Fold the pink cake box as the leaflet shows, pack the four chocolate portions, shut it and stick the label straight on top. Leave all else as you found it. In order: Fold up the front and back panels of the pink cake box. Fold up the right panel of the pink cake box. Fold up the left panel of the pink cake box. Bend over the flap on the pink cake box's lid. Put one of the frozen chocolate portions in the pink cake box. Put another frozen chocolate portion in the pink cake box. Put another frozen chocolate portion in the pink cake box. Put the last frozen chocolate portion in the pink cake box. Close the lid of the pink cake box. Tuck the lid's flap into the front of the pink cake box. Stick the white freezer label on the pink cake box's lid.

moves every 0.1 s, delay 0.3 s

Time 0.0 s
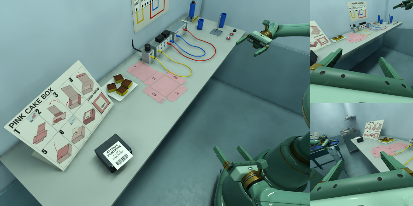C551 R621654470419517444442497582110e701608450 L572675338470521593591537521110e649625275

hold
B501500498
B505502494
R500500500 B509503487
B514504481
B519506474
B522507469
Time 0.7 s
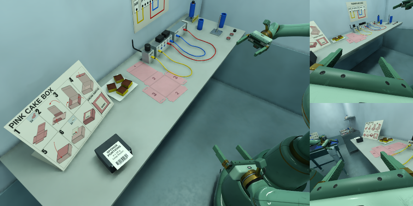C551 R621654471418517445443497582110e701608450 L571675339471521593591537520110e647625275

B526508464
B530509459
B533509455
B535510452
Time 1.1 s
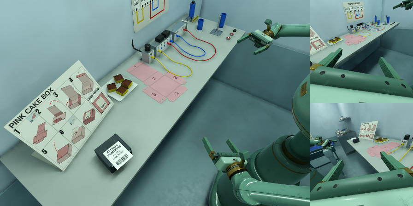C551 R622654474415517450449497586110e701608448 L563675346477521595592537514110e635625278

B536510450
B537510449
B538511448
B537511449
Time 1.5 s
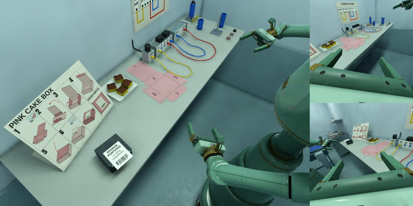C551 R626654482408517464463497593110e700608444 L548675364492521597593537500110e612625284

B536510450
B535510452
B532509456
B530509459
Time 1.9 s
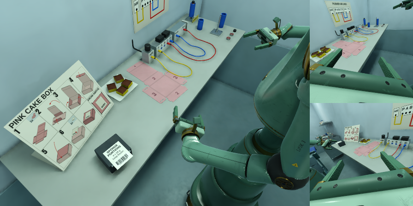C551 R631654488404517478478497597110e698608440 L536675384507521598592537485110e587625296

B526508464
B523507468
B519506474
B514504481
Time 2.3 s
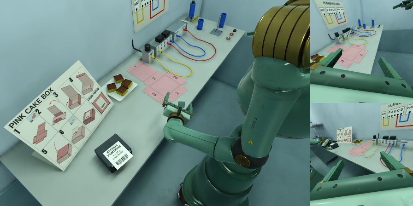C551 R636654493402517491490497599110e697608437 L529675402520521596589537474110e567625308

B509503488
B505502494
hold
hold
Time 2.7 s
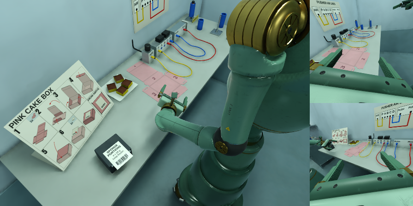C551 R639654496402517498497497600110e695608435 L525675413526521594587537467110e555625317

hold
hold
hold
R499500500
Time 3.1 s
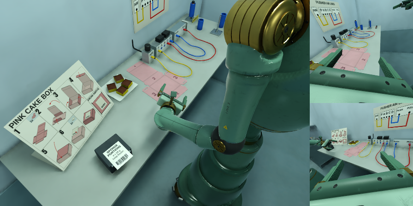C551 R639654496402517498498497600110e695608434 L525675413527521594587537467110e554625319

R496500502501501500500
R490501506501502501500
R483501510501504502500e493503503
R476501513502505502500e492504504
R470501516502507502500e489505504
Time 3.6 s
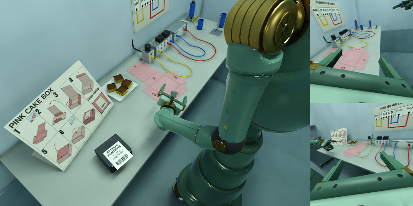C551 R638654497401517499499496600110e694608434 L525675413527521594587537467110e554625319

R464500520502509503500e485507505
R458499524502510503500e481508507
R453498526501512504500e479508508
R449495528499513504500e477507508
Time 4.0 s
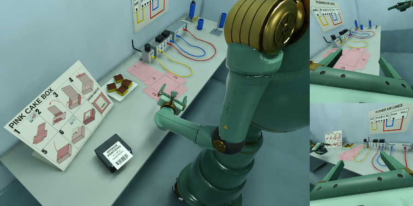C551 R627655502401513508507494600110e690610436 L525675413527521594587537467110e554625319

R445493528497514504500e474507509
R442491528496515504500e471506510
R440491526494515503500e469504511
R437490524491515503500e467502512
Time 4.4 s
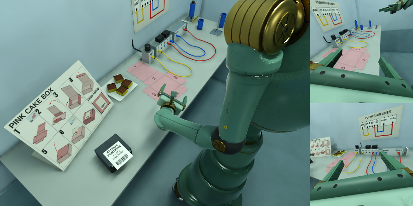C551 R606653513403508525524495597110e681613440 L525675413527521594587537467110e554625319

R436490520489515502500e466500513
R436490514487514500500e466498513
R436491506486512499500e465496513
R437492499485510497500
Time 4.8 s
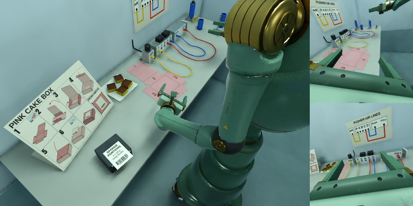C551 R579650523410506544544507589110e667615444 L525675413527521594587537467110e554625319

R439494492484509494500
R443494485485507492500e464488512
R447495478485505490500
R453496472487504488500
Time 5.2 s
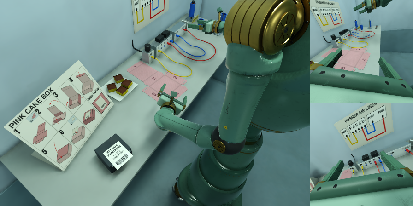C551 R552646524419520556559523578110e651614450 L525675413527521594587537467110e554625319

R460496469489502487500e469484509
R467496467490501486500e472482510
R474496468492501485500e474482509
R480496469494500485500e475483506
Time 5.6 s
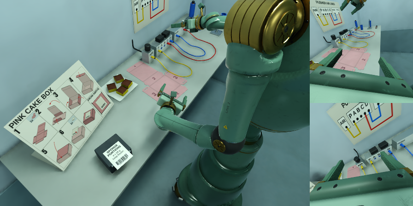C551 R530644513428542555568527568110e636608453 L525675413527521594587537467110e554625319

R486495471496499485500e478484505
R491495474498499486500e481485504
R494495477499499487500e483486503
R497495482499499488500e485488502
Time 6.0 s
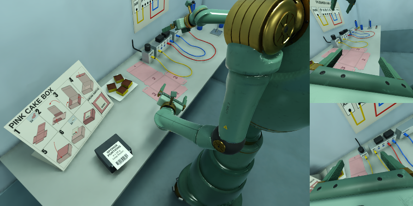C551 R520643500440562551574518565110e624601456 L525675413527521594587537467110e554625319

R498496486500499491500e488490501
R499496490500499493500e492493500
R500497493500499495500e494495500
hold
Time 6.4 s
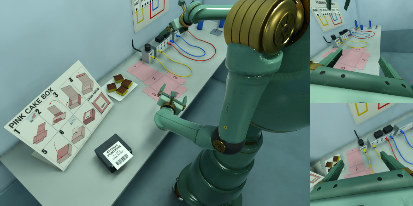C551 R518641490452572550575505566110e617595457 L525675413527521594587537467110e554625319

hold
hold
hold
hold
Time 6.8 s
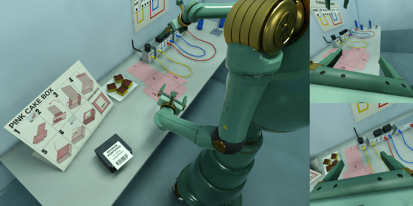C551 R518640488455574550575500567110e614593457 L525675413527521594587537467110e554625319

L501499502500501501500
L502497507501503504500
L504495514503505510500e493501506
L506492522505508515500e489502509
L508489529507511520500e484503513
L511487534509514526500e481502516
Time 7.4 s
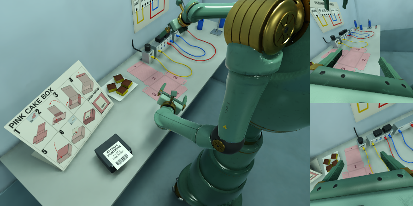C551 R518640488455574550575500567110e614593457 L525675415528521594585539466110e553625319

L514484538511516532500e477501519
L515482541513518536500e474500522
L517481541516521541500e471499525
L518480540519523545500e468496526
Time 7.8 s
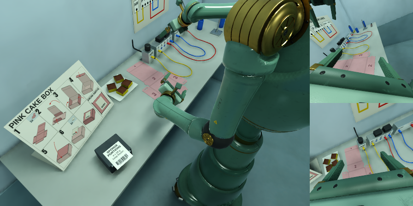C551 R518640488455574550575500567110e614593457 L529671427536522590563565459110e547626325

L518479539521525549500e465493527
L516480536524526553500e464489529
L514482532526528556500e462485529
L512484527528530559500e461481528
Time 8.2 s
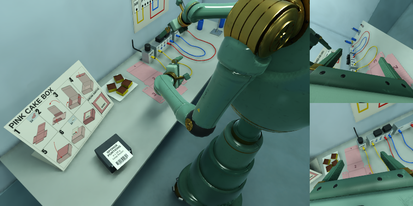C551 R518640488455574550575500567110e614593457 L535663445547529583501594467110e535626335

L509487522529533560500e461478528
L507490516529536560500e462474528
L505493511527538559500e464469527
L502497505523538557500e467466527
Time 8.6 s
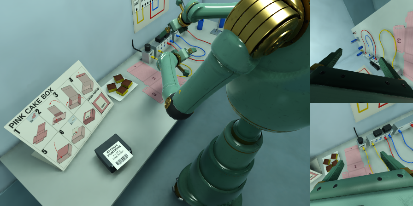C551 R518640488455574550575500567110e614593457 L541655459550543575424563515110e518620347

L496500499518538554500e469464525
L487502495513536552500e471462523
L475502494511534551500e473459521
L462499494509532550500e475457516
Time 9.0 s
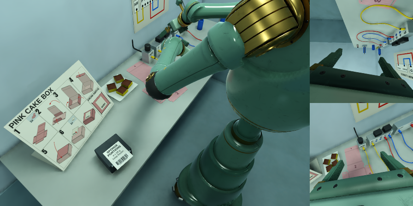C551 R518640488455574550575500567110e614593457 L543653465544559567432473568110e503607358

L452495494507529548500e477457511
L446490493506527544500e479458506
L444487493504524540500e481460501
R500499499 L446484493502521537500e484463498
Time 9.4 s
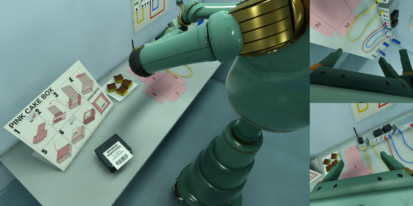C551 R518640488455574550575500567110e614593457 L532653462523577560511437577110e491590366

L451484493501518533500e487466497
L456484493500515528500e490471496
L462485493499513524500e492475495
L470487493499510519500e494480496
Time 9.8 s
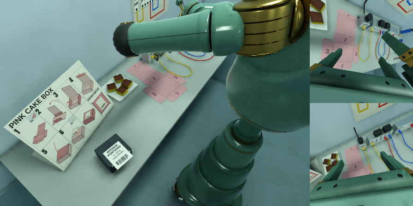C551 R518640488455574550575500567110e614593457 L508648459496579561571460557110e482573366

L477490494499507514500e496486497
L484493496499504509500e497491496
L492495498500502505500e499495499
Le500497501
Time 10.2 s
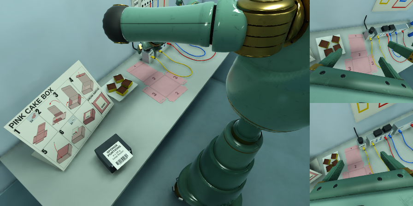C551 R518640488455574550574500567110e614593457 L492642455479576562591491541110e479562364

hold
hold
hold
R501499500500500500460 L501500500500500500460
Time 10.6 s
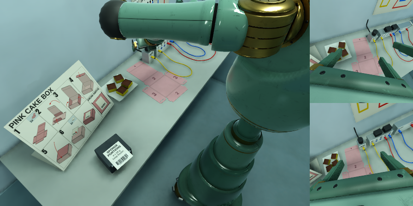C551 R518640488455574550575500567110e614593457 L487640454475574562593500537110e478559363

R501499500500500500460 L501499500500500500460
R501499500500500500460 L501499500500500500460
R500500499500500500460 L501499500500500500460
R500500499500500500460 L500500500500500500460
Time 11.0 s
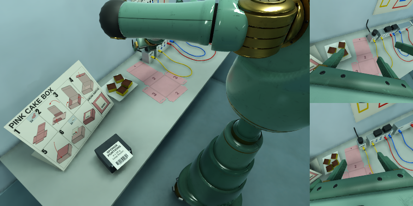C551 R518640488455574550575500567077e614593457 L487640454475574562593500537083e478559363

R500500499500500500460 L500500500500500500469
hold
R501499500500500500460
R501499500500500500470
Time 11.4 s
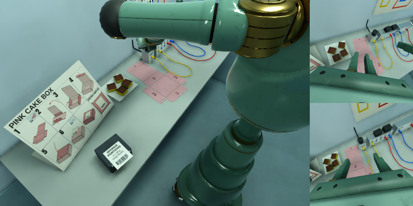C551 R518640488455574550574500567065e614593457 L487640454475574562593500537004e478559364

hold
hold
R500501500 L500500499
R500504500e499504500 L500504499e500508498
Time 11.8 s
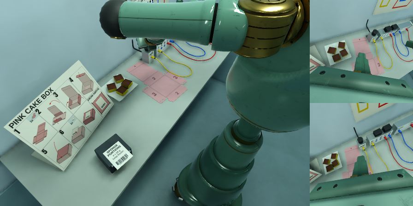C551 R518640488455574550575500567000e615593457 L487640454475574562593500537000e478559364

R500509499e499510500 L500509500e499515497
R500515499e500516500 L500515500e499520498
R500519500e500520500 L500519500e500523498
R501523500e500522500 L500523499e500526499
R501526500e500523499 L500525499e500527499
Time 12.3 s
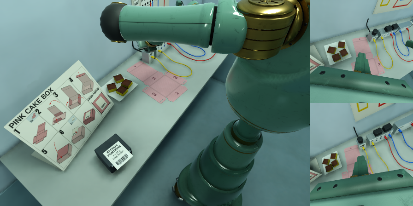C551 R518642488455574550575500567000e614595457 L487642454475574562593500537000e478562363

R501523500e499522500 L501523500e500525499
R500520499e499521501 L501521500e500524499
R500519500e500521501 L500519500e499523499
R500521500e500522501 L500520499e499523499
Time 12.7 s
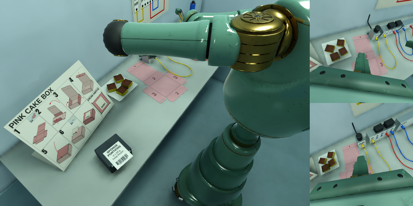C551 R518652488456574550575500567000e614604457 L487652454475574562593500537000e478573362

R500522500e500522501 L501521499e499524500
R500520499e500522501 L501520500e499523500
R501520499e500522501 L500521500e499523500
R501520500e500521501 L500520499e499523499
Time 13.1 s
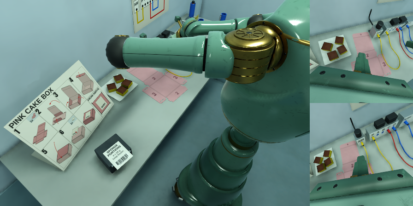C551 R518661488455574550575500567000e614614457 L487661454475574562593500537000e478583362

R500519500e500520501 L500518500e499522499
R500517500e500520502 L500518500e499521500
R501519500e500521502 L500520500e499522500
R501519500e500521502 L500519499e498522499
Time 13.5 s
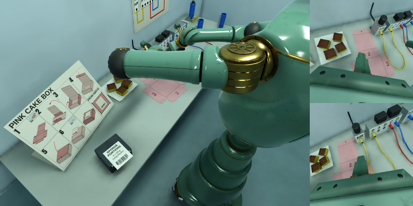C551 R518670488455574550575500567000e614623458 L487670454475574562593500537000e477593362

R500519499e499521502 L501519499e498522499
R500519499e499521502 L500518500e498523500
R500520499e499522502 L500519500e498524500
R500520500e500523502 L501520500e498524500
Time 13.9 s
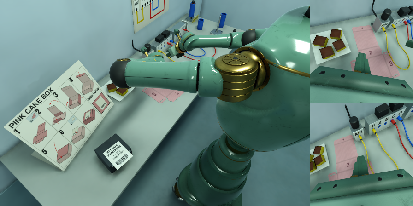C551 R518679488456574550575500567000e615632458 L487679454475574562593500537000e477602361

R500520500e500523502 L501521500e498525500
R501520500e500523502 L500520500e498525499
R500518500e500522503 L500518499e498524498
R500514500e500521504 L500514499e497522498
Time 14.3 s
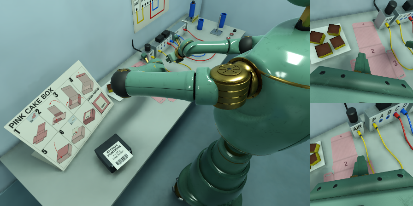C551 R518687488455574550575500567000e615641459 L487687454475574562593500537000e476612361

R500508500e500515504 L500508500e497516498
Le499509498
hold
hold
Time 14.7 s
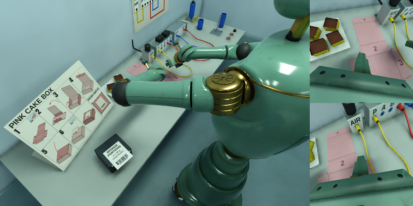C551 R518695488455574550575500567000e615651461 L487695454475574562593500537000e475622360

R501501499
hold
L500501500
R499506501 L498506501
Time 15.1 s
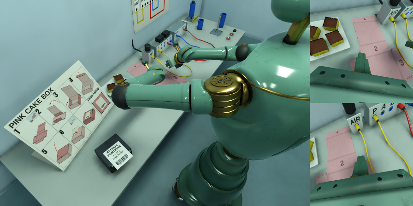C551 R518696488455574550575500567000e615652461 L487696454475574562593500537000e474624359

R497514503 L495513503
R495523505 L492521506
R494528506500501500500 L490526509
R494527505 L491526507
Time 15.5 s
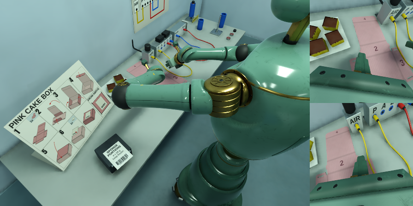C551 R518697488455574550575500567000e614653461 L487697454475574562593500537000e475625360

R496523503 L493522505
R498515501 L496514502
R500508500 L499508501
R500506500 L500504500
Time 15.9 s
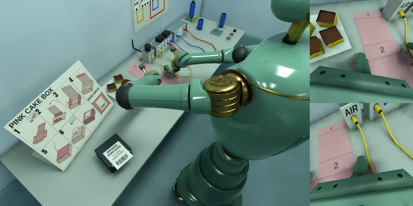C551 R515708491456575550575500566000e610653457 L483707457475574562593500537000e477630363

L499502500499500500500
hold
hold
R504505496 L503503497
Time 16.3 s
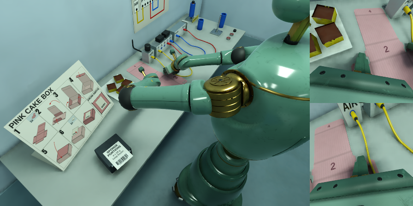C551 R515711491456574551575500566000e609653456 L482711458475574563593500537000e478632364

R508504492 L507503493
R514504488499499499500 L515503487
R519504483499498499500 L522503480499498499500
R526504478498497498500 L530503473499497499500
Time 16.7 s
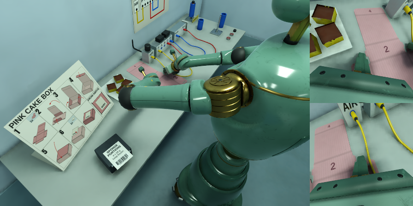C551 R515711491455574551575500566000e609654456 L482711458475574562593500537000e478632364

R530504475498497498500 L535503470499497499500
R531504474499496499500 L537503468499496499500
R532505473499496498500 L538504469498496499500
R533505473498496498500 L539504469498497499500
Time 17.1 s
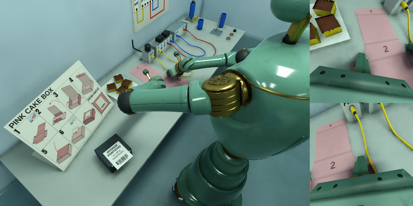C551 R521711485454574550573500568000e618658458 L489711452473574562592500539000e478635360

R533505472498496498500 L539503467498497499500
R533505472498496497500 L536504468498496499500
R532505473498497497500 L536504470499496499500
R527505478499497498500 L531503475499497499500
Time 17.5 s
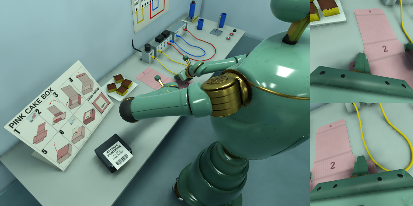C551 R534710475450572548569500572000e632663459 L505711440470573561590500545000e480641355

R521503483 L524501480498498499500e508512500
R512490490 L513488489e500500502
R503477497 L503476498e494490502
R497479501 L497480502
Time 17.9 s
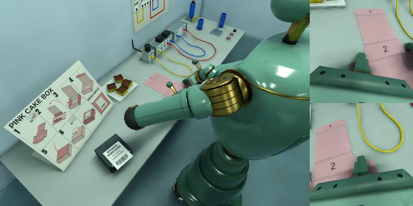C551 R545710466448573545565500576000e644666459 L518711429466573559587500549000e484649353

hold
R500499500500499500500
hold
R501500500500500500500
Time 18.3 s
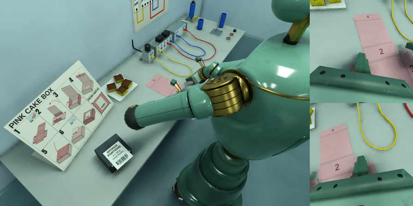C551 R548704464449574544565500576000e645665460 L521704427467574558587500550000e483647353

R501500498500500500500 L500499499500501500519
R507500490499496500500 L498497498501508498500
R515499481499490500500 L497495496502516496540
R523499471500485500500 L496493493505526495532
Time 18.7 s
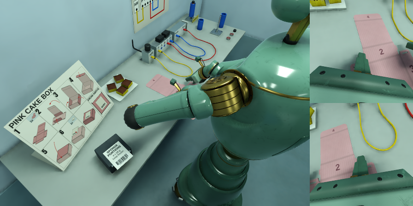C551 R548704464449574543564500576000e645665460 L521704427467575558587500550000e483647353

R528499464500481500500 L496490490507533494540
R531500460500479500500 L496488488508536495532
R531501459500479501500 L497489488508537496531
R531503460500480502500 L501497490507537497500
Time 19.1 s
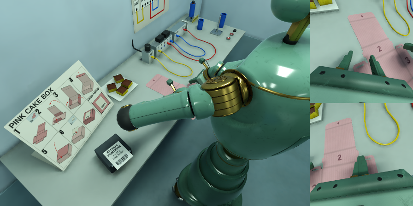C551 R554704457444575536554500584000e653664462 L520702426484574566595495530051e477638345

R530505461501480503500 L505505493505536497500
R524505467501483503500 L507509496501530497500
R518504475500487503500 L508510499499523498500
R510502486500493502500 L505507500499513499500
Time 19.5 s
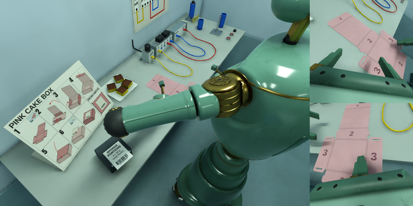C551 R568704440435574518526500596000e668659463 L519699421525566571597489476110e473622331

hold
hold
hold
R501504499 L501504500
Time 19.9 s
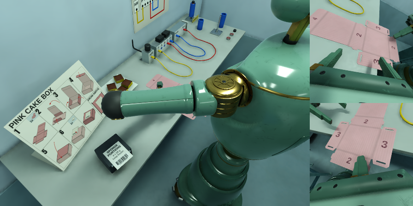C551 R576705430429571505508500600000e677656463 L522702420549564559583486446110e471616342

R502508498 L501507501
R502512497 L501508501
R502514497500501499500 L501506500500501500500
R501515499 L501504499
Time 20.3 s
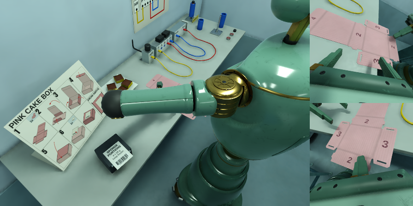C551 R576706429429571505507500600000e677656463 L522703420550564559583486445110e471616343

R500516501
R498516502
R497515502 L502500503
R497512502 L511500515
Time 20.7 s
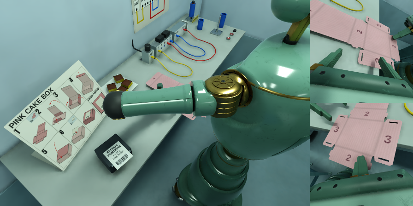C551 R577712428430571506508500600000e677658461 L522706420550564558582486445110e471618344

R498509502 L520501527
L525501533
R500501501 L524501532
L515504520502500503500
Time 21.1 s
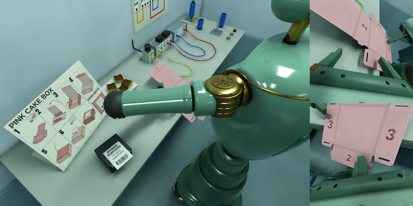C551 R575718429430571506508500600000e675660459 L524706423550564558582486445110e472619347

R500499500 L505508507505499506500
R502494498 L500510499506499508500
R504487498 L498511498505500508500
R507483501500497501500 L497509500503500506500
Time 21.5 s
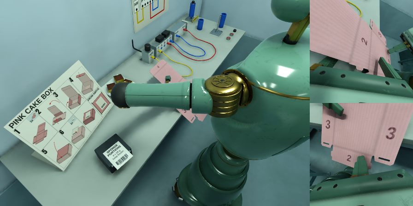C551 R575720430430571506508500600000e675660459 L533707436549564559582488444110e474624359

R510481506500494502500 L496508501
R514482511500492503500
R516483513500490504500
R516484514500489504500
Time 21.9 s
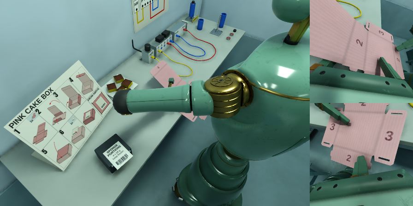C551 R577714429429571505506500600000e677658461 L534709436545564562583496444110e475629356

R516484514499489504500
R513486511499491503500
R510489509500493502500
R505494505500496501500
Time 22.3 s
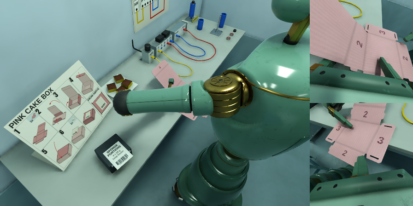C551 R583707434426567495493500600000e685645467 L533710436544564563583497444110e475629356

hold
hold
hold
R501508500500499500500 L501503498501500502486
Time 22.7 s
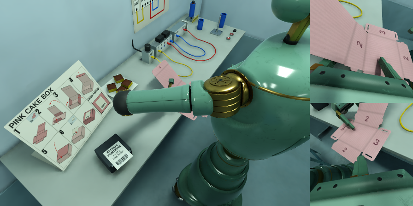C551 R588703438425565487482500598000e690635469 L533710436544564563583498444110e475630356

R501515499 L505503496501499502471
R501523498500498500500 L507502494
R502528498 L508502493500500502485
R502530500 L508502494
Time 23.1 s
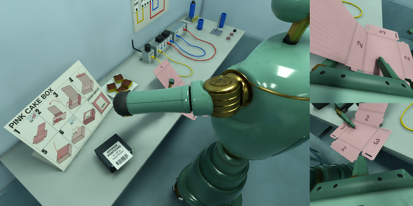C551 R588705438425565486481500598000e689636469 L533710436544564564583498444087e475630355

R501529500 L508502494500499502485
R500524500500500500500 L508502494
R499518500500500500540 L508503494
R495509500 L505504496
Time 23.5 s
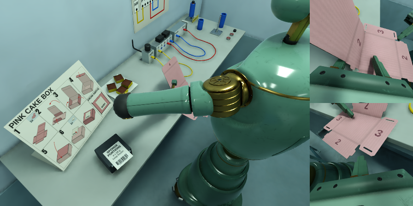C551 R588717438425564485480500598000e687642467 L537710434543564564584499445054e475632354

R489502501500500500540 L502506498
R486499501500500500540
R486498501500500500533
R492495501
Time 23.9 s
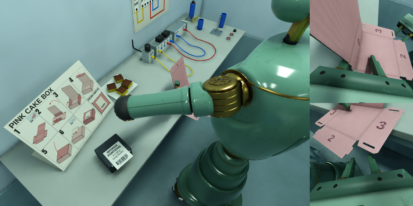C551 R587723438425564484480500598046e685647465 L539710432542564564584499446052e476633353

R497492501
R500488500
R500485500500500500493
R499484501
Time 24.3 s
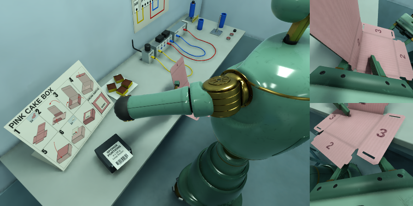C551 R582722438425564484480500598079e681648467 L540710432543564564584499446052e476634353

R497483501500500500489
R497483501
R497484501500500500494
R496484501
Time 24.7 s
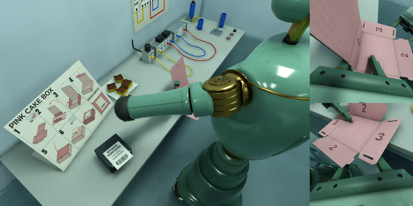C551 R582716438425564484480500598067e682644469 L540710432543564564584499446052e476634353

R495483501500500500495
R494483501
R493484501500500500491e498494504
R493487501e498497503
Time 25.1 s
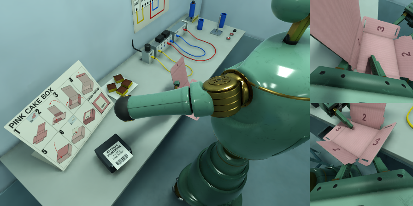C551 R581709439425564485480500598056e681641471 L540710432543563564584499446052e476634353

R494490501
R496494501 L499505499
R497497500499500501497 L499501499499500502482
R498499500500500501496 L497501500
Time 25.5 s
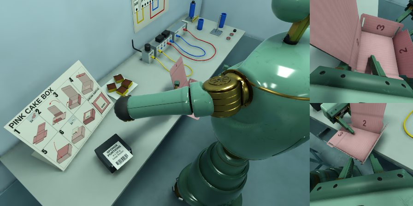C551 R579704439425565485480500598047e680638473 L540710432543563564584499446052e476633353

L496502501500500502470
R500500499500500500503 L495502502
R500500499500500500494 L495502502500500501483
R499502501500500500490 L495502502
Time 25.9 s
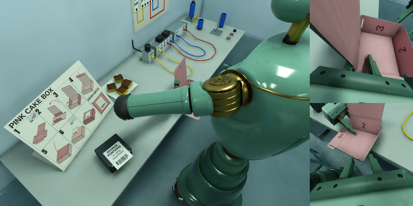C551 R578703439425565485480500598044e680638474 L539710433542564564584499446021e476633354

R498505503 L496502501500500501500
R499504502500500500503
R499502501
hold
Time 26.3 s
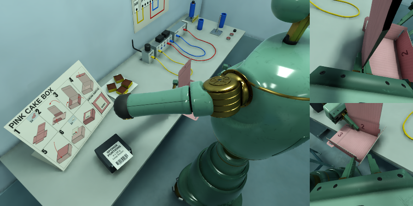C551 R578703439425565485480500598036e680638474 L537710434541564564584500446002e476632354

hold
L499502500
hold
hold
hold
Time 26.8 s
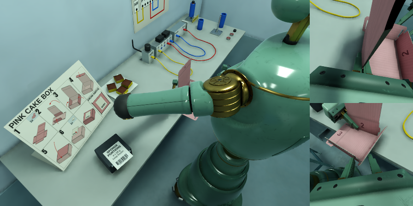C551 R578704440425565485480500598040e679638474 L537710434541564565584500446001e476632354

R499500499500499500500
R498500497
R497500496
R496500496
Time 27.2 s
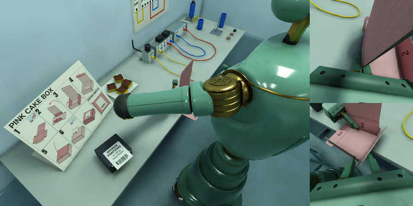C551 R578704440425565485480500598040e679638474 L537710434541564565584500446001e476632354

R496500496
R497500496
R497500495
R496500495
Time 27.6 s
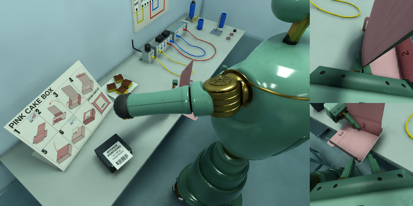C551 R576704438425565484479500598040e678639474 L537710434541564565584500446001e476632354

R496500495
R497500496
R496500495
R496500495
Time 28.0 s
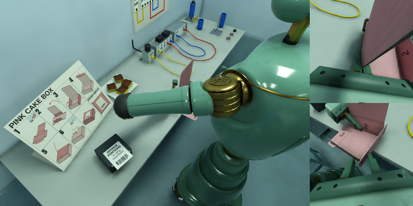C551 R575704436425565484479500598040e677640474 L537710434541564564584500446001e476632354

R496500495
hold
R500500500500500500500 L500500500500500500500
R500500500500499500500
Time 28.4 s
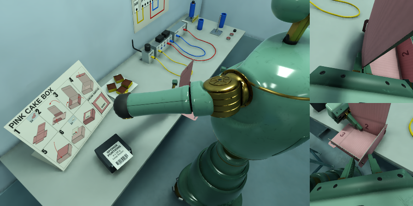C551 R575704435425565485480499598040e676642473 L536710434542564564584500445001e475632354

hold
hold
hold
hold
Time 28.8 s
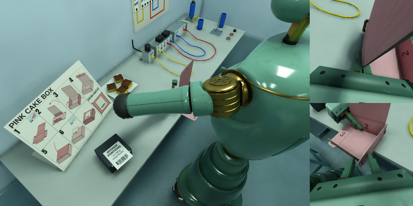C551 R575704435426565485480499598040e676642473 L536710434542564564583500445001e475631354

R499500500
R499500501499499501500
R499500502
R499500502
R500499501
R506496503
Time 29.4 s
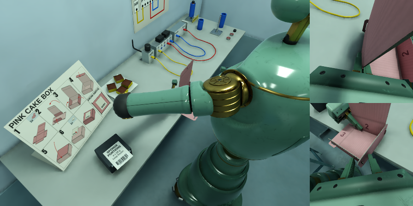C551 R574704435425564484479500598040e676641474 L536710434542564564584500445001e475631354

R513492505500501500500
R516488506500504500500
R513484505500509500500
R505484503499516498500
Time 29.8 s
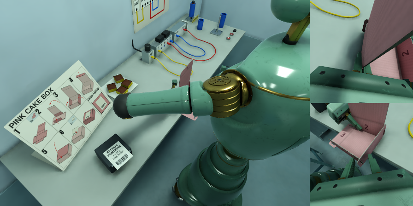C551 R576703437425564484479500598039e677640474 L536710434542564564584500445001e475631354

R497486502499522497500
R492490502500524498500
R489495502500525498495
R486499503499526497500
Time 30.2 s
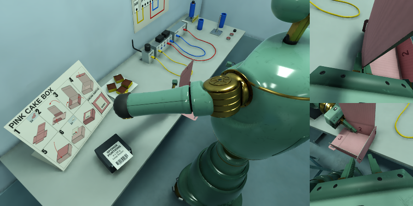C551 R580697439425566496496501600039e684638471 L536710434542564564584500445001e475631354

R485503504499526497500
R484508504500523497500
R484512505500519498500
R483518508500512499500
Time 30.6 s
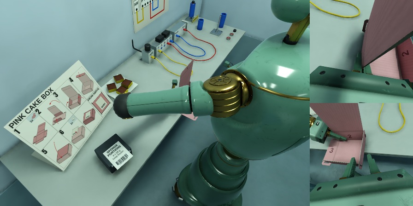C551 R575695440431569522533502594034e677652466 L536710434542564564584500445001e475631354

R482523511
R484521511
R489516507500500500466
R494508503
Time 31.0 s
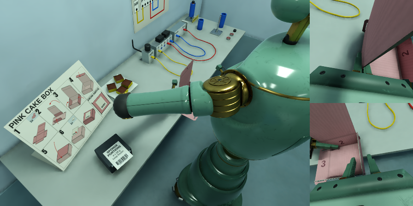C551 R568701443440570537554501584034e665665458 L536710434542564564584500445001e475631354

hold
hold
R500500499500499500500
hold
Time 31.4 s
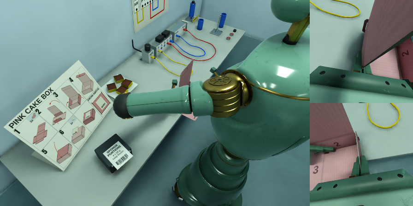C551 R563707446440570538554501584002e661666458 L536710434542564564584500445001e475631354

hold
L500499500500500500514
L500497500500500500522
L500496500
L499497498
L494496492
L487493484
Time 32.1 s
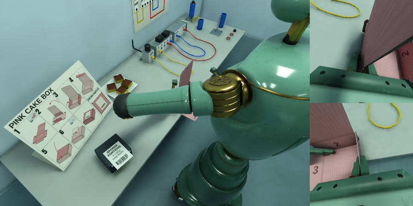C551 R563707445440570538554501584001e661666458 L536709434541564564584500446024e475631354

L480491475
R500497500 L474489468
R500483500 L472489466
R500467500 L473489467
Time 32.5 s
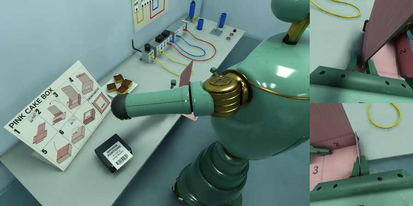C551 R563707445440570537553501585001e661666458 L533707430541564564584500446023e474628350

R501460500 L478490472
R499462501 L482493482500500499488
R493476507 L482498505
R486491515 L479501526500500500476
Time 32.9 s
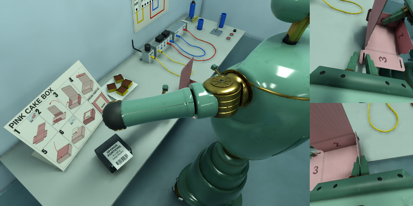C551 R563700446440570537553501585001e660665459 L522703416541564564584501446023e472619334

R479499523 L478502537
R474500528 L479502536
R472499530 L487500522
R472498530 L496499507
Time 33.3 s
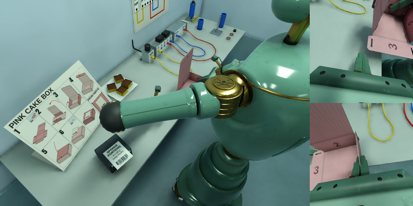C551 R561689448440571537553501585001e656663462 L514701416542564565584500446000e471615333

R473498529
R474498529
R478499525 L500500500
R483499518
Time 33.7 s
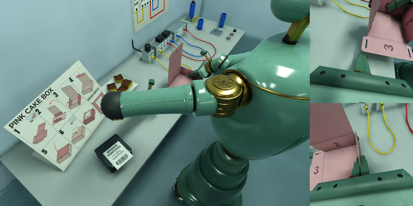C551 R548690461440571537553501585001e648659467 L507702426542564565584500446000e471615341

R491499509
hold
hold
hold
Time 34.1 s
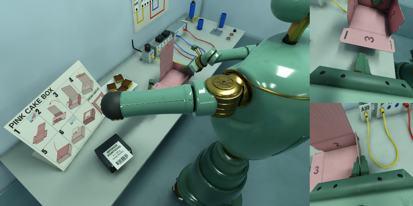C551 R538690471440571537553501585001e641655469 L507702426541564565584500446000e471615341

R500500500
hold
L502500502
L506500507
L509498511
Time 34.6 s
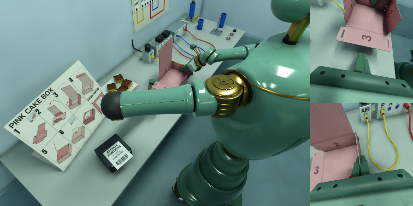C551 R537690472440571537553501585001e640655469 L507702426541564565584500446000e471615341

L509493513
L509486512
L506479508
L506474507
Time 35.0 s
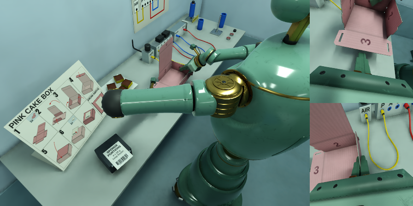C551 R537690472440571537553501585001e640655469 L510701430542564565584500446000e471616344

L506474507
L507477509
R500500500500500500500 L508481511
L509485511
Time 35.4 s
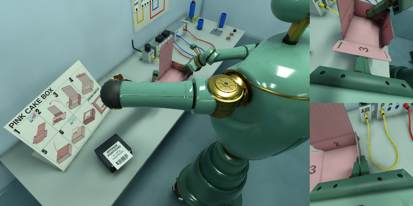C551 R537689472440571537553501585001e640655470 L512692433541564565584501446000e470609347

L508491511
L507497509
L505499507
L504499506
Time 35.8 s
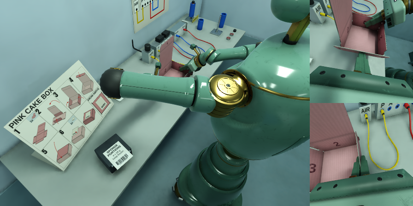C551 R537690472440571537553501585001e641655470 L515685438541564565584500446000e471602352

L504499505
R500499498
L503499502
hold
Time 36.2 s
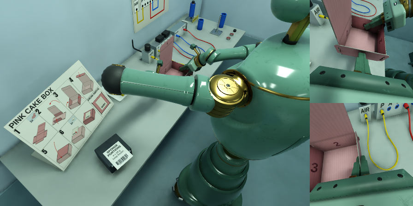C551 R538690472440571537554501584001e641655470 L517685441541564565584500446000e471602355

hold
L498499498
R498501497 L493499494
R499508498 L486498491
R500516499 L481497490500500500519
R501525500 L479496496
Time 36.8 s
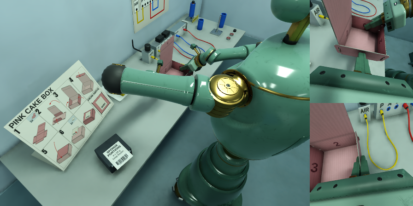C551 R538689472440571537554501584001e641655470 L517685441541564565584500446000e471602355

R500530500 L479494503500500500526
R500528500 L479493508e501488506
R500522500 L479493509499500500509e502488509
R501514499 L483494508
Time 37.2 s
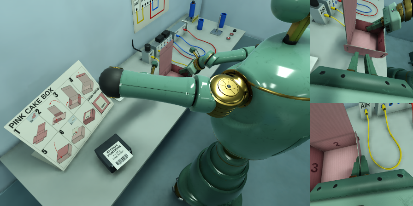C551 R537696471440571537553501585001e641657468 L510683438541564565584500446019e471600350

R501508499 L488496505
L493497503
R500500500500500500533
hold
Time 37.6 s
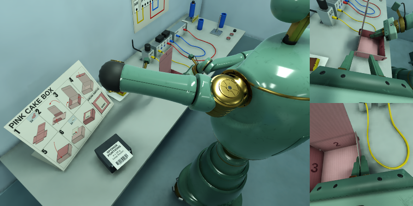C551 R537706472440571537553501585001e641660465 L501681441542564564584500446044e472596353

hold
hold
hold
hold
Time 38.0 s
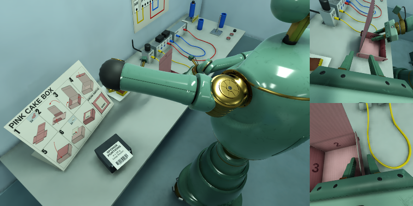C551 R537707471440571537553501585034e641660465 L499680442541564564584500446044e472595353

R507487496 L503500504
R513474492 L506500510
R515468490 L509500516
R513467492499500500492 L510500520
R503463499496497503500 L511500522501501500500
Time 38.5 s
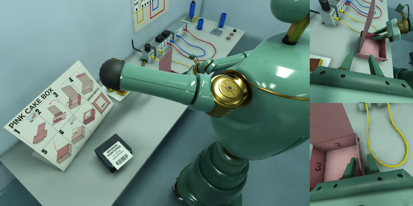C551 R539703470440571537553501585034e642660466 L500680443541564564584500446044e472595354

R493458507493494506485 L511500521
R488454512491493507500 L509500517
R487454511490493507492 L507500513
R486454511490493507500e500476514 L504499507
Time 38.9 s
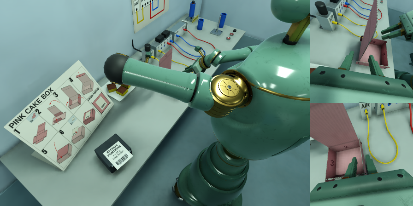C551 R542688469437570533551506586018e646656469 L504681452542564564584500445044e473597362

R484455511490493507491e497478512 L501499501500500500460
R478459512490493507500e489480510 L500499499500500500460
R470465511490493507500 L500500499500500500460
R462472510490493507500 L499500500500500500485
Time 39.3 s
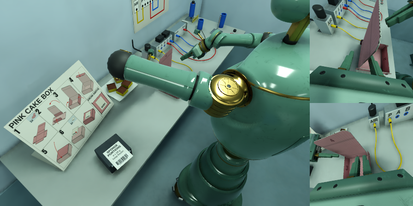C551 R536669474427567516540523589000e647645477 L506680457542564564584500445044e475597367

R460479509490493507500 L499500501
R465485507492494506500
R474490505494496504500 L500500500
R486495502497498502500
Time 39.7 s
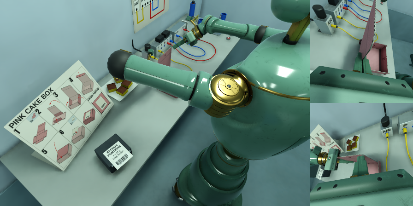C551 R522656478421561498528540587000e638637480 L506680457542564564584500445001e475597367

hold
hold
hold
R500504500
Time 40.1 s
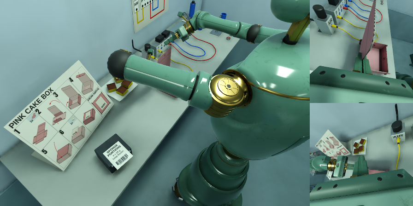C551 R513652480419557488522548585000e628635478 L506680457542564564584500445001e475597367

R501508499
R502512498
R503514498
R505511496
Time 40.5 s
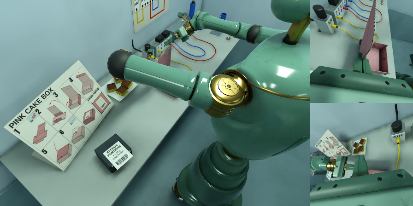C551 R513653480419557489522548585000e628636478 L506680457542564564584500445001e475597367

R509506494
R512502492
R514501491
R514501490
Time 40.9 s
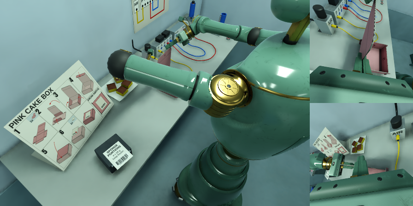C551 R514658478418557489522548585000e630639477 L506680457542564564584500445001e475597367

R514502490 L499500500
R513505491
R512508491
R510511493
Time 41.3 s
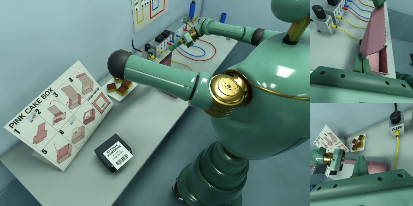C551 R520659475418557489522547585000e635640478 L506680457543564564583501444001e475597367

R508514494
R505517497
R502518499
R498518502
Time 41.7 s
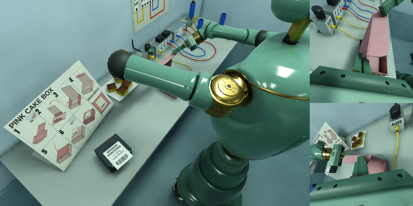C551 R524661472418556489522548585000e640642478 L506680457543564564583501444002e475597367

R495516504
R494512504
R495509503
R496505502 L500500500500499500500
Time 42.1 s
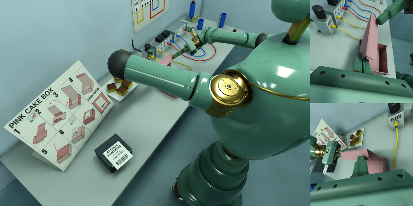C551 R525669472418556489521548585000e642646476 L506680457542564564583500444001e475597367

hold
hold
hold
hold
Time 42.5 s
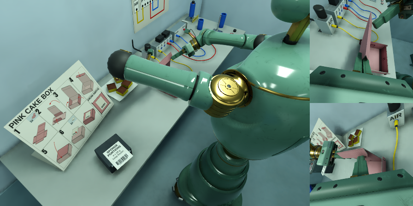C551 R523672473418557489521548585000e640647475 L505680457542564564584500445001e475597367

R511497496
R524494493
R537494496503499499500
R546495501507498499500 L501500500500500500539
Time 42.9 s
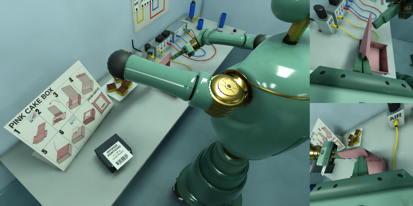C551 R523672473418557489521548585000e640647475 L505680457542564564584500446001e475597367

R550499509512497498500
R551502516514496497500 L499499497
R550503520515496496500 L490496484
R550503521516496496500 L481493469
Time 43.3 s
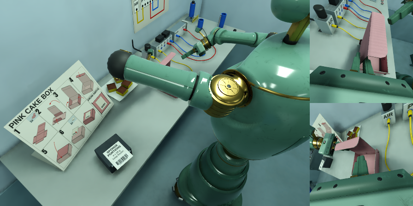C551 R540670473419558492521541589000e654645477 L505681457542564564584500446025e475597367

R549503520516496497500 L477492462
R548503519515496497500 L478493464e493495463
R541502517512497497500 L487495478e496499476
R530501513509498498500 Le499500492
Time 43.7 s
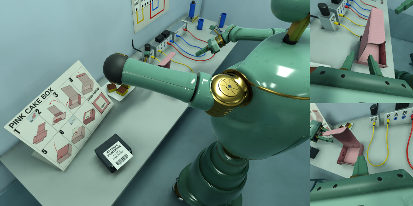C551 R561671482422562502517518597000e674638476 L500679448542564565584500446040e473596360

R516502508505499499500 L499500500
hold
hold
hold
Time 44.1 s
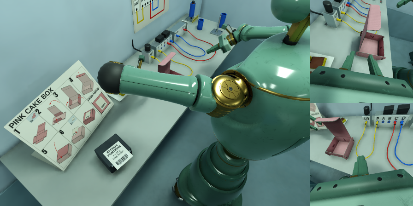C551 R577672489423564509513502599000e689631472 L496677440542564564584500446040e471595350

L497500501497490494500e498506494
L493500503494479486503
L489501504491469478500
L486501505489463472500
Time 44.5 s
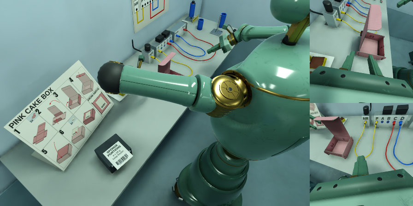C551 R577672489423564509513501599000e690631472 L496677440541564565585499447040e471595350

L485501505489460469500
L484501506489459469506
L483503505489459468500
L482503505489459468504
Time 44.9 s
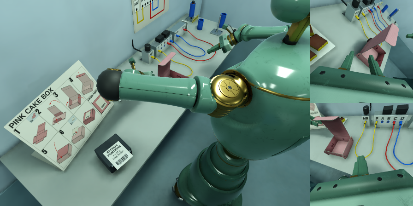C551 R577672489423564509513501599000e690631472 L490678442530560574592462494043e471598346

L481503504489459470500
L480504505489458471503
L478504505491456473500
L476504504492454475504e500513503
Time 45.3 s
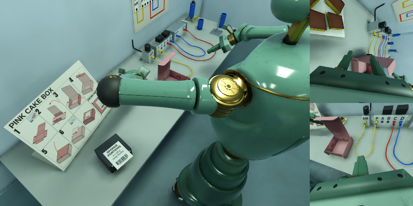C551 R577672489423564509513501599000e690631472 L483679444512562578551429549053e470602343

L476504503496453476500e501513508
L477504505500452477500
L479504504503452478500
L481503503505453477504
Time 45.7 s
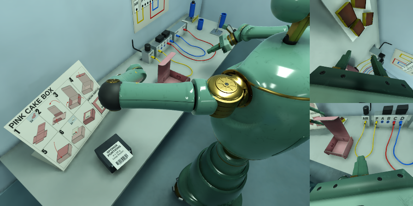C551 R577672489423564509513501599000e690630472 L473681446489571570479430568060e470607344

L483502503508453477500e502509513
L484502503509453477500
L486502502510453477500
L487502501510453478500
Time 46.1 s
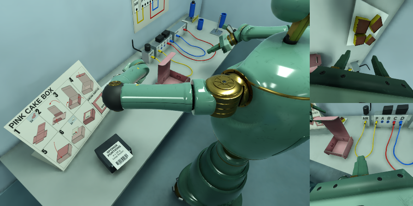C551 R577672489423564509513501599000e690630472 L464683447468575558420446527064e471613348

L488503500510453479500e504504517
L488503500510454480500
L491502500509461484500
L494501500506470488500
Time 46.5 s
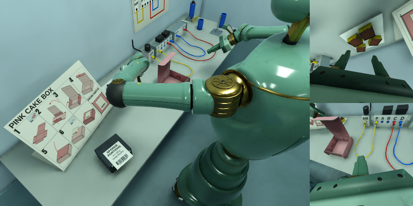C551 R577672489423564509513501599000e690631472 L458684447457580543413476458064e472617355

L497500500503483494500
hold
L500500500501500500500
hold
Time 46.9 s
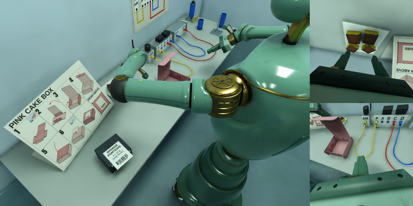C551 R577672489423564509513501599000e690631472 L455685447456585529444499417064e473618361

hold
L503507495500500500500
L506516490500499500494
L508526484500498500500
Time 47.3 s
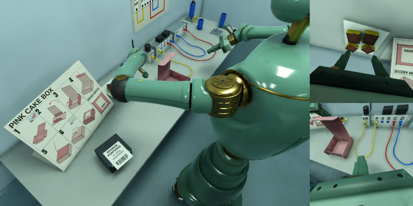C551 R577672489423564509513501599000e690631472 L454686448456585529445500416064e474618362

L509532481500498500500
L508536480500498500500e501512492
L505534483500498500500
L497523493
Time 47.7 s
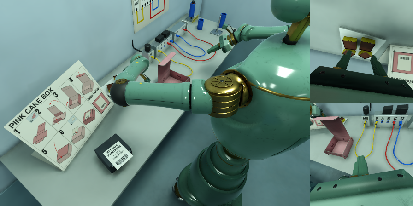C551 R577672489423564509513501599000e690631472 L457694443455585528447500415058e474621360

L490511502
L485504508
L484501509
L487500508
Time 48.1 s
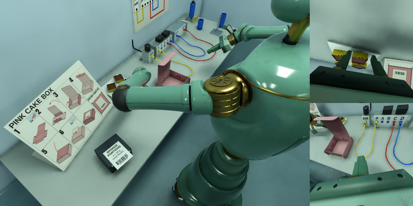C551 R577672489423564509513501599000e690630472 L458706438454585528449500414058e475626358

L491499506
L495499503
hold
hold
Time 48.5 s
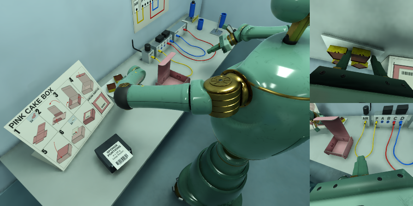C551 R577672489423564509513501599000e690630472 L452707441455585527449500414058e476627361

L501499500500500500485
hold
hold
L500500499
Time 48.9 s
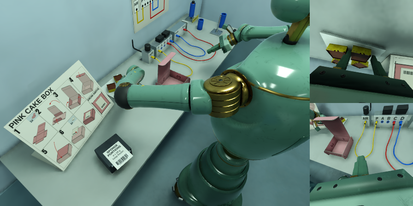C551 R577672489423564509513501599000e690630472 L451707442454585527449500414058e476627362

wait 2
L502491498500500500490
L505482496
L508473494
L513469492
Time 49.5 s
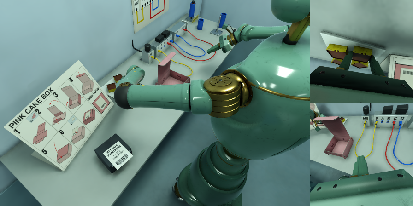C551 R577672489423564509513501599000e690630472 L451706442455585527449500414049e476627362

L524473487e494485487
L535481481e495488487
L542490477499501500500
L544496476499502500500
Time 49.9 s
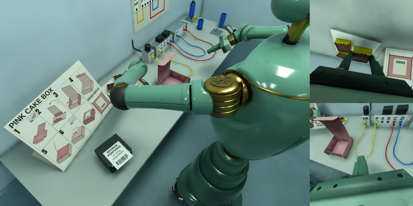C551 R577672489423564509513501599000e690630472 L456695439454585528448500414048e473623357

L546499477
L548500480500501500500
L550500487500502500500
L551500496e506507525
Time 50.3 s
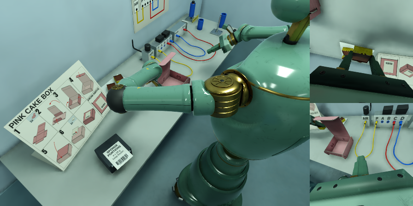C551 R577672489423564509513501599000e690630472 L474691430455585528447500415048e472620352

L550500509e511507539
L547500521e516508547
L541501530e521508549
L536501536
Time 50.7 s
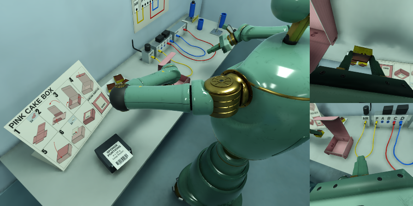C551 R577672489423564509513501599000e690630472 L495691427455584530445500416048e473623356

L534500539
L533500539500501499500
L532500540
L531500538
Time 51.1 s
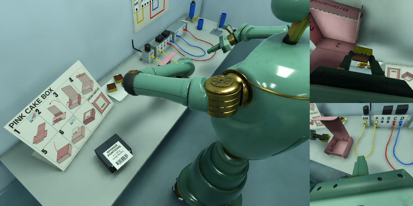C551 R577672489424564509513501599000e690630472 L511691441455585529445499416048e481626377

L526500532
L519499524
R500499499 L510499513
hold
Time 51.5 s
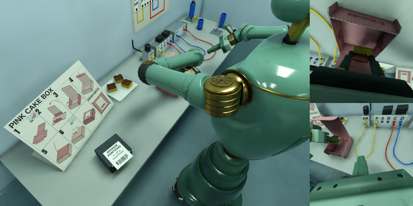C551 R577672489424564509513501599000e690630472 L524692458456585528445499416048e494629394

L500500500
hold
L499501500
L496507502
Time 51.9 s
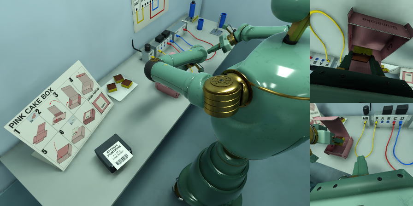C551 R577672489423564509513501599000e690630472 L528691463456585529445500417048e500629399

L493514503
L489523505
L487528507
L489527506e504510498
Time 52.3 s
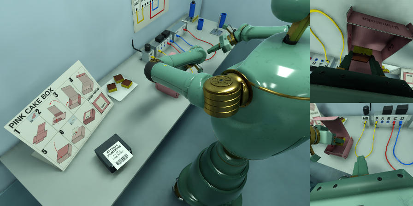C551 R577672489423564509513501599000e690630472 L527694464456585529445500417048e500630399

L493521504501500500500
L497515502
L499510500500500500515
L500504499500500500508
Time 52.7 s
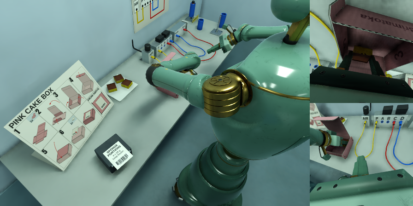C551 R577672489423564509513501599000e690630472 L522705467456585529445500417048e502635398

hold
hold
hold
hold
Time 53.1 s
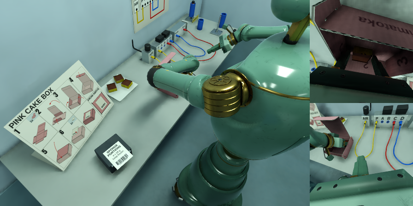C551 R577672489423564509513501599000e690630472 L521709467456585529445500416057e503637398

hold
L502485499
L503471498
L503466497
L504469498500500500523
L506480507
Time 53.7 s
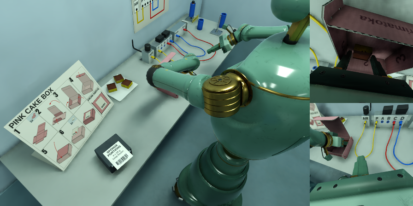C551 R577672489423564509513501599000e690630472 L522704467456585529445500417056e502637398

L508492515500500500540
L506498512500500500530
hold
hold
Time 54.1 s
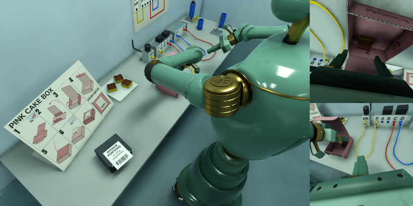C551 R577672489423564509513501599000e690630472 L524694468456585530445500417094e500631399

L500502499
L500513500e504504502
L500525500
L500530500
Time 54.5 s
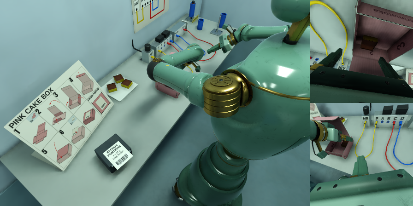C551 R577672489423564509513501599000e690630472 L525694470456585530445500417109e503631401

L500529499500500500500
L500518499
hold
hold
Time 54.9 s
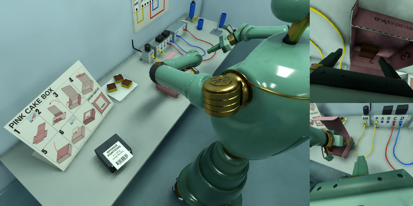C551 R577672489423564509513501599000e690630472 L525705471456585529445500417109e505635401

L501500500500500500460
L500500500500500500460
L500500499500500500463
L500499499
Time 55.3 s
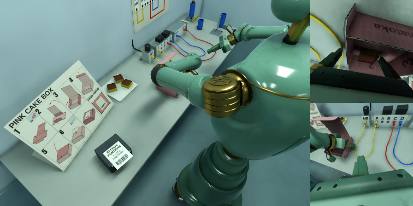C551 R577672489423564509513501599000e690630472 L525708470456585529445500417104e507638401

L500499499500500500514
L500499500
hold
hold
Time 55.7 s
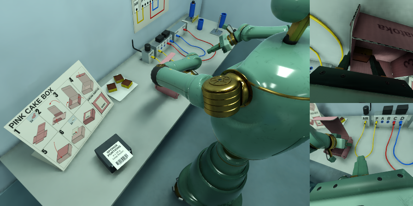C551 R577672489423564509513501599000e690630472 L525708470456585529445500417052e507638401

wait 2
L503490497
L506479495
L508467492e491483502
L507462488e488479501
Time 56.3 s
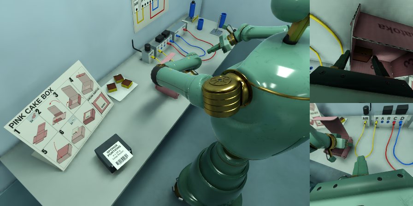C551 R577672489423564509513501599000e690630472 L525708471456585529445500416066e507638401

L498466477e480480493
L486476467
L475487461
L469497459
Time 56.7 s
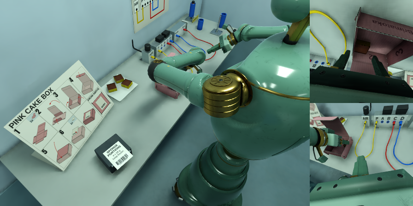C551 R577672489423564509513501599000e690630472 L528695467456585530445500417066e503632401

L467501457
L467502457
L465502459
L463502463499499500503
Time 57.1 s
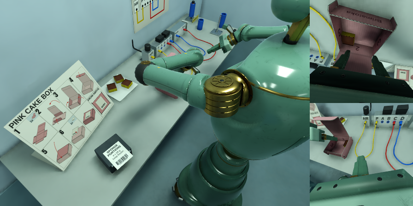C551 R577672489423564509513501599000e690630471 L520689452456585530445501417066e490627390

L457504475500498500500
L453505490500497500495
L453506507499497500500e492493482
L456506522500496501500e498495499
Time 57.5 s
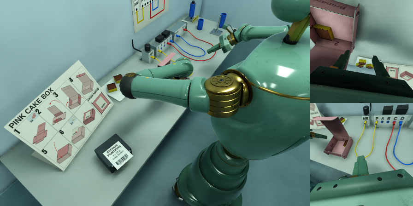C551 R577672489423564509513501599000e690630471 L506689434456585529445500417069e478626370

L458506531500496501500e503499510
L461506534500496500500e505501515
L462505534500496500500e507502519
L463505533501496500500e509503521
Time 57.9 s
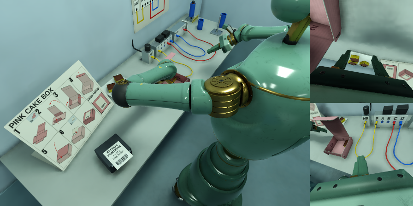C551 R577672489423564509513501599000e690630472 L486692435454585527449500414064e475624361

L469504528501497500500
L477503520
L488501511501499500500
L497500504
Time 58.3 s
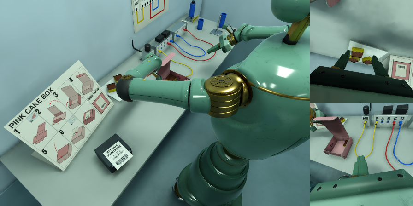C551 R577672489423564509513501599000e690630472 L468695449453585524454500411064e477625369

hold
hold
hold
hold
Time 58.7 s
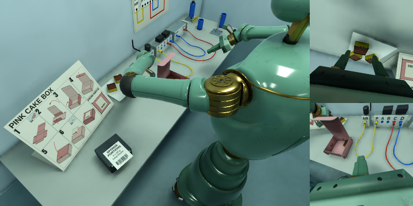C551 R577672489423564509513501599000e690630472 L462696454453585523456500410064e479625373

L495509503500501501500
L489520506
L488525507500501500500
L489522507500502500500
L494513504
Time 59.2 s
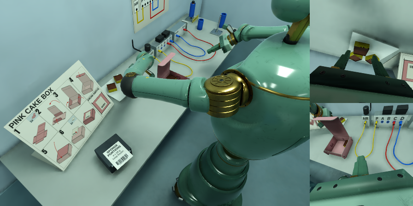C551 R577672489423564509513501599000e690630472 L460699455452585524456500410064e480626374

L498504501
hold
L500500500500500500479
hold
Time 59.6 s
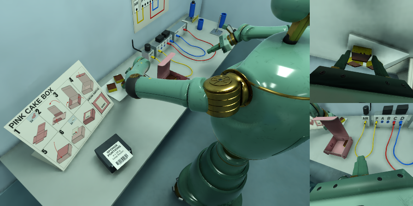C551 R577672489423564509513501599000e690630472 L456707457453585524454500411064e483631377

hold
hold
hold
hold
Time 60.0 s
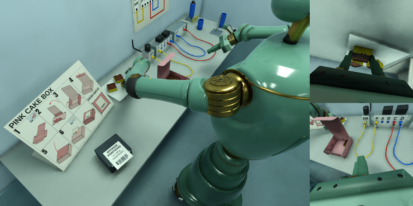C551 R577672489423564509513501599000e690630472 L456707457453585524454500411049e483631377

L503491498500500500490
L505482497
L508473495
L512469491e489482490
L521473484500501500500e487482484
L530481476500502499500
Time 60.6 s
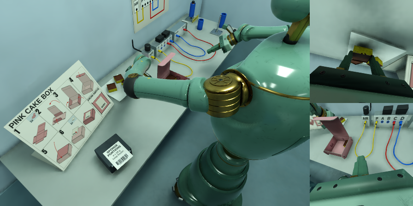C551 R577672489423564509513501599000e690630472 L458702457453585525454500411049e482629376

L535490470499502499500
L538495467499502500500
L539499466499503500500
L539500467500503500500
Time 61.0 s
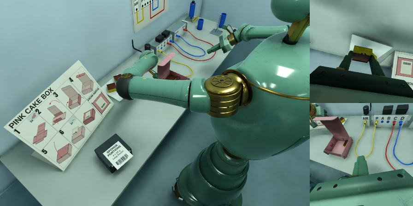C551 R577672489423564509513501599000e690630472 L468692449454585526452501412049e477623369

L541500470500503500500e498501493
L544500475499503500500e501502502
L547500486e506505516
L550501497499502500500e512508529
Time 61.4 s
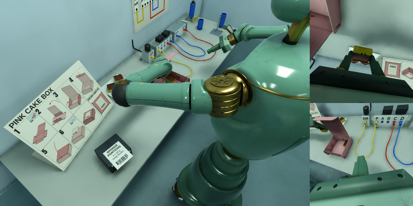C551 R577672489423564509513501599000e690630472 L485691436454584528448501414049e475623361

L548501512
L544501523
L540500531500500499500
L538500535
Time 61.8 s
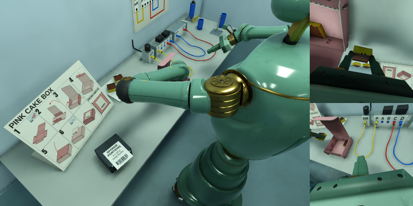C551 R577672489423564509513501599000e690630472 L505691432455585529445500416049e477625367

L536500536
L534501535
L529500529
L522500521
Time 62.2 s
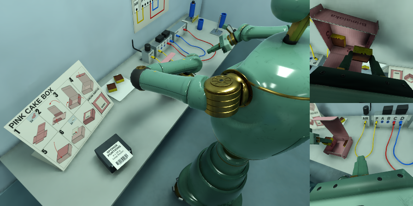C551 R577672489424564509513501599000e690630472 L521691447456585528445500416049e488629386

L511500511
hold
hold
hold
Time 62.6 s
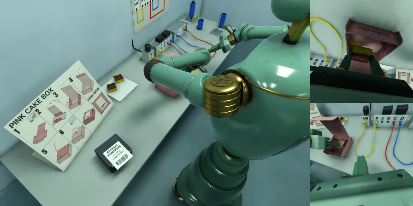C551 R577672489423564509513501599000e690630472 L532692458456585529445500416049e500630399

L500507499
L501516499
L501524498
L501529498
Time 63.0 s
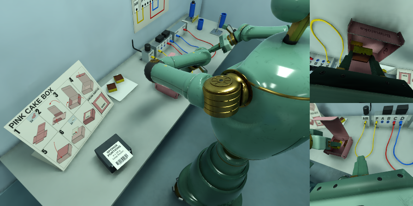C551 R577672489423564509513501599000e690630472 L532692459456585529445500416049e500631399

L501526498e505512498
L501521499500501500500
L500514499
L500509499500500500514
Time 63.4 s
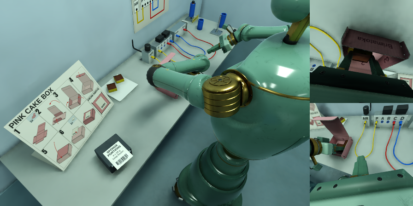C551 R577672489423564509513501599000e690630472 L533703458456585529445500416049e502636398

L500504500501500500508
hold
L500499499
hold
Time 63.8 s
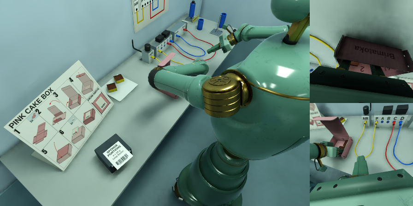C551 R577672489423564509513501599000e690630472 L533708458456585529445500417057e504639398

hold
hold
L500486500
L499472500
L499465500
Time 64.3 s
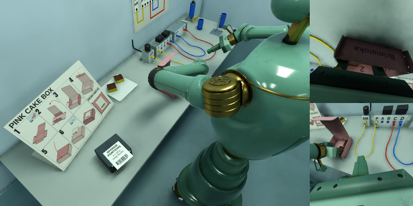C551 R577672489423564509513501599000e690630472 L533708458456585530445500417057e504640397

L500468502500500500523
L505480508
L510493514499500500540
L508499510499500500530
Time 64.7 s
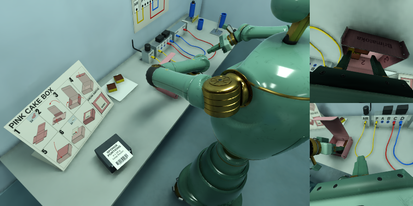C551 R577672489423564509513501599000e690630472 L532699458456585530444501417057e501635398

hold
hold
L500502499
L500513500
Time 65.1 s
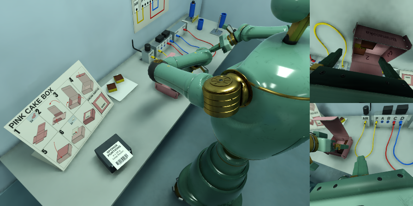C551 R577672489423564509513501599000e690630472 L535694462456585529445500417110e504633401

L501525500e506511499
L500531500e508513499
L500530500
L500518499
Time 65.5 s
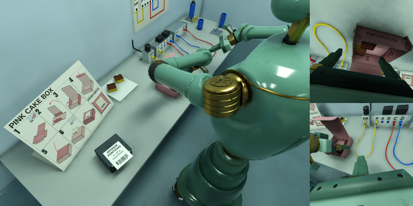C551 R577672489423564509513501599000e690630472 L535696462456585529444500417110e505634401

L500506499
hold
L500499500500500500460
L500499500500500500460
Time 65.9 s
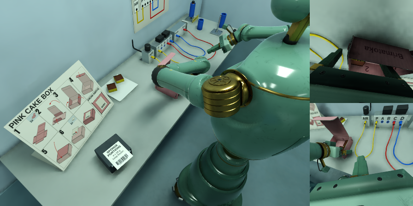C551 R577672489423564509513501599000e690630472 L535708462456585529445500417110e508639400

L500499500500500500460
L500500499500500500482
hold
hold
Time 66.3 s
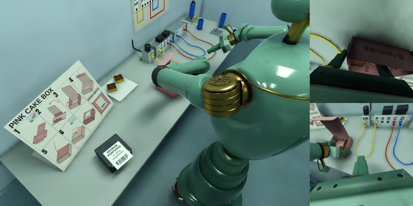C551 R577672489423564509513501599000e690630472 L535708462456585529445500417070e507639400

L501499500500500500514
hold
hold
hold
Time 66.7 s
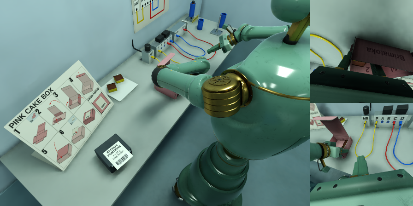C551 R577672489423564509513501599000e690630472 L535708462456585529445500417052e507639400

hold
hold
hold
hold
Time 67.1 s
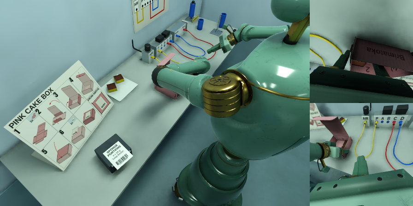C551 R577672489423564509513501599000e690630472 L535708462456585529445500417066e508639400

L500489499
L499476499
L497464497
L494459493
L482467482
L470480470
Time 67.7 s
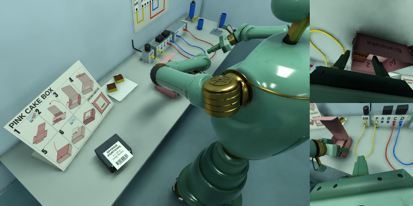C551 R577672489423564509513501599000e690630472 L535701462456585529444500417066e506637401

L463491462
L461498459e463492462
L460501459e465493458
L460502460e468494454
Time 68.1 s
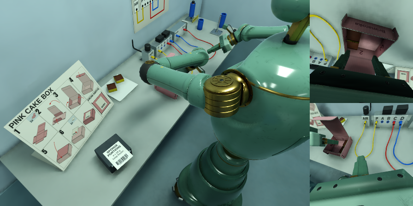C551 R577672489423564509513501599000e690630472 L526689453456585530444500417066e496629395

L458503463
L454503470500500501503
L451504486500504501500
L449504503500509500495
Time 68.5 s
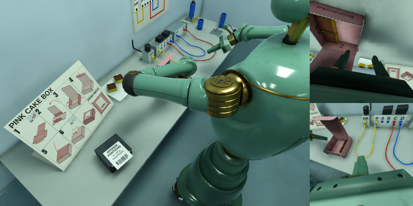C551 R577672489423564509513501599000e690631472 L510689435456585530444500417066e481627377

L451505519500511500500
L454504529500511500500e497492493
L456504534500511501500e500494505
L458504535500511501500e501496509
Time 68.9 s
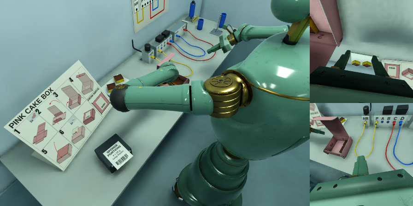C551 R577672489423564509513501599000e690630472 L489691431459585533437500422064e474624356

L458505535500511500500
L458504535501511500500
L458504535501511500500
L460504534501511500500
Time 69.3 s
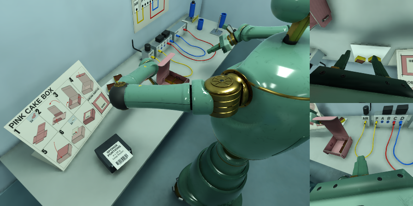C551 R577672489423564509513501599000e690630472 L470693445464585539426499433064e473622356

L466503529501509500500
L475502521501506500500
L487501512500503500500
L497500504500501500500
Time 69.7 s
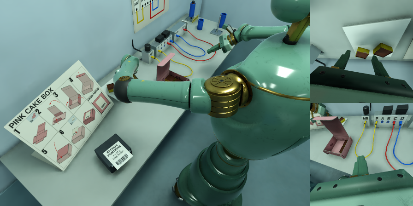C551 R577672489424564509513501599000e690630472 L451696459471585544416500446064e476623365

hold
hold
hold
hold
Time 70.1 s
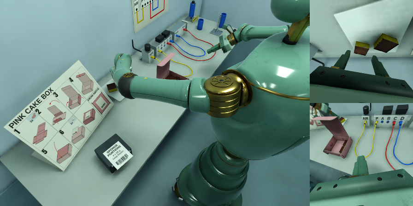C551 R577672489423564509513501599000e690630472 L446696463473585546414500450064e478625372

L497510506
L494520511500501500500
L493525514
L492523513500501500500
L496513507
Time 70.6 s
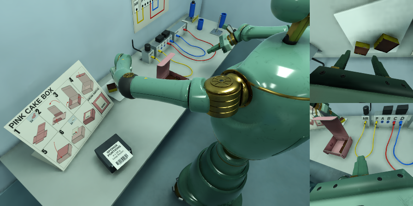C551 R577672489423564509513501599000e690630472 L446697464473585546414500450064e479626373

L499504502
hold
L500500500500500501479
hold
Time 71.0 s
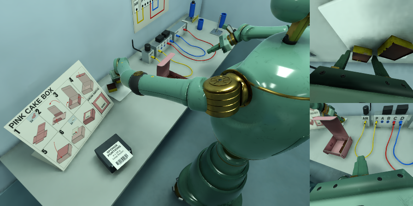C551 R577672489424564509513501599000e690630472 L443706468475585546413501451064e487632383

hold
L500499499
hold
hold
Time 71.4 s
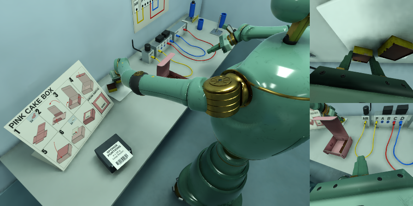C551 R577672489423564509513501599000e690630472 L443707469474585546413500451049e487633383

L500499500500500500490
hold
hold
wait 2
L502491498
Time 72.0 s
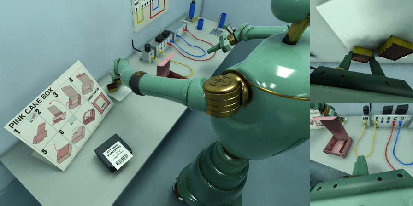C551 R577672489423564509513501599000e690630472 L442707468474585546413500451048e487633383

L504481495
L506471490e480477477
L510467485e478474474
L521473478500496499500
L532483471500492499500
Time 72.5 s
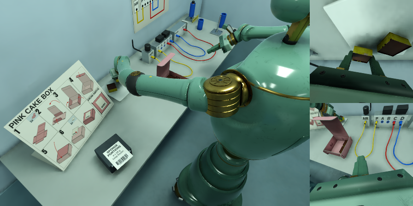C551 R577672489423564509513501599000e690630472 L444701467473585546413499451048e484630380

L538491467500490499500
L541496465500490499500
L542499465500490500500
L542500466499489500500
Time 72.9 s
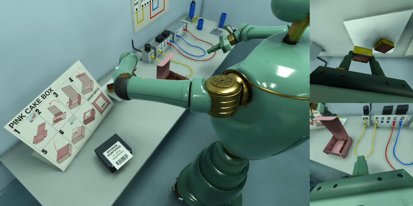C551 R577672489423564509513501599000e690630472 L454691457470584544417500444048e476621367

L542500466499489499500e498500491
L542501465499489499500e499500495
L542500466500489500500
L544500468499489500500
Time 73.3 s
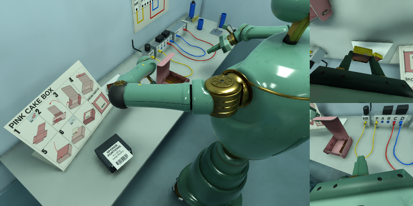C551 R577672489423564509513501599000e690630472 L472691443464584539427500432048e473620357

L548500478499489500500
L550501491499490500500
L548502509499493500500e518510547
L545502525e523507553
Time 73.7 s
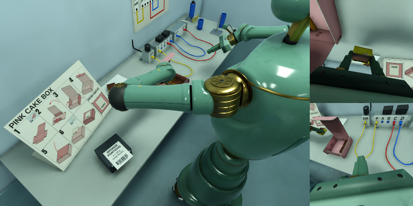C551 R577672489423564509513501599000e690630472 L491690430458585533438501421048e473622355

L541501536e527506551
L536501538e529506544
L529500533e526504534
L522500524e519503523
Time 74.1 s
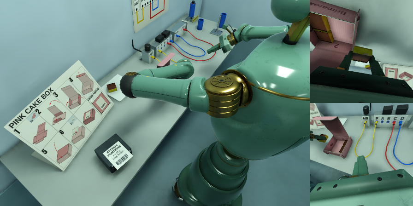C551 R577672489424564509513501599000e690630472 L511691437455585529445500416048e480626374

L512500513501501499500
L504500504
hold
hold
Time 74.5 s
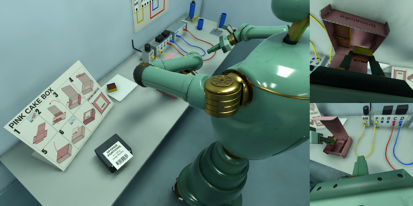C551 R577672489423564509513501599000e690630472 L522691450456585529445500416048e490628390

L496507502
L491515506
L487522509500501500500
L485527510
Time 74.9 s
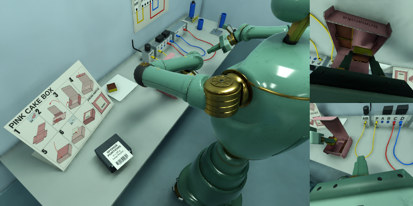C551 R577672489423564509513501599000e690630472 L522692451456585530444500417048e491628390

L487526509
L491522506501501500500
L496516503
L499510501500501500514
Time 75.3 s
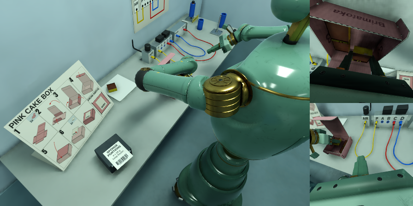C551 R577672489423564509513501599000e690630472 L516702454456585529444500417048e491633389

L500504500500500500508
hold
hold
hold
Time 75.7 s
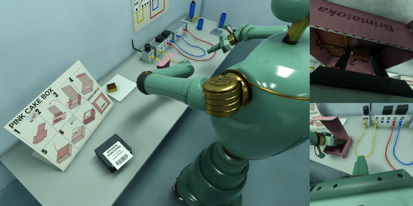C551 R577672489423564509513501599000e690630472 L514708456457585530443500418062e493637388

hold
L504490497
L507478494e495488502
L510467491e493482502
L509461487500500500507e491479501
L498464477
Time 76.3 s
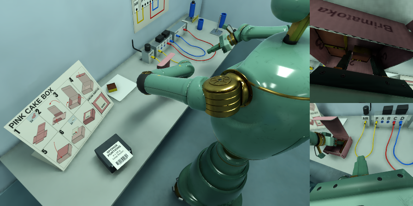C551 R577672489423564509513501599000e690630472 L515707455456585530444500417056e493636388

L485474466499500500510
L474486460
L468497458500500501509
L464501459
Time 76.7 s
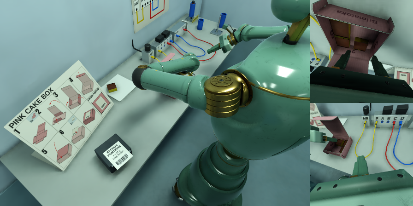C551 R577672489423564509513501599000e690630472 L517692449457585531443501418063e488628386

L461502463499500500505
L455503473499503500500
L451504486500507500500e488489451
L449505501500511501500e492487463
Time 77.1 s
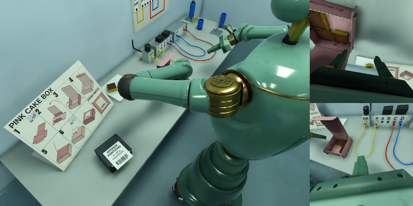C551 R577672489423564509513501599000e690630472 L505689432457585531443501418080e477625368

L450505513500513501500
L452505521500514500500
L453504524500514500500
L453504525500514500500
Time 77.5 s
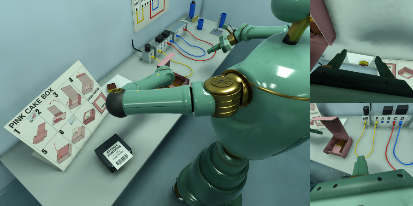C551 R577672489423564509513501599000e690630472 L485691425460585535435500424085e472621347

L453505525500514500500
L454505525500514500500
L456504524501513500500
L463503521501511500500e503500521
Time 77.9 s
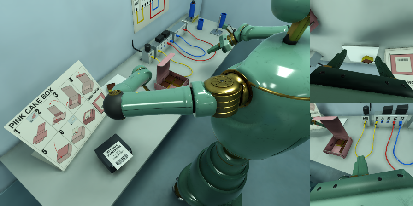C551 R577672489423564509513501599000e690630472 L464693433468585541421500439085e471619344

L472502516501508500500
L485500509501505501500
hold
L501499501500500500500
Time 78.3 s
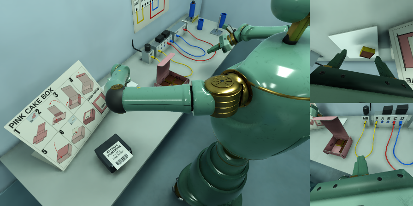C551 R577672489424564509513501599000e690630472 L445696442477585547411500455085e472619352

hold
hold
L499511506500500500509
L498521512500500500518
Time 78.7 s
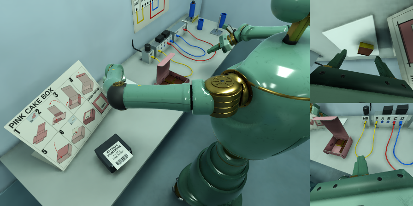C551 R577672489423564509513501599000e690630472 L441696444478585549409500459085e472619355

L499525515
L499522514
L499514508
hold
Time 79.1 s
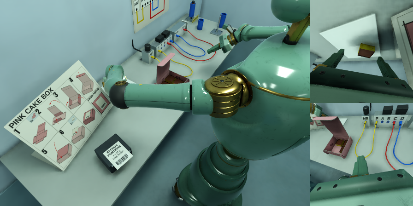C551 R577672489423564509513501599000e690630472 L440700447478585549409500459103e474622359

hold
L501499500500500500460
L501499500500500500460
L500499500500500500460
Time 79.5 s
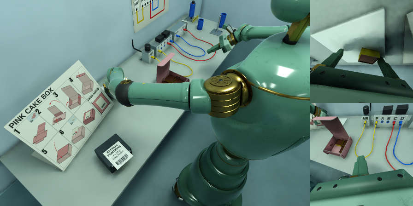C551 R577672489423564509513501599000e690630472 L440707451478585548409500459103e476627365

L500500499500500500476
hold
L501500500
hold
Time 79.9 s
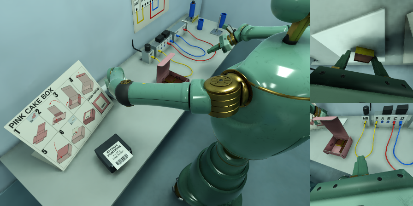C551 R577672489423564509513501599000e690630472 L440706451478585548409500459059e476627365

hold
L501491497500500500490
L503481495
L505471491
L511468487e490477477
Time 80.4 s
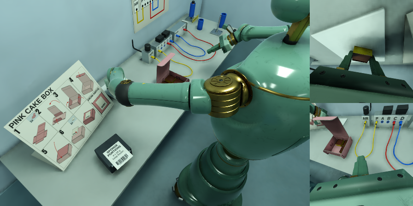C551 R577672489423564509513501599000e690630472 L440706451478585548409500459049e476627365

L522473481500495500500
L534483477500490499500
L543492475500487499500
L546497474499486500500
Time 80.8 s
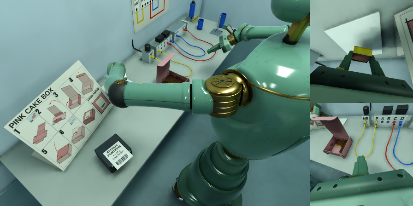C551 R577672489423564509513501599000e690630472 L444694447477584548409500458048e473620357

L546499474500486500500
L547499474500487499500
L547499474500487499500
L548500476500486500500e501505509
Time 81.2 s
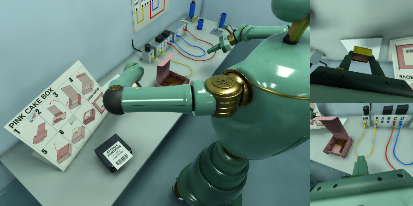C551 R577672489423564509513501599000e690630471 L462691437468585543419500441048e471616347

L550500481500485500500
L550500487499485500500
L552500498499489500500
L552501510499494500500
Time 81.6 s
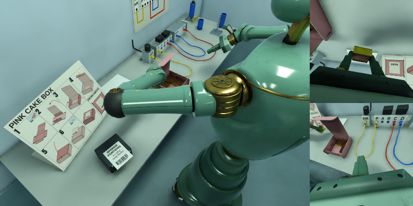C551 R577672489423564509513501599000e690630472 L482691427461584537432501426048e471618346

L549501522500497500500e520509555
L545501530
L541501534
L539501534
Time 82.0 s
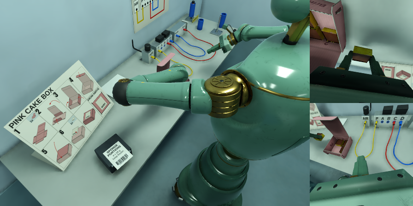C551 R577672489424564509513501599000e690630472 L504691428456585530443500418048e475624363

L532500529
L524500522
L513499511500500499500
L504499503
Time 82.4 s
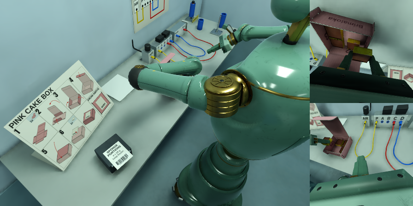C551 R577672489424564509513501599000e690630472 L521691443456585530444500417048e486627385

hold
hold
L500508499
L501516499
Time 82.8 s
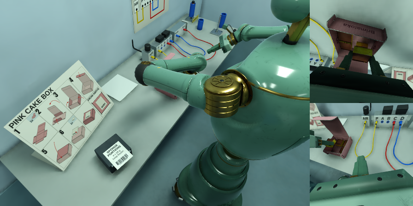C551 R577672489423564509513501599000e690630472 L525691448456585530444500417048e491628392

L501524499
L501529499
L500527499
L500521499e504509499
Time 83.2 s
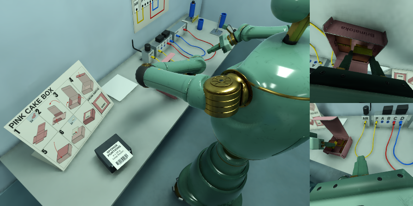C551 R577672489423564509513501599000e690630472 L525696448456585530444500417048e492630391

L500514499
L501508500500501500514
L500503500500501500508
L500501499
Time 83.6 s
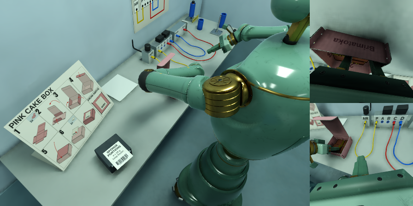C551 R577672489423564509513501599000e690630472 L525707448456585530444500417048e494636390

L500500499
hold
hold
L500484500
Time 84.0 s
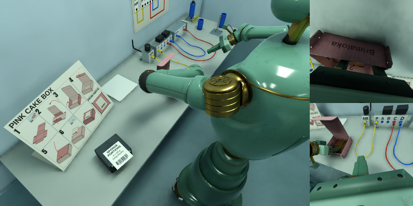C551 R577672489423564509513501599000e690630472 L525709448456585530443500418056e495637390

L500469500
L500463500
L498464499502501501500
L486466495513508502500
L473467490525515504495e460489450
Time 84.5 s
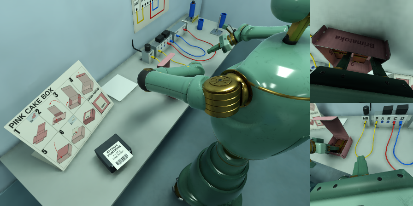C551 R577672489423564509513501599000e690630472 L525702448457585530443500418056e493634390

L465465484532518506500e457489433
R498499498499500500514 L464464482533517508500e464489426
R493499496494505500508 L465464479532513511500e474492426
R485498492487511500510 L465465474529509513494e484497424
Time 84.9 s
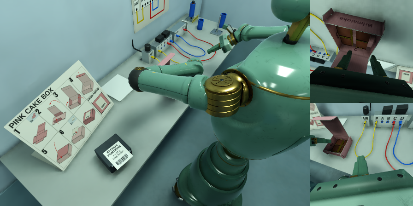C551 R577672490423564509513501599000e690630472 L520687446458576550434513426051e483628380

R476497486480518501500 L463471467525503515500e493500430
R469496482476523500513e468522507 L462477461520498517500e500500439
R466496480475526500500 L464483457514492518500e503501451
R465497480476529499515 L465489454509487519495e504501463
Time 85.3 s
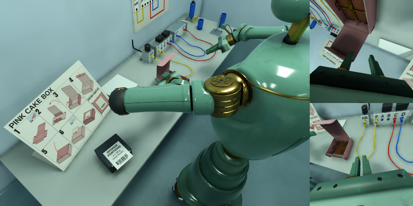C551 R574672487424565509521511597019e687632473 L505672436462538584418528450045e473624348

R464496481478531499500 L465492452503483519500
R463496480481532500514 L465494450497479519500
R462495479483533501500 L465496447491476519500
R462495480485534503514 L465496447487474518494
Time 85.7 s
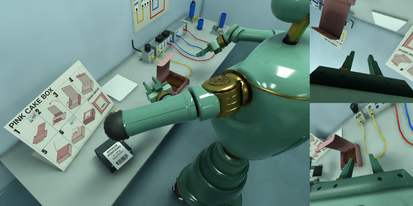C551 R560670479429570513554542573047e670642475 L490665418448509585417516447040e474624327

R461495480486533507500 L466497448482473518500
R461494480486533512500e444522475 L467497447478473517500
R461494479486531516500e451523468 L467497447474475516500
R463494480487528518500 L468497447472478514495
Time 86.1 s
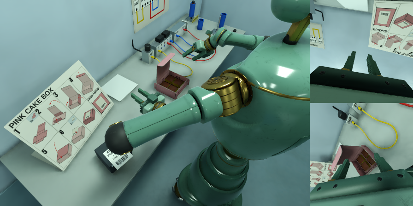C551 R544668470438574526578556527075e644650474 L475662396422501563437488423034e477623316

R470495484488523517500 L471497446471482512500
R478497488491516513500 L477499446470486511500
R489498494495508508500 L488502446470491510500
R497500498 L498505445470496508496
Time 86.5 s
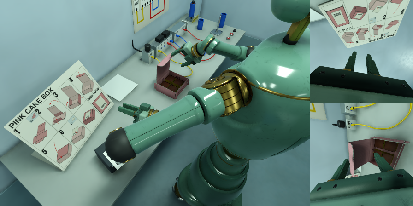C551 R527666461438568539566572479075e623658461 L462661373405499532473447419029e479619309

L511508449472502506500
L521511453473508504500e511481483
L527513457475514503500
L530515459477519502500
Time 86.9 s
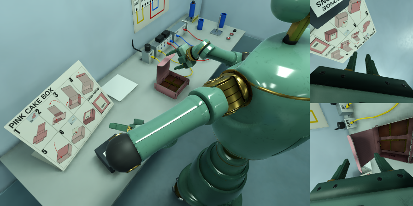C551 R521665458436564543553577463075e618661455 L457662350402498521491415448025e484609299

L532516460480524501500
L532515462483527500500
L528513468487525500500
L522510476491519500500
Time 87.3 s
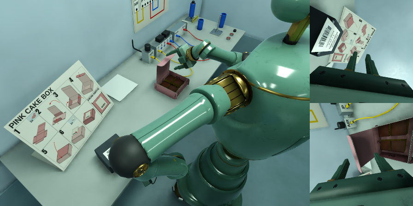C551 R521665458436564542553577463075e618661455 L469667331408505539488402486025e487601294

L512505488495511500500
hold
L501500500
hold
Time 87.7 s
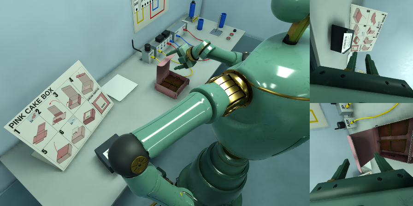C551 R521665458436564542553577463075e618661455 L481673318427516566487401510025e487601294

hold
R492509506
R483520513500499500500
R480524516500498500500
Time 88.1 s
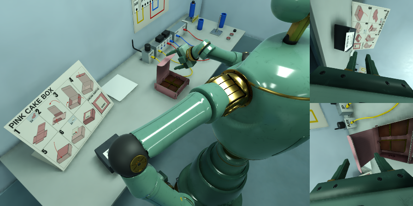C551 R521665458436564542553577463075e618661455 L482673317429517568488402512025e487602294

R483522514500498500500
R495515504499499499500
R509508494497499497505
R519506486495499494500
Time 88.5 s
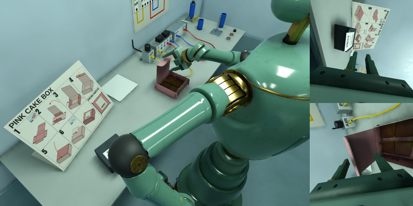C551 R515672462436564542553576464075e617659456 L482673317429517568487402512025e487602294

R524507483495500492500
R525509483494500490500
R524511483492500488500
R523513484491500486500
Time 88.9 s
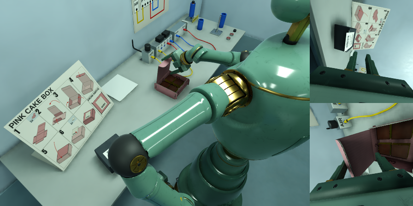C551 R517676460438569538558572462081e618660456 L482673317429517568487402512025e487602294

R521514485490500485500
R515513489490500485500
R512512492490500485500
R509511494490500485500
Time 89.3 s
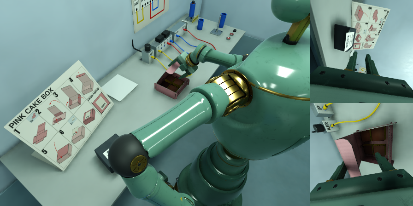C551 R528680454451582531568558455081e620664452 L482673317429517568488402512025e487602294

R507510495490500486496
R505510496490500486500
R504510497490500486500
R502509499492500488500
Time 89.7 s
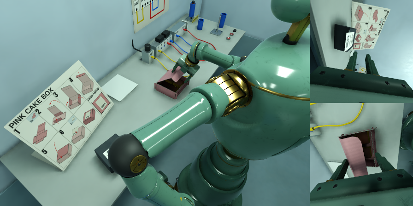C551 R534686450470594518579535449080e615664449 L482673317429517568487402512025e487602294

R501507499494500491500
hold
R501501500499500499500
R501500500
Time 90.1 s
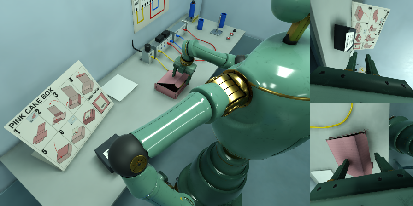C551 R535690449489599506583512446076e609660448 L482673317429517568487402512025e487602294

hold
R500500500500500500489
R498500501
R497499502500500500490
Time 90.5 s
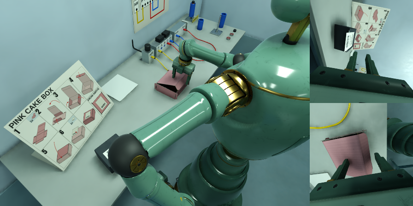C551 R535691449494600503584507446077e607659448 L482673317429517568487402512025e487602294

R496499502500501500500
R495499502500501500490
R495499502
R496499502500500500490
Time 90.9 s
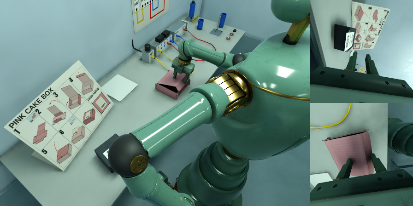C551 R534691449494600503584507446056e607658448 L482673317429517568487402512025e487602294

R496499502
R496501502500501500500
hold
hold
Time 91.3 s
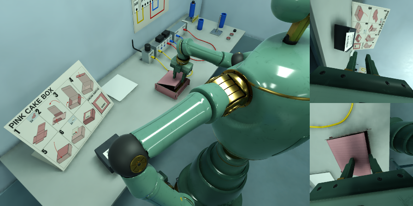C551 R532690450493600503583507445040e605657448 L482673317429517568487402512025e487602294

hold
R501506500502500504500
R502511499505500508500
R503513499507500509500
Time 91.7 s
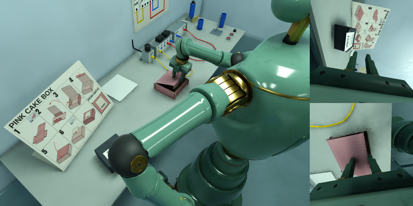C551 R531690450493600504583508445039e604656448 L482673317429517568487402512025e487602294

R502512499506500508500
R501508499504500505500
R502503499500500501514
R505502497495500494500
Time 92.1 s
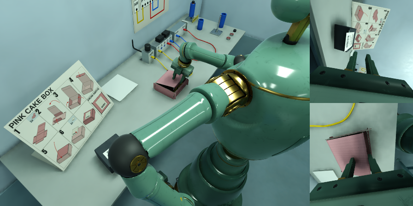C551 R531693450483598510581520445038e609661447 L482673317429517568487402512025e487602294

R508502495492500488526
R509503493490499485500
R509503493490499486500
R505503496494500492500
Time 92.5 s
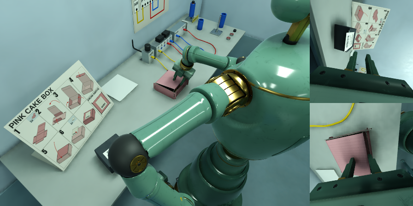C551 R532695449481598511581522445039e612663447 L482673317429517568487402512025e487602294

R502505499
R501506500
R501506500
hold
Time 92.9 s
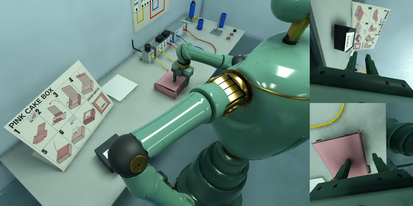C551 R536696447499600499583501445064e606659446 L482673317429517568487402512025e487602294

R501500500
R501491500
R500482500e497491509
R500478500e497485516
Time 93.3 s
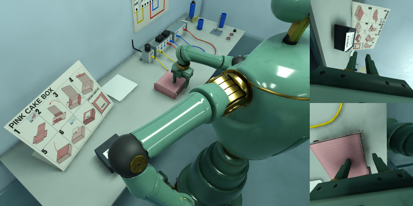C551 R536699447499600499583501445064e607660446 L482673317429517568487402512025e487602294

R500479500e498483518
R501487500e499489512
hold
hold
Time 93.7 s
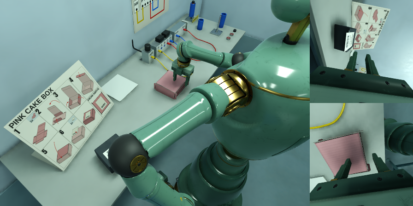C551 R536692447499600500583501445064e606657450 L482673317429517568487402512025e487602294

hold
R498499508497505504492 L496508503
R495497518495510510477 L492518507
R492496528492515515500 L488528512
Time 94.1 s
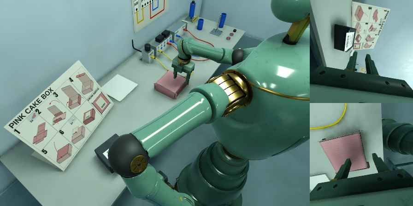C551 R536689447499600499583501445064e606654453 L482673317429517568487402512025e487602294

R490494533489518519486 L485533515
R490494537487519520500 L483533516
R490493537486519520491 L484528515
R490492537484519519500 L486519514
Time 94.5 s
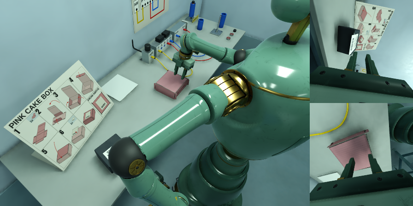C551 R533688456483598491572506431029e610656454 L478682320429517568488401512025e486607296

R491492536483518518500 L488510512
R493493530485515515500 L491503509
R495494523489511512500 L494501507500500500474
R497496513494506507500 L497500504
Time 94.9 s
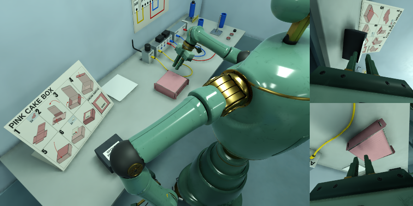C551 R528685471453586478548504413018e617659456 L471693327429517568488401512025e484616299

L499500501
hold
R500500500500500500500
hold
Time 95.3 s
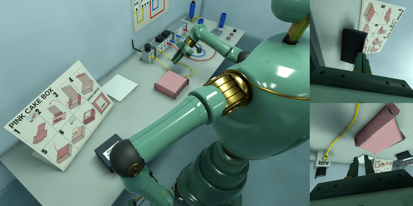C551 R526683479439575474536497407018e618659457 L469693329429516569488401511000e484616299

hold
R499500499
hold
hold
R500500500
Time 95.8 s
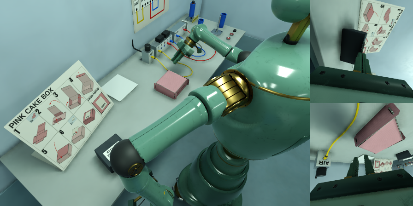C551 R526683479439575474536497407018e618660457 L468693329429516569489401511000e484616299

L499498500
L499491500
L499484500
L499481501
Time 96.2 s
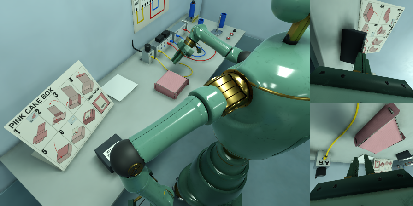C551 R526683479439575474536497407018e618660457 L468693329429516569489401511000e484616299

L501474503
L504461507
L509463518500499500500
L516480535500498500500
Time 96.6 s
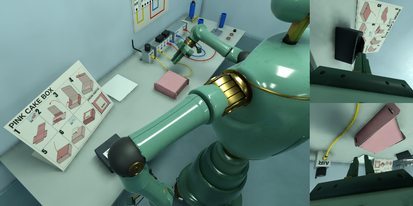C551 R526684479439575474536497407018e618660457 L468686330429517568488401512000e485609297

L520495546
L522500549500499500500
L522500549500498500500
L522500548501498500500
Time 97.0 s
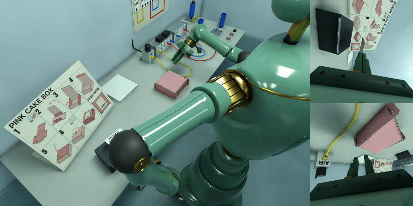C551 R526683479439575474536497407018e618660457 L473675340427518566487402512000e488597294

L523501549501498500500
L523501549500498500500
L522501549500498500500
L523501548
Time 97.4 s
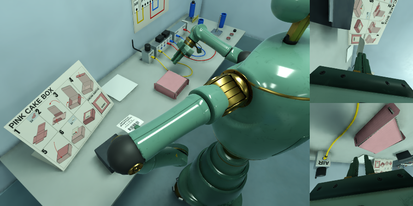C551 R526683479439575474536497407018e618660457 L481675362425517564487401511000e484608298

L525500547500499500500
L528500546500498500500
L529500545500498500500
L531500544500498500500
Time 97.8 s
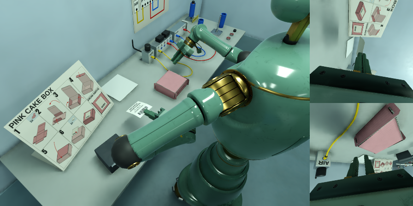C551 R526684479439575474536497407018e618660457 L489676381424517562487401511000e481628309

L532499543
L532500542500499500500e527540543
L532500543501498500500e530535545
L532499543e533530544
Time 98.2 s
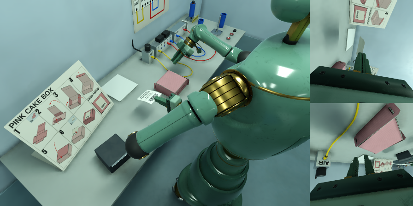C551 R526684479439575474536497407018e618660457 L502676404422517560486402511000e487651326

L533499543500499500500e535524543
L533499542500499500500e535518543
L532499543500499499500e536512543
L532500543500499499500e535507542
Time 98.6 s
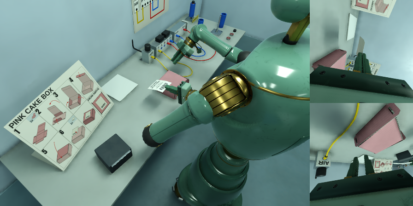C551 R526684479439575474536497407018e618660457 L515676423420517557486401510000e499667345

L529500538500499500500
L523500531
L515499520
hold
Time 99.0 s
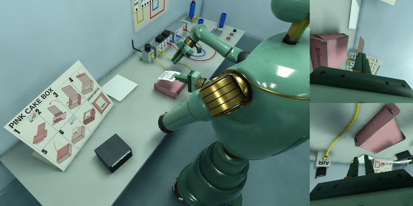C551 R526684479439575474536497407018e618660457 L528676442418517555486402510000e515673365

L501500501
hold
hold
R495501494 L498507500
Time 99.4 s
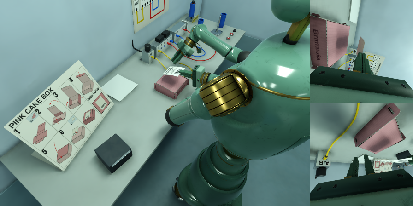C551 R526684479439575474536497407018e618660457 L533675449418517555486402510000e523673373

R489502487 L497516500
R482504480e487503488 L496524501500501500500
R479504476 L495528501
R478505474 L495526501e495499500
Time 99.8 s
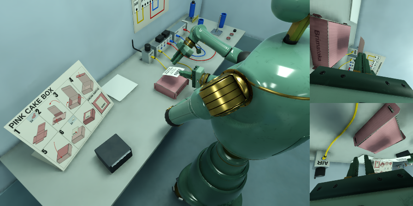C551 R524684478439575474536497407018e618660456 L533678449418517555486401510000e522673373

R478504475 L498521500500501499500e497499501
R482504479 L499516500
R487503484 L500513499
R493506491 L501509500
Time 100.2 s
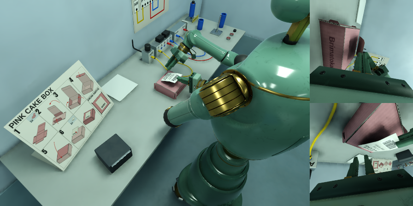C551 R516686467439575474536496407018e613661451 L531689450419517556486401510000e521673372

R498510497 L501506500
R500514500
R500516500 L500501500
R500513499
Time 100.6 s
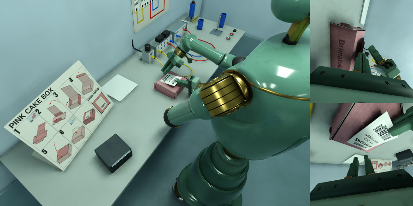C551 R511689461439575474536497407018e609661447 L531694450419517556486402510000e521673372

R501510500
R500506500
R500504500
R500502500
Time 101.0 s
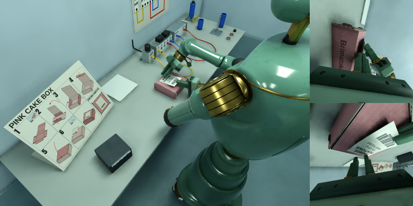C551 R511695461439575473536497407018e609662446 L531694450419518556485402510000e521673372

hold
hold
L500498500500500500514
L501497499500500500509
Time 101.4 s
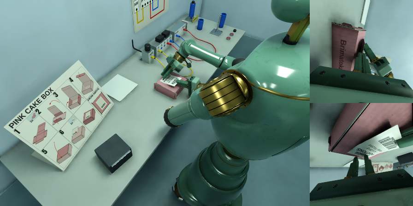C551 R511696462439575474536497407018e609662446 L531694450419518556485402510000e521673372

L504498497
L508499494
L510499490500501500500
L509498487499504500500
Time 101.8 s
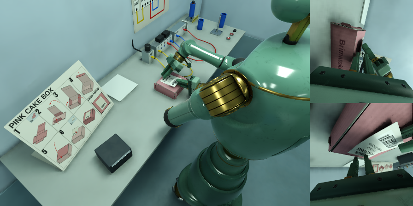C551 R511696462439575474536497407018e609662446 L531694450419518556485402510008e521673372

L504496486498512499500
R501501499 L499495486497519497500e455482491
R503498498 L495494485496522497500e446472493
R507494495 L494494485496523497500
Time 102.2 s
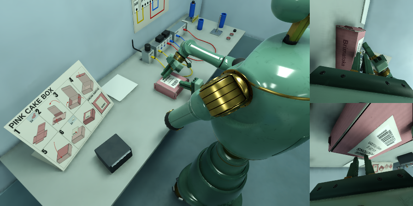C551 R511696462439575474536497407018e609662446 L535693445422519560486402512008e522675369

R512491491 L493493485496523497500
R516493488 L490492484496520498511
R517497487 L480489481496512500500
R517501488 L469486479496505503510e467465479
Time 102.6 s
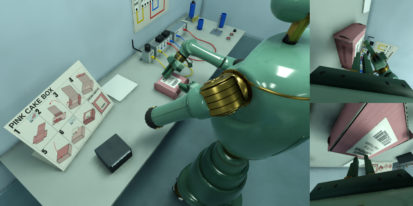C551 R513694460439575474536497407018e611663445 L533691439447526581486403522008e501664365

R512504491 L464485480497501504500e472466477
R507507495 L462484480497500505512e476466473
R503507497 L461485481495501507500e477462470
R503505497 L461486481493503509512
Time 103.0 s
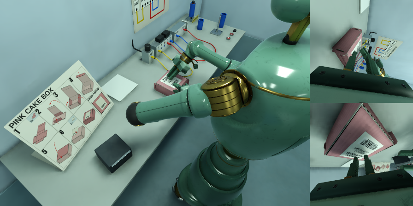C551 R520694455439575474536497407018e618669444 L524686430459530586491405529029e484648357

R504498497 L462487481491505511500e484460455
R507492495 L464488481491506510507e493467445
R512492491 L470489484493505508500e499475450
R516497488 L478491488495503507500e502483464
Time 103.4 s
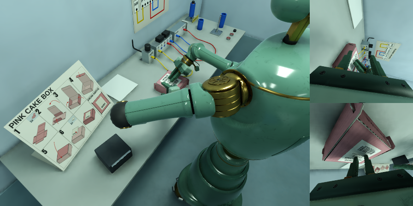C551 R522696454439575474536497407018e620670442 L507680421459534585502407538053e475632344

R513503491 L488495494497502504500e504493480
R508507495 Le501497492
R503508498 L499500500
R501507499
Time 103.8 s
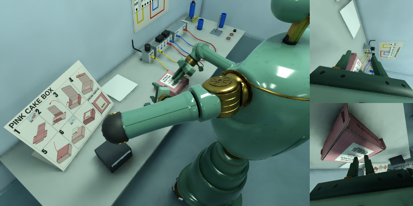C551 R527694451439575474536497407018e625673441 L496676415460538584515413547060e474620324

hold
hold
hold
hold
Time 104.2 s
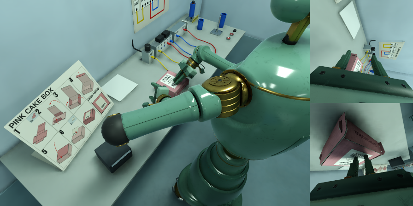C551 R528697450439575474536497407018e627674440 L495676414461538584516413547060e474619322

R503489503500500500533
R508477507500500500540e501496507
R519472513500500500537
R530472517
R538474520
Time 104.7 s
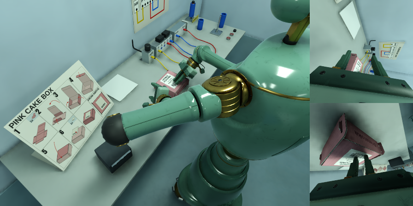C551 R529695450439575474536497407023e627674440 L496676414461538584515413547060e474619322

R540475522
R541476521e529492520
R540477520e529491519
R533481517e526490516
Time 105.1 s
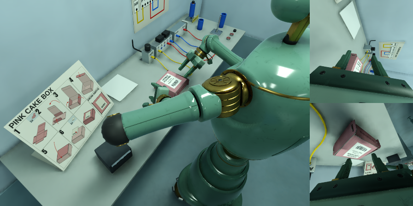C551 R540683458439575474536497407060e634672447 L496676414461538584515413547060e474619322

R525486513e519491513
R514492507e510494507
hold
hold
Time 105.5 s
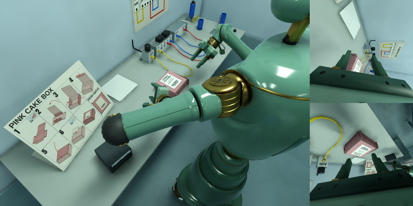C551 R556674467439575474536497407060e647669456 L496676414461538584516413547060e474619322

hold
hold
hold
hold
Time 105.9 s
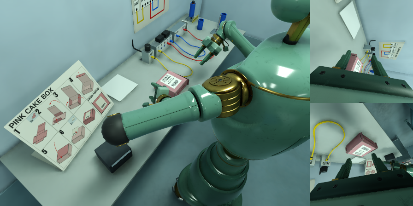C551 R559672468439575474536497407060e649667457 L496676414461538584515413547060e474619322

hold
hold
hold
hold
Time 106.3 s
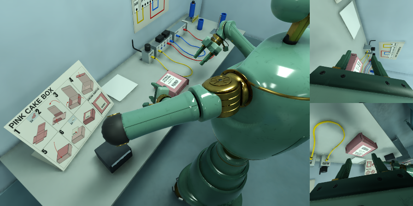C551 R559672468439575474536497407060e649667457 L496676414461538584515413547060e474619322

hold
hold
hold
hold
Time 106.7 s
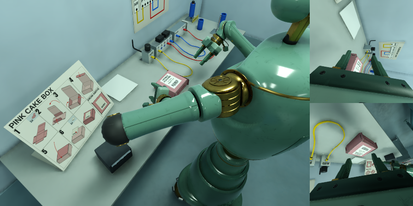C551 R559672468439575474536497407060e649667457 L496676414461538584515413547060e474619322

done
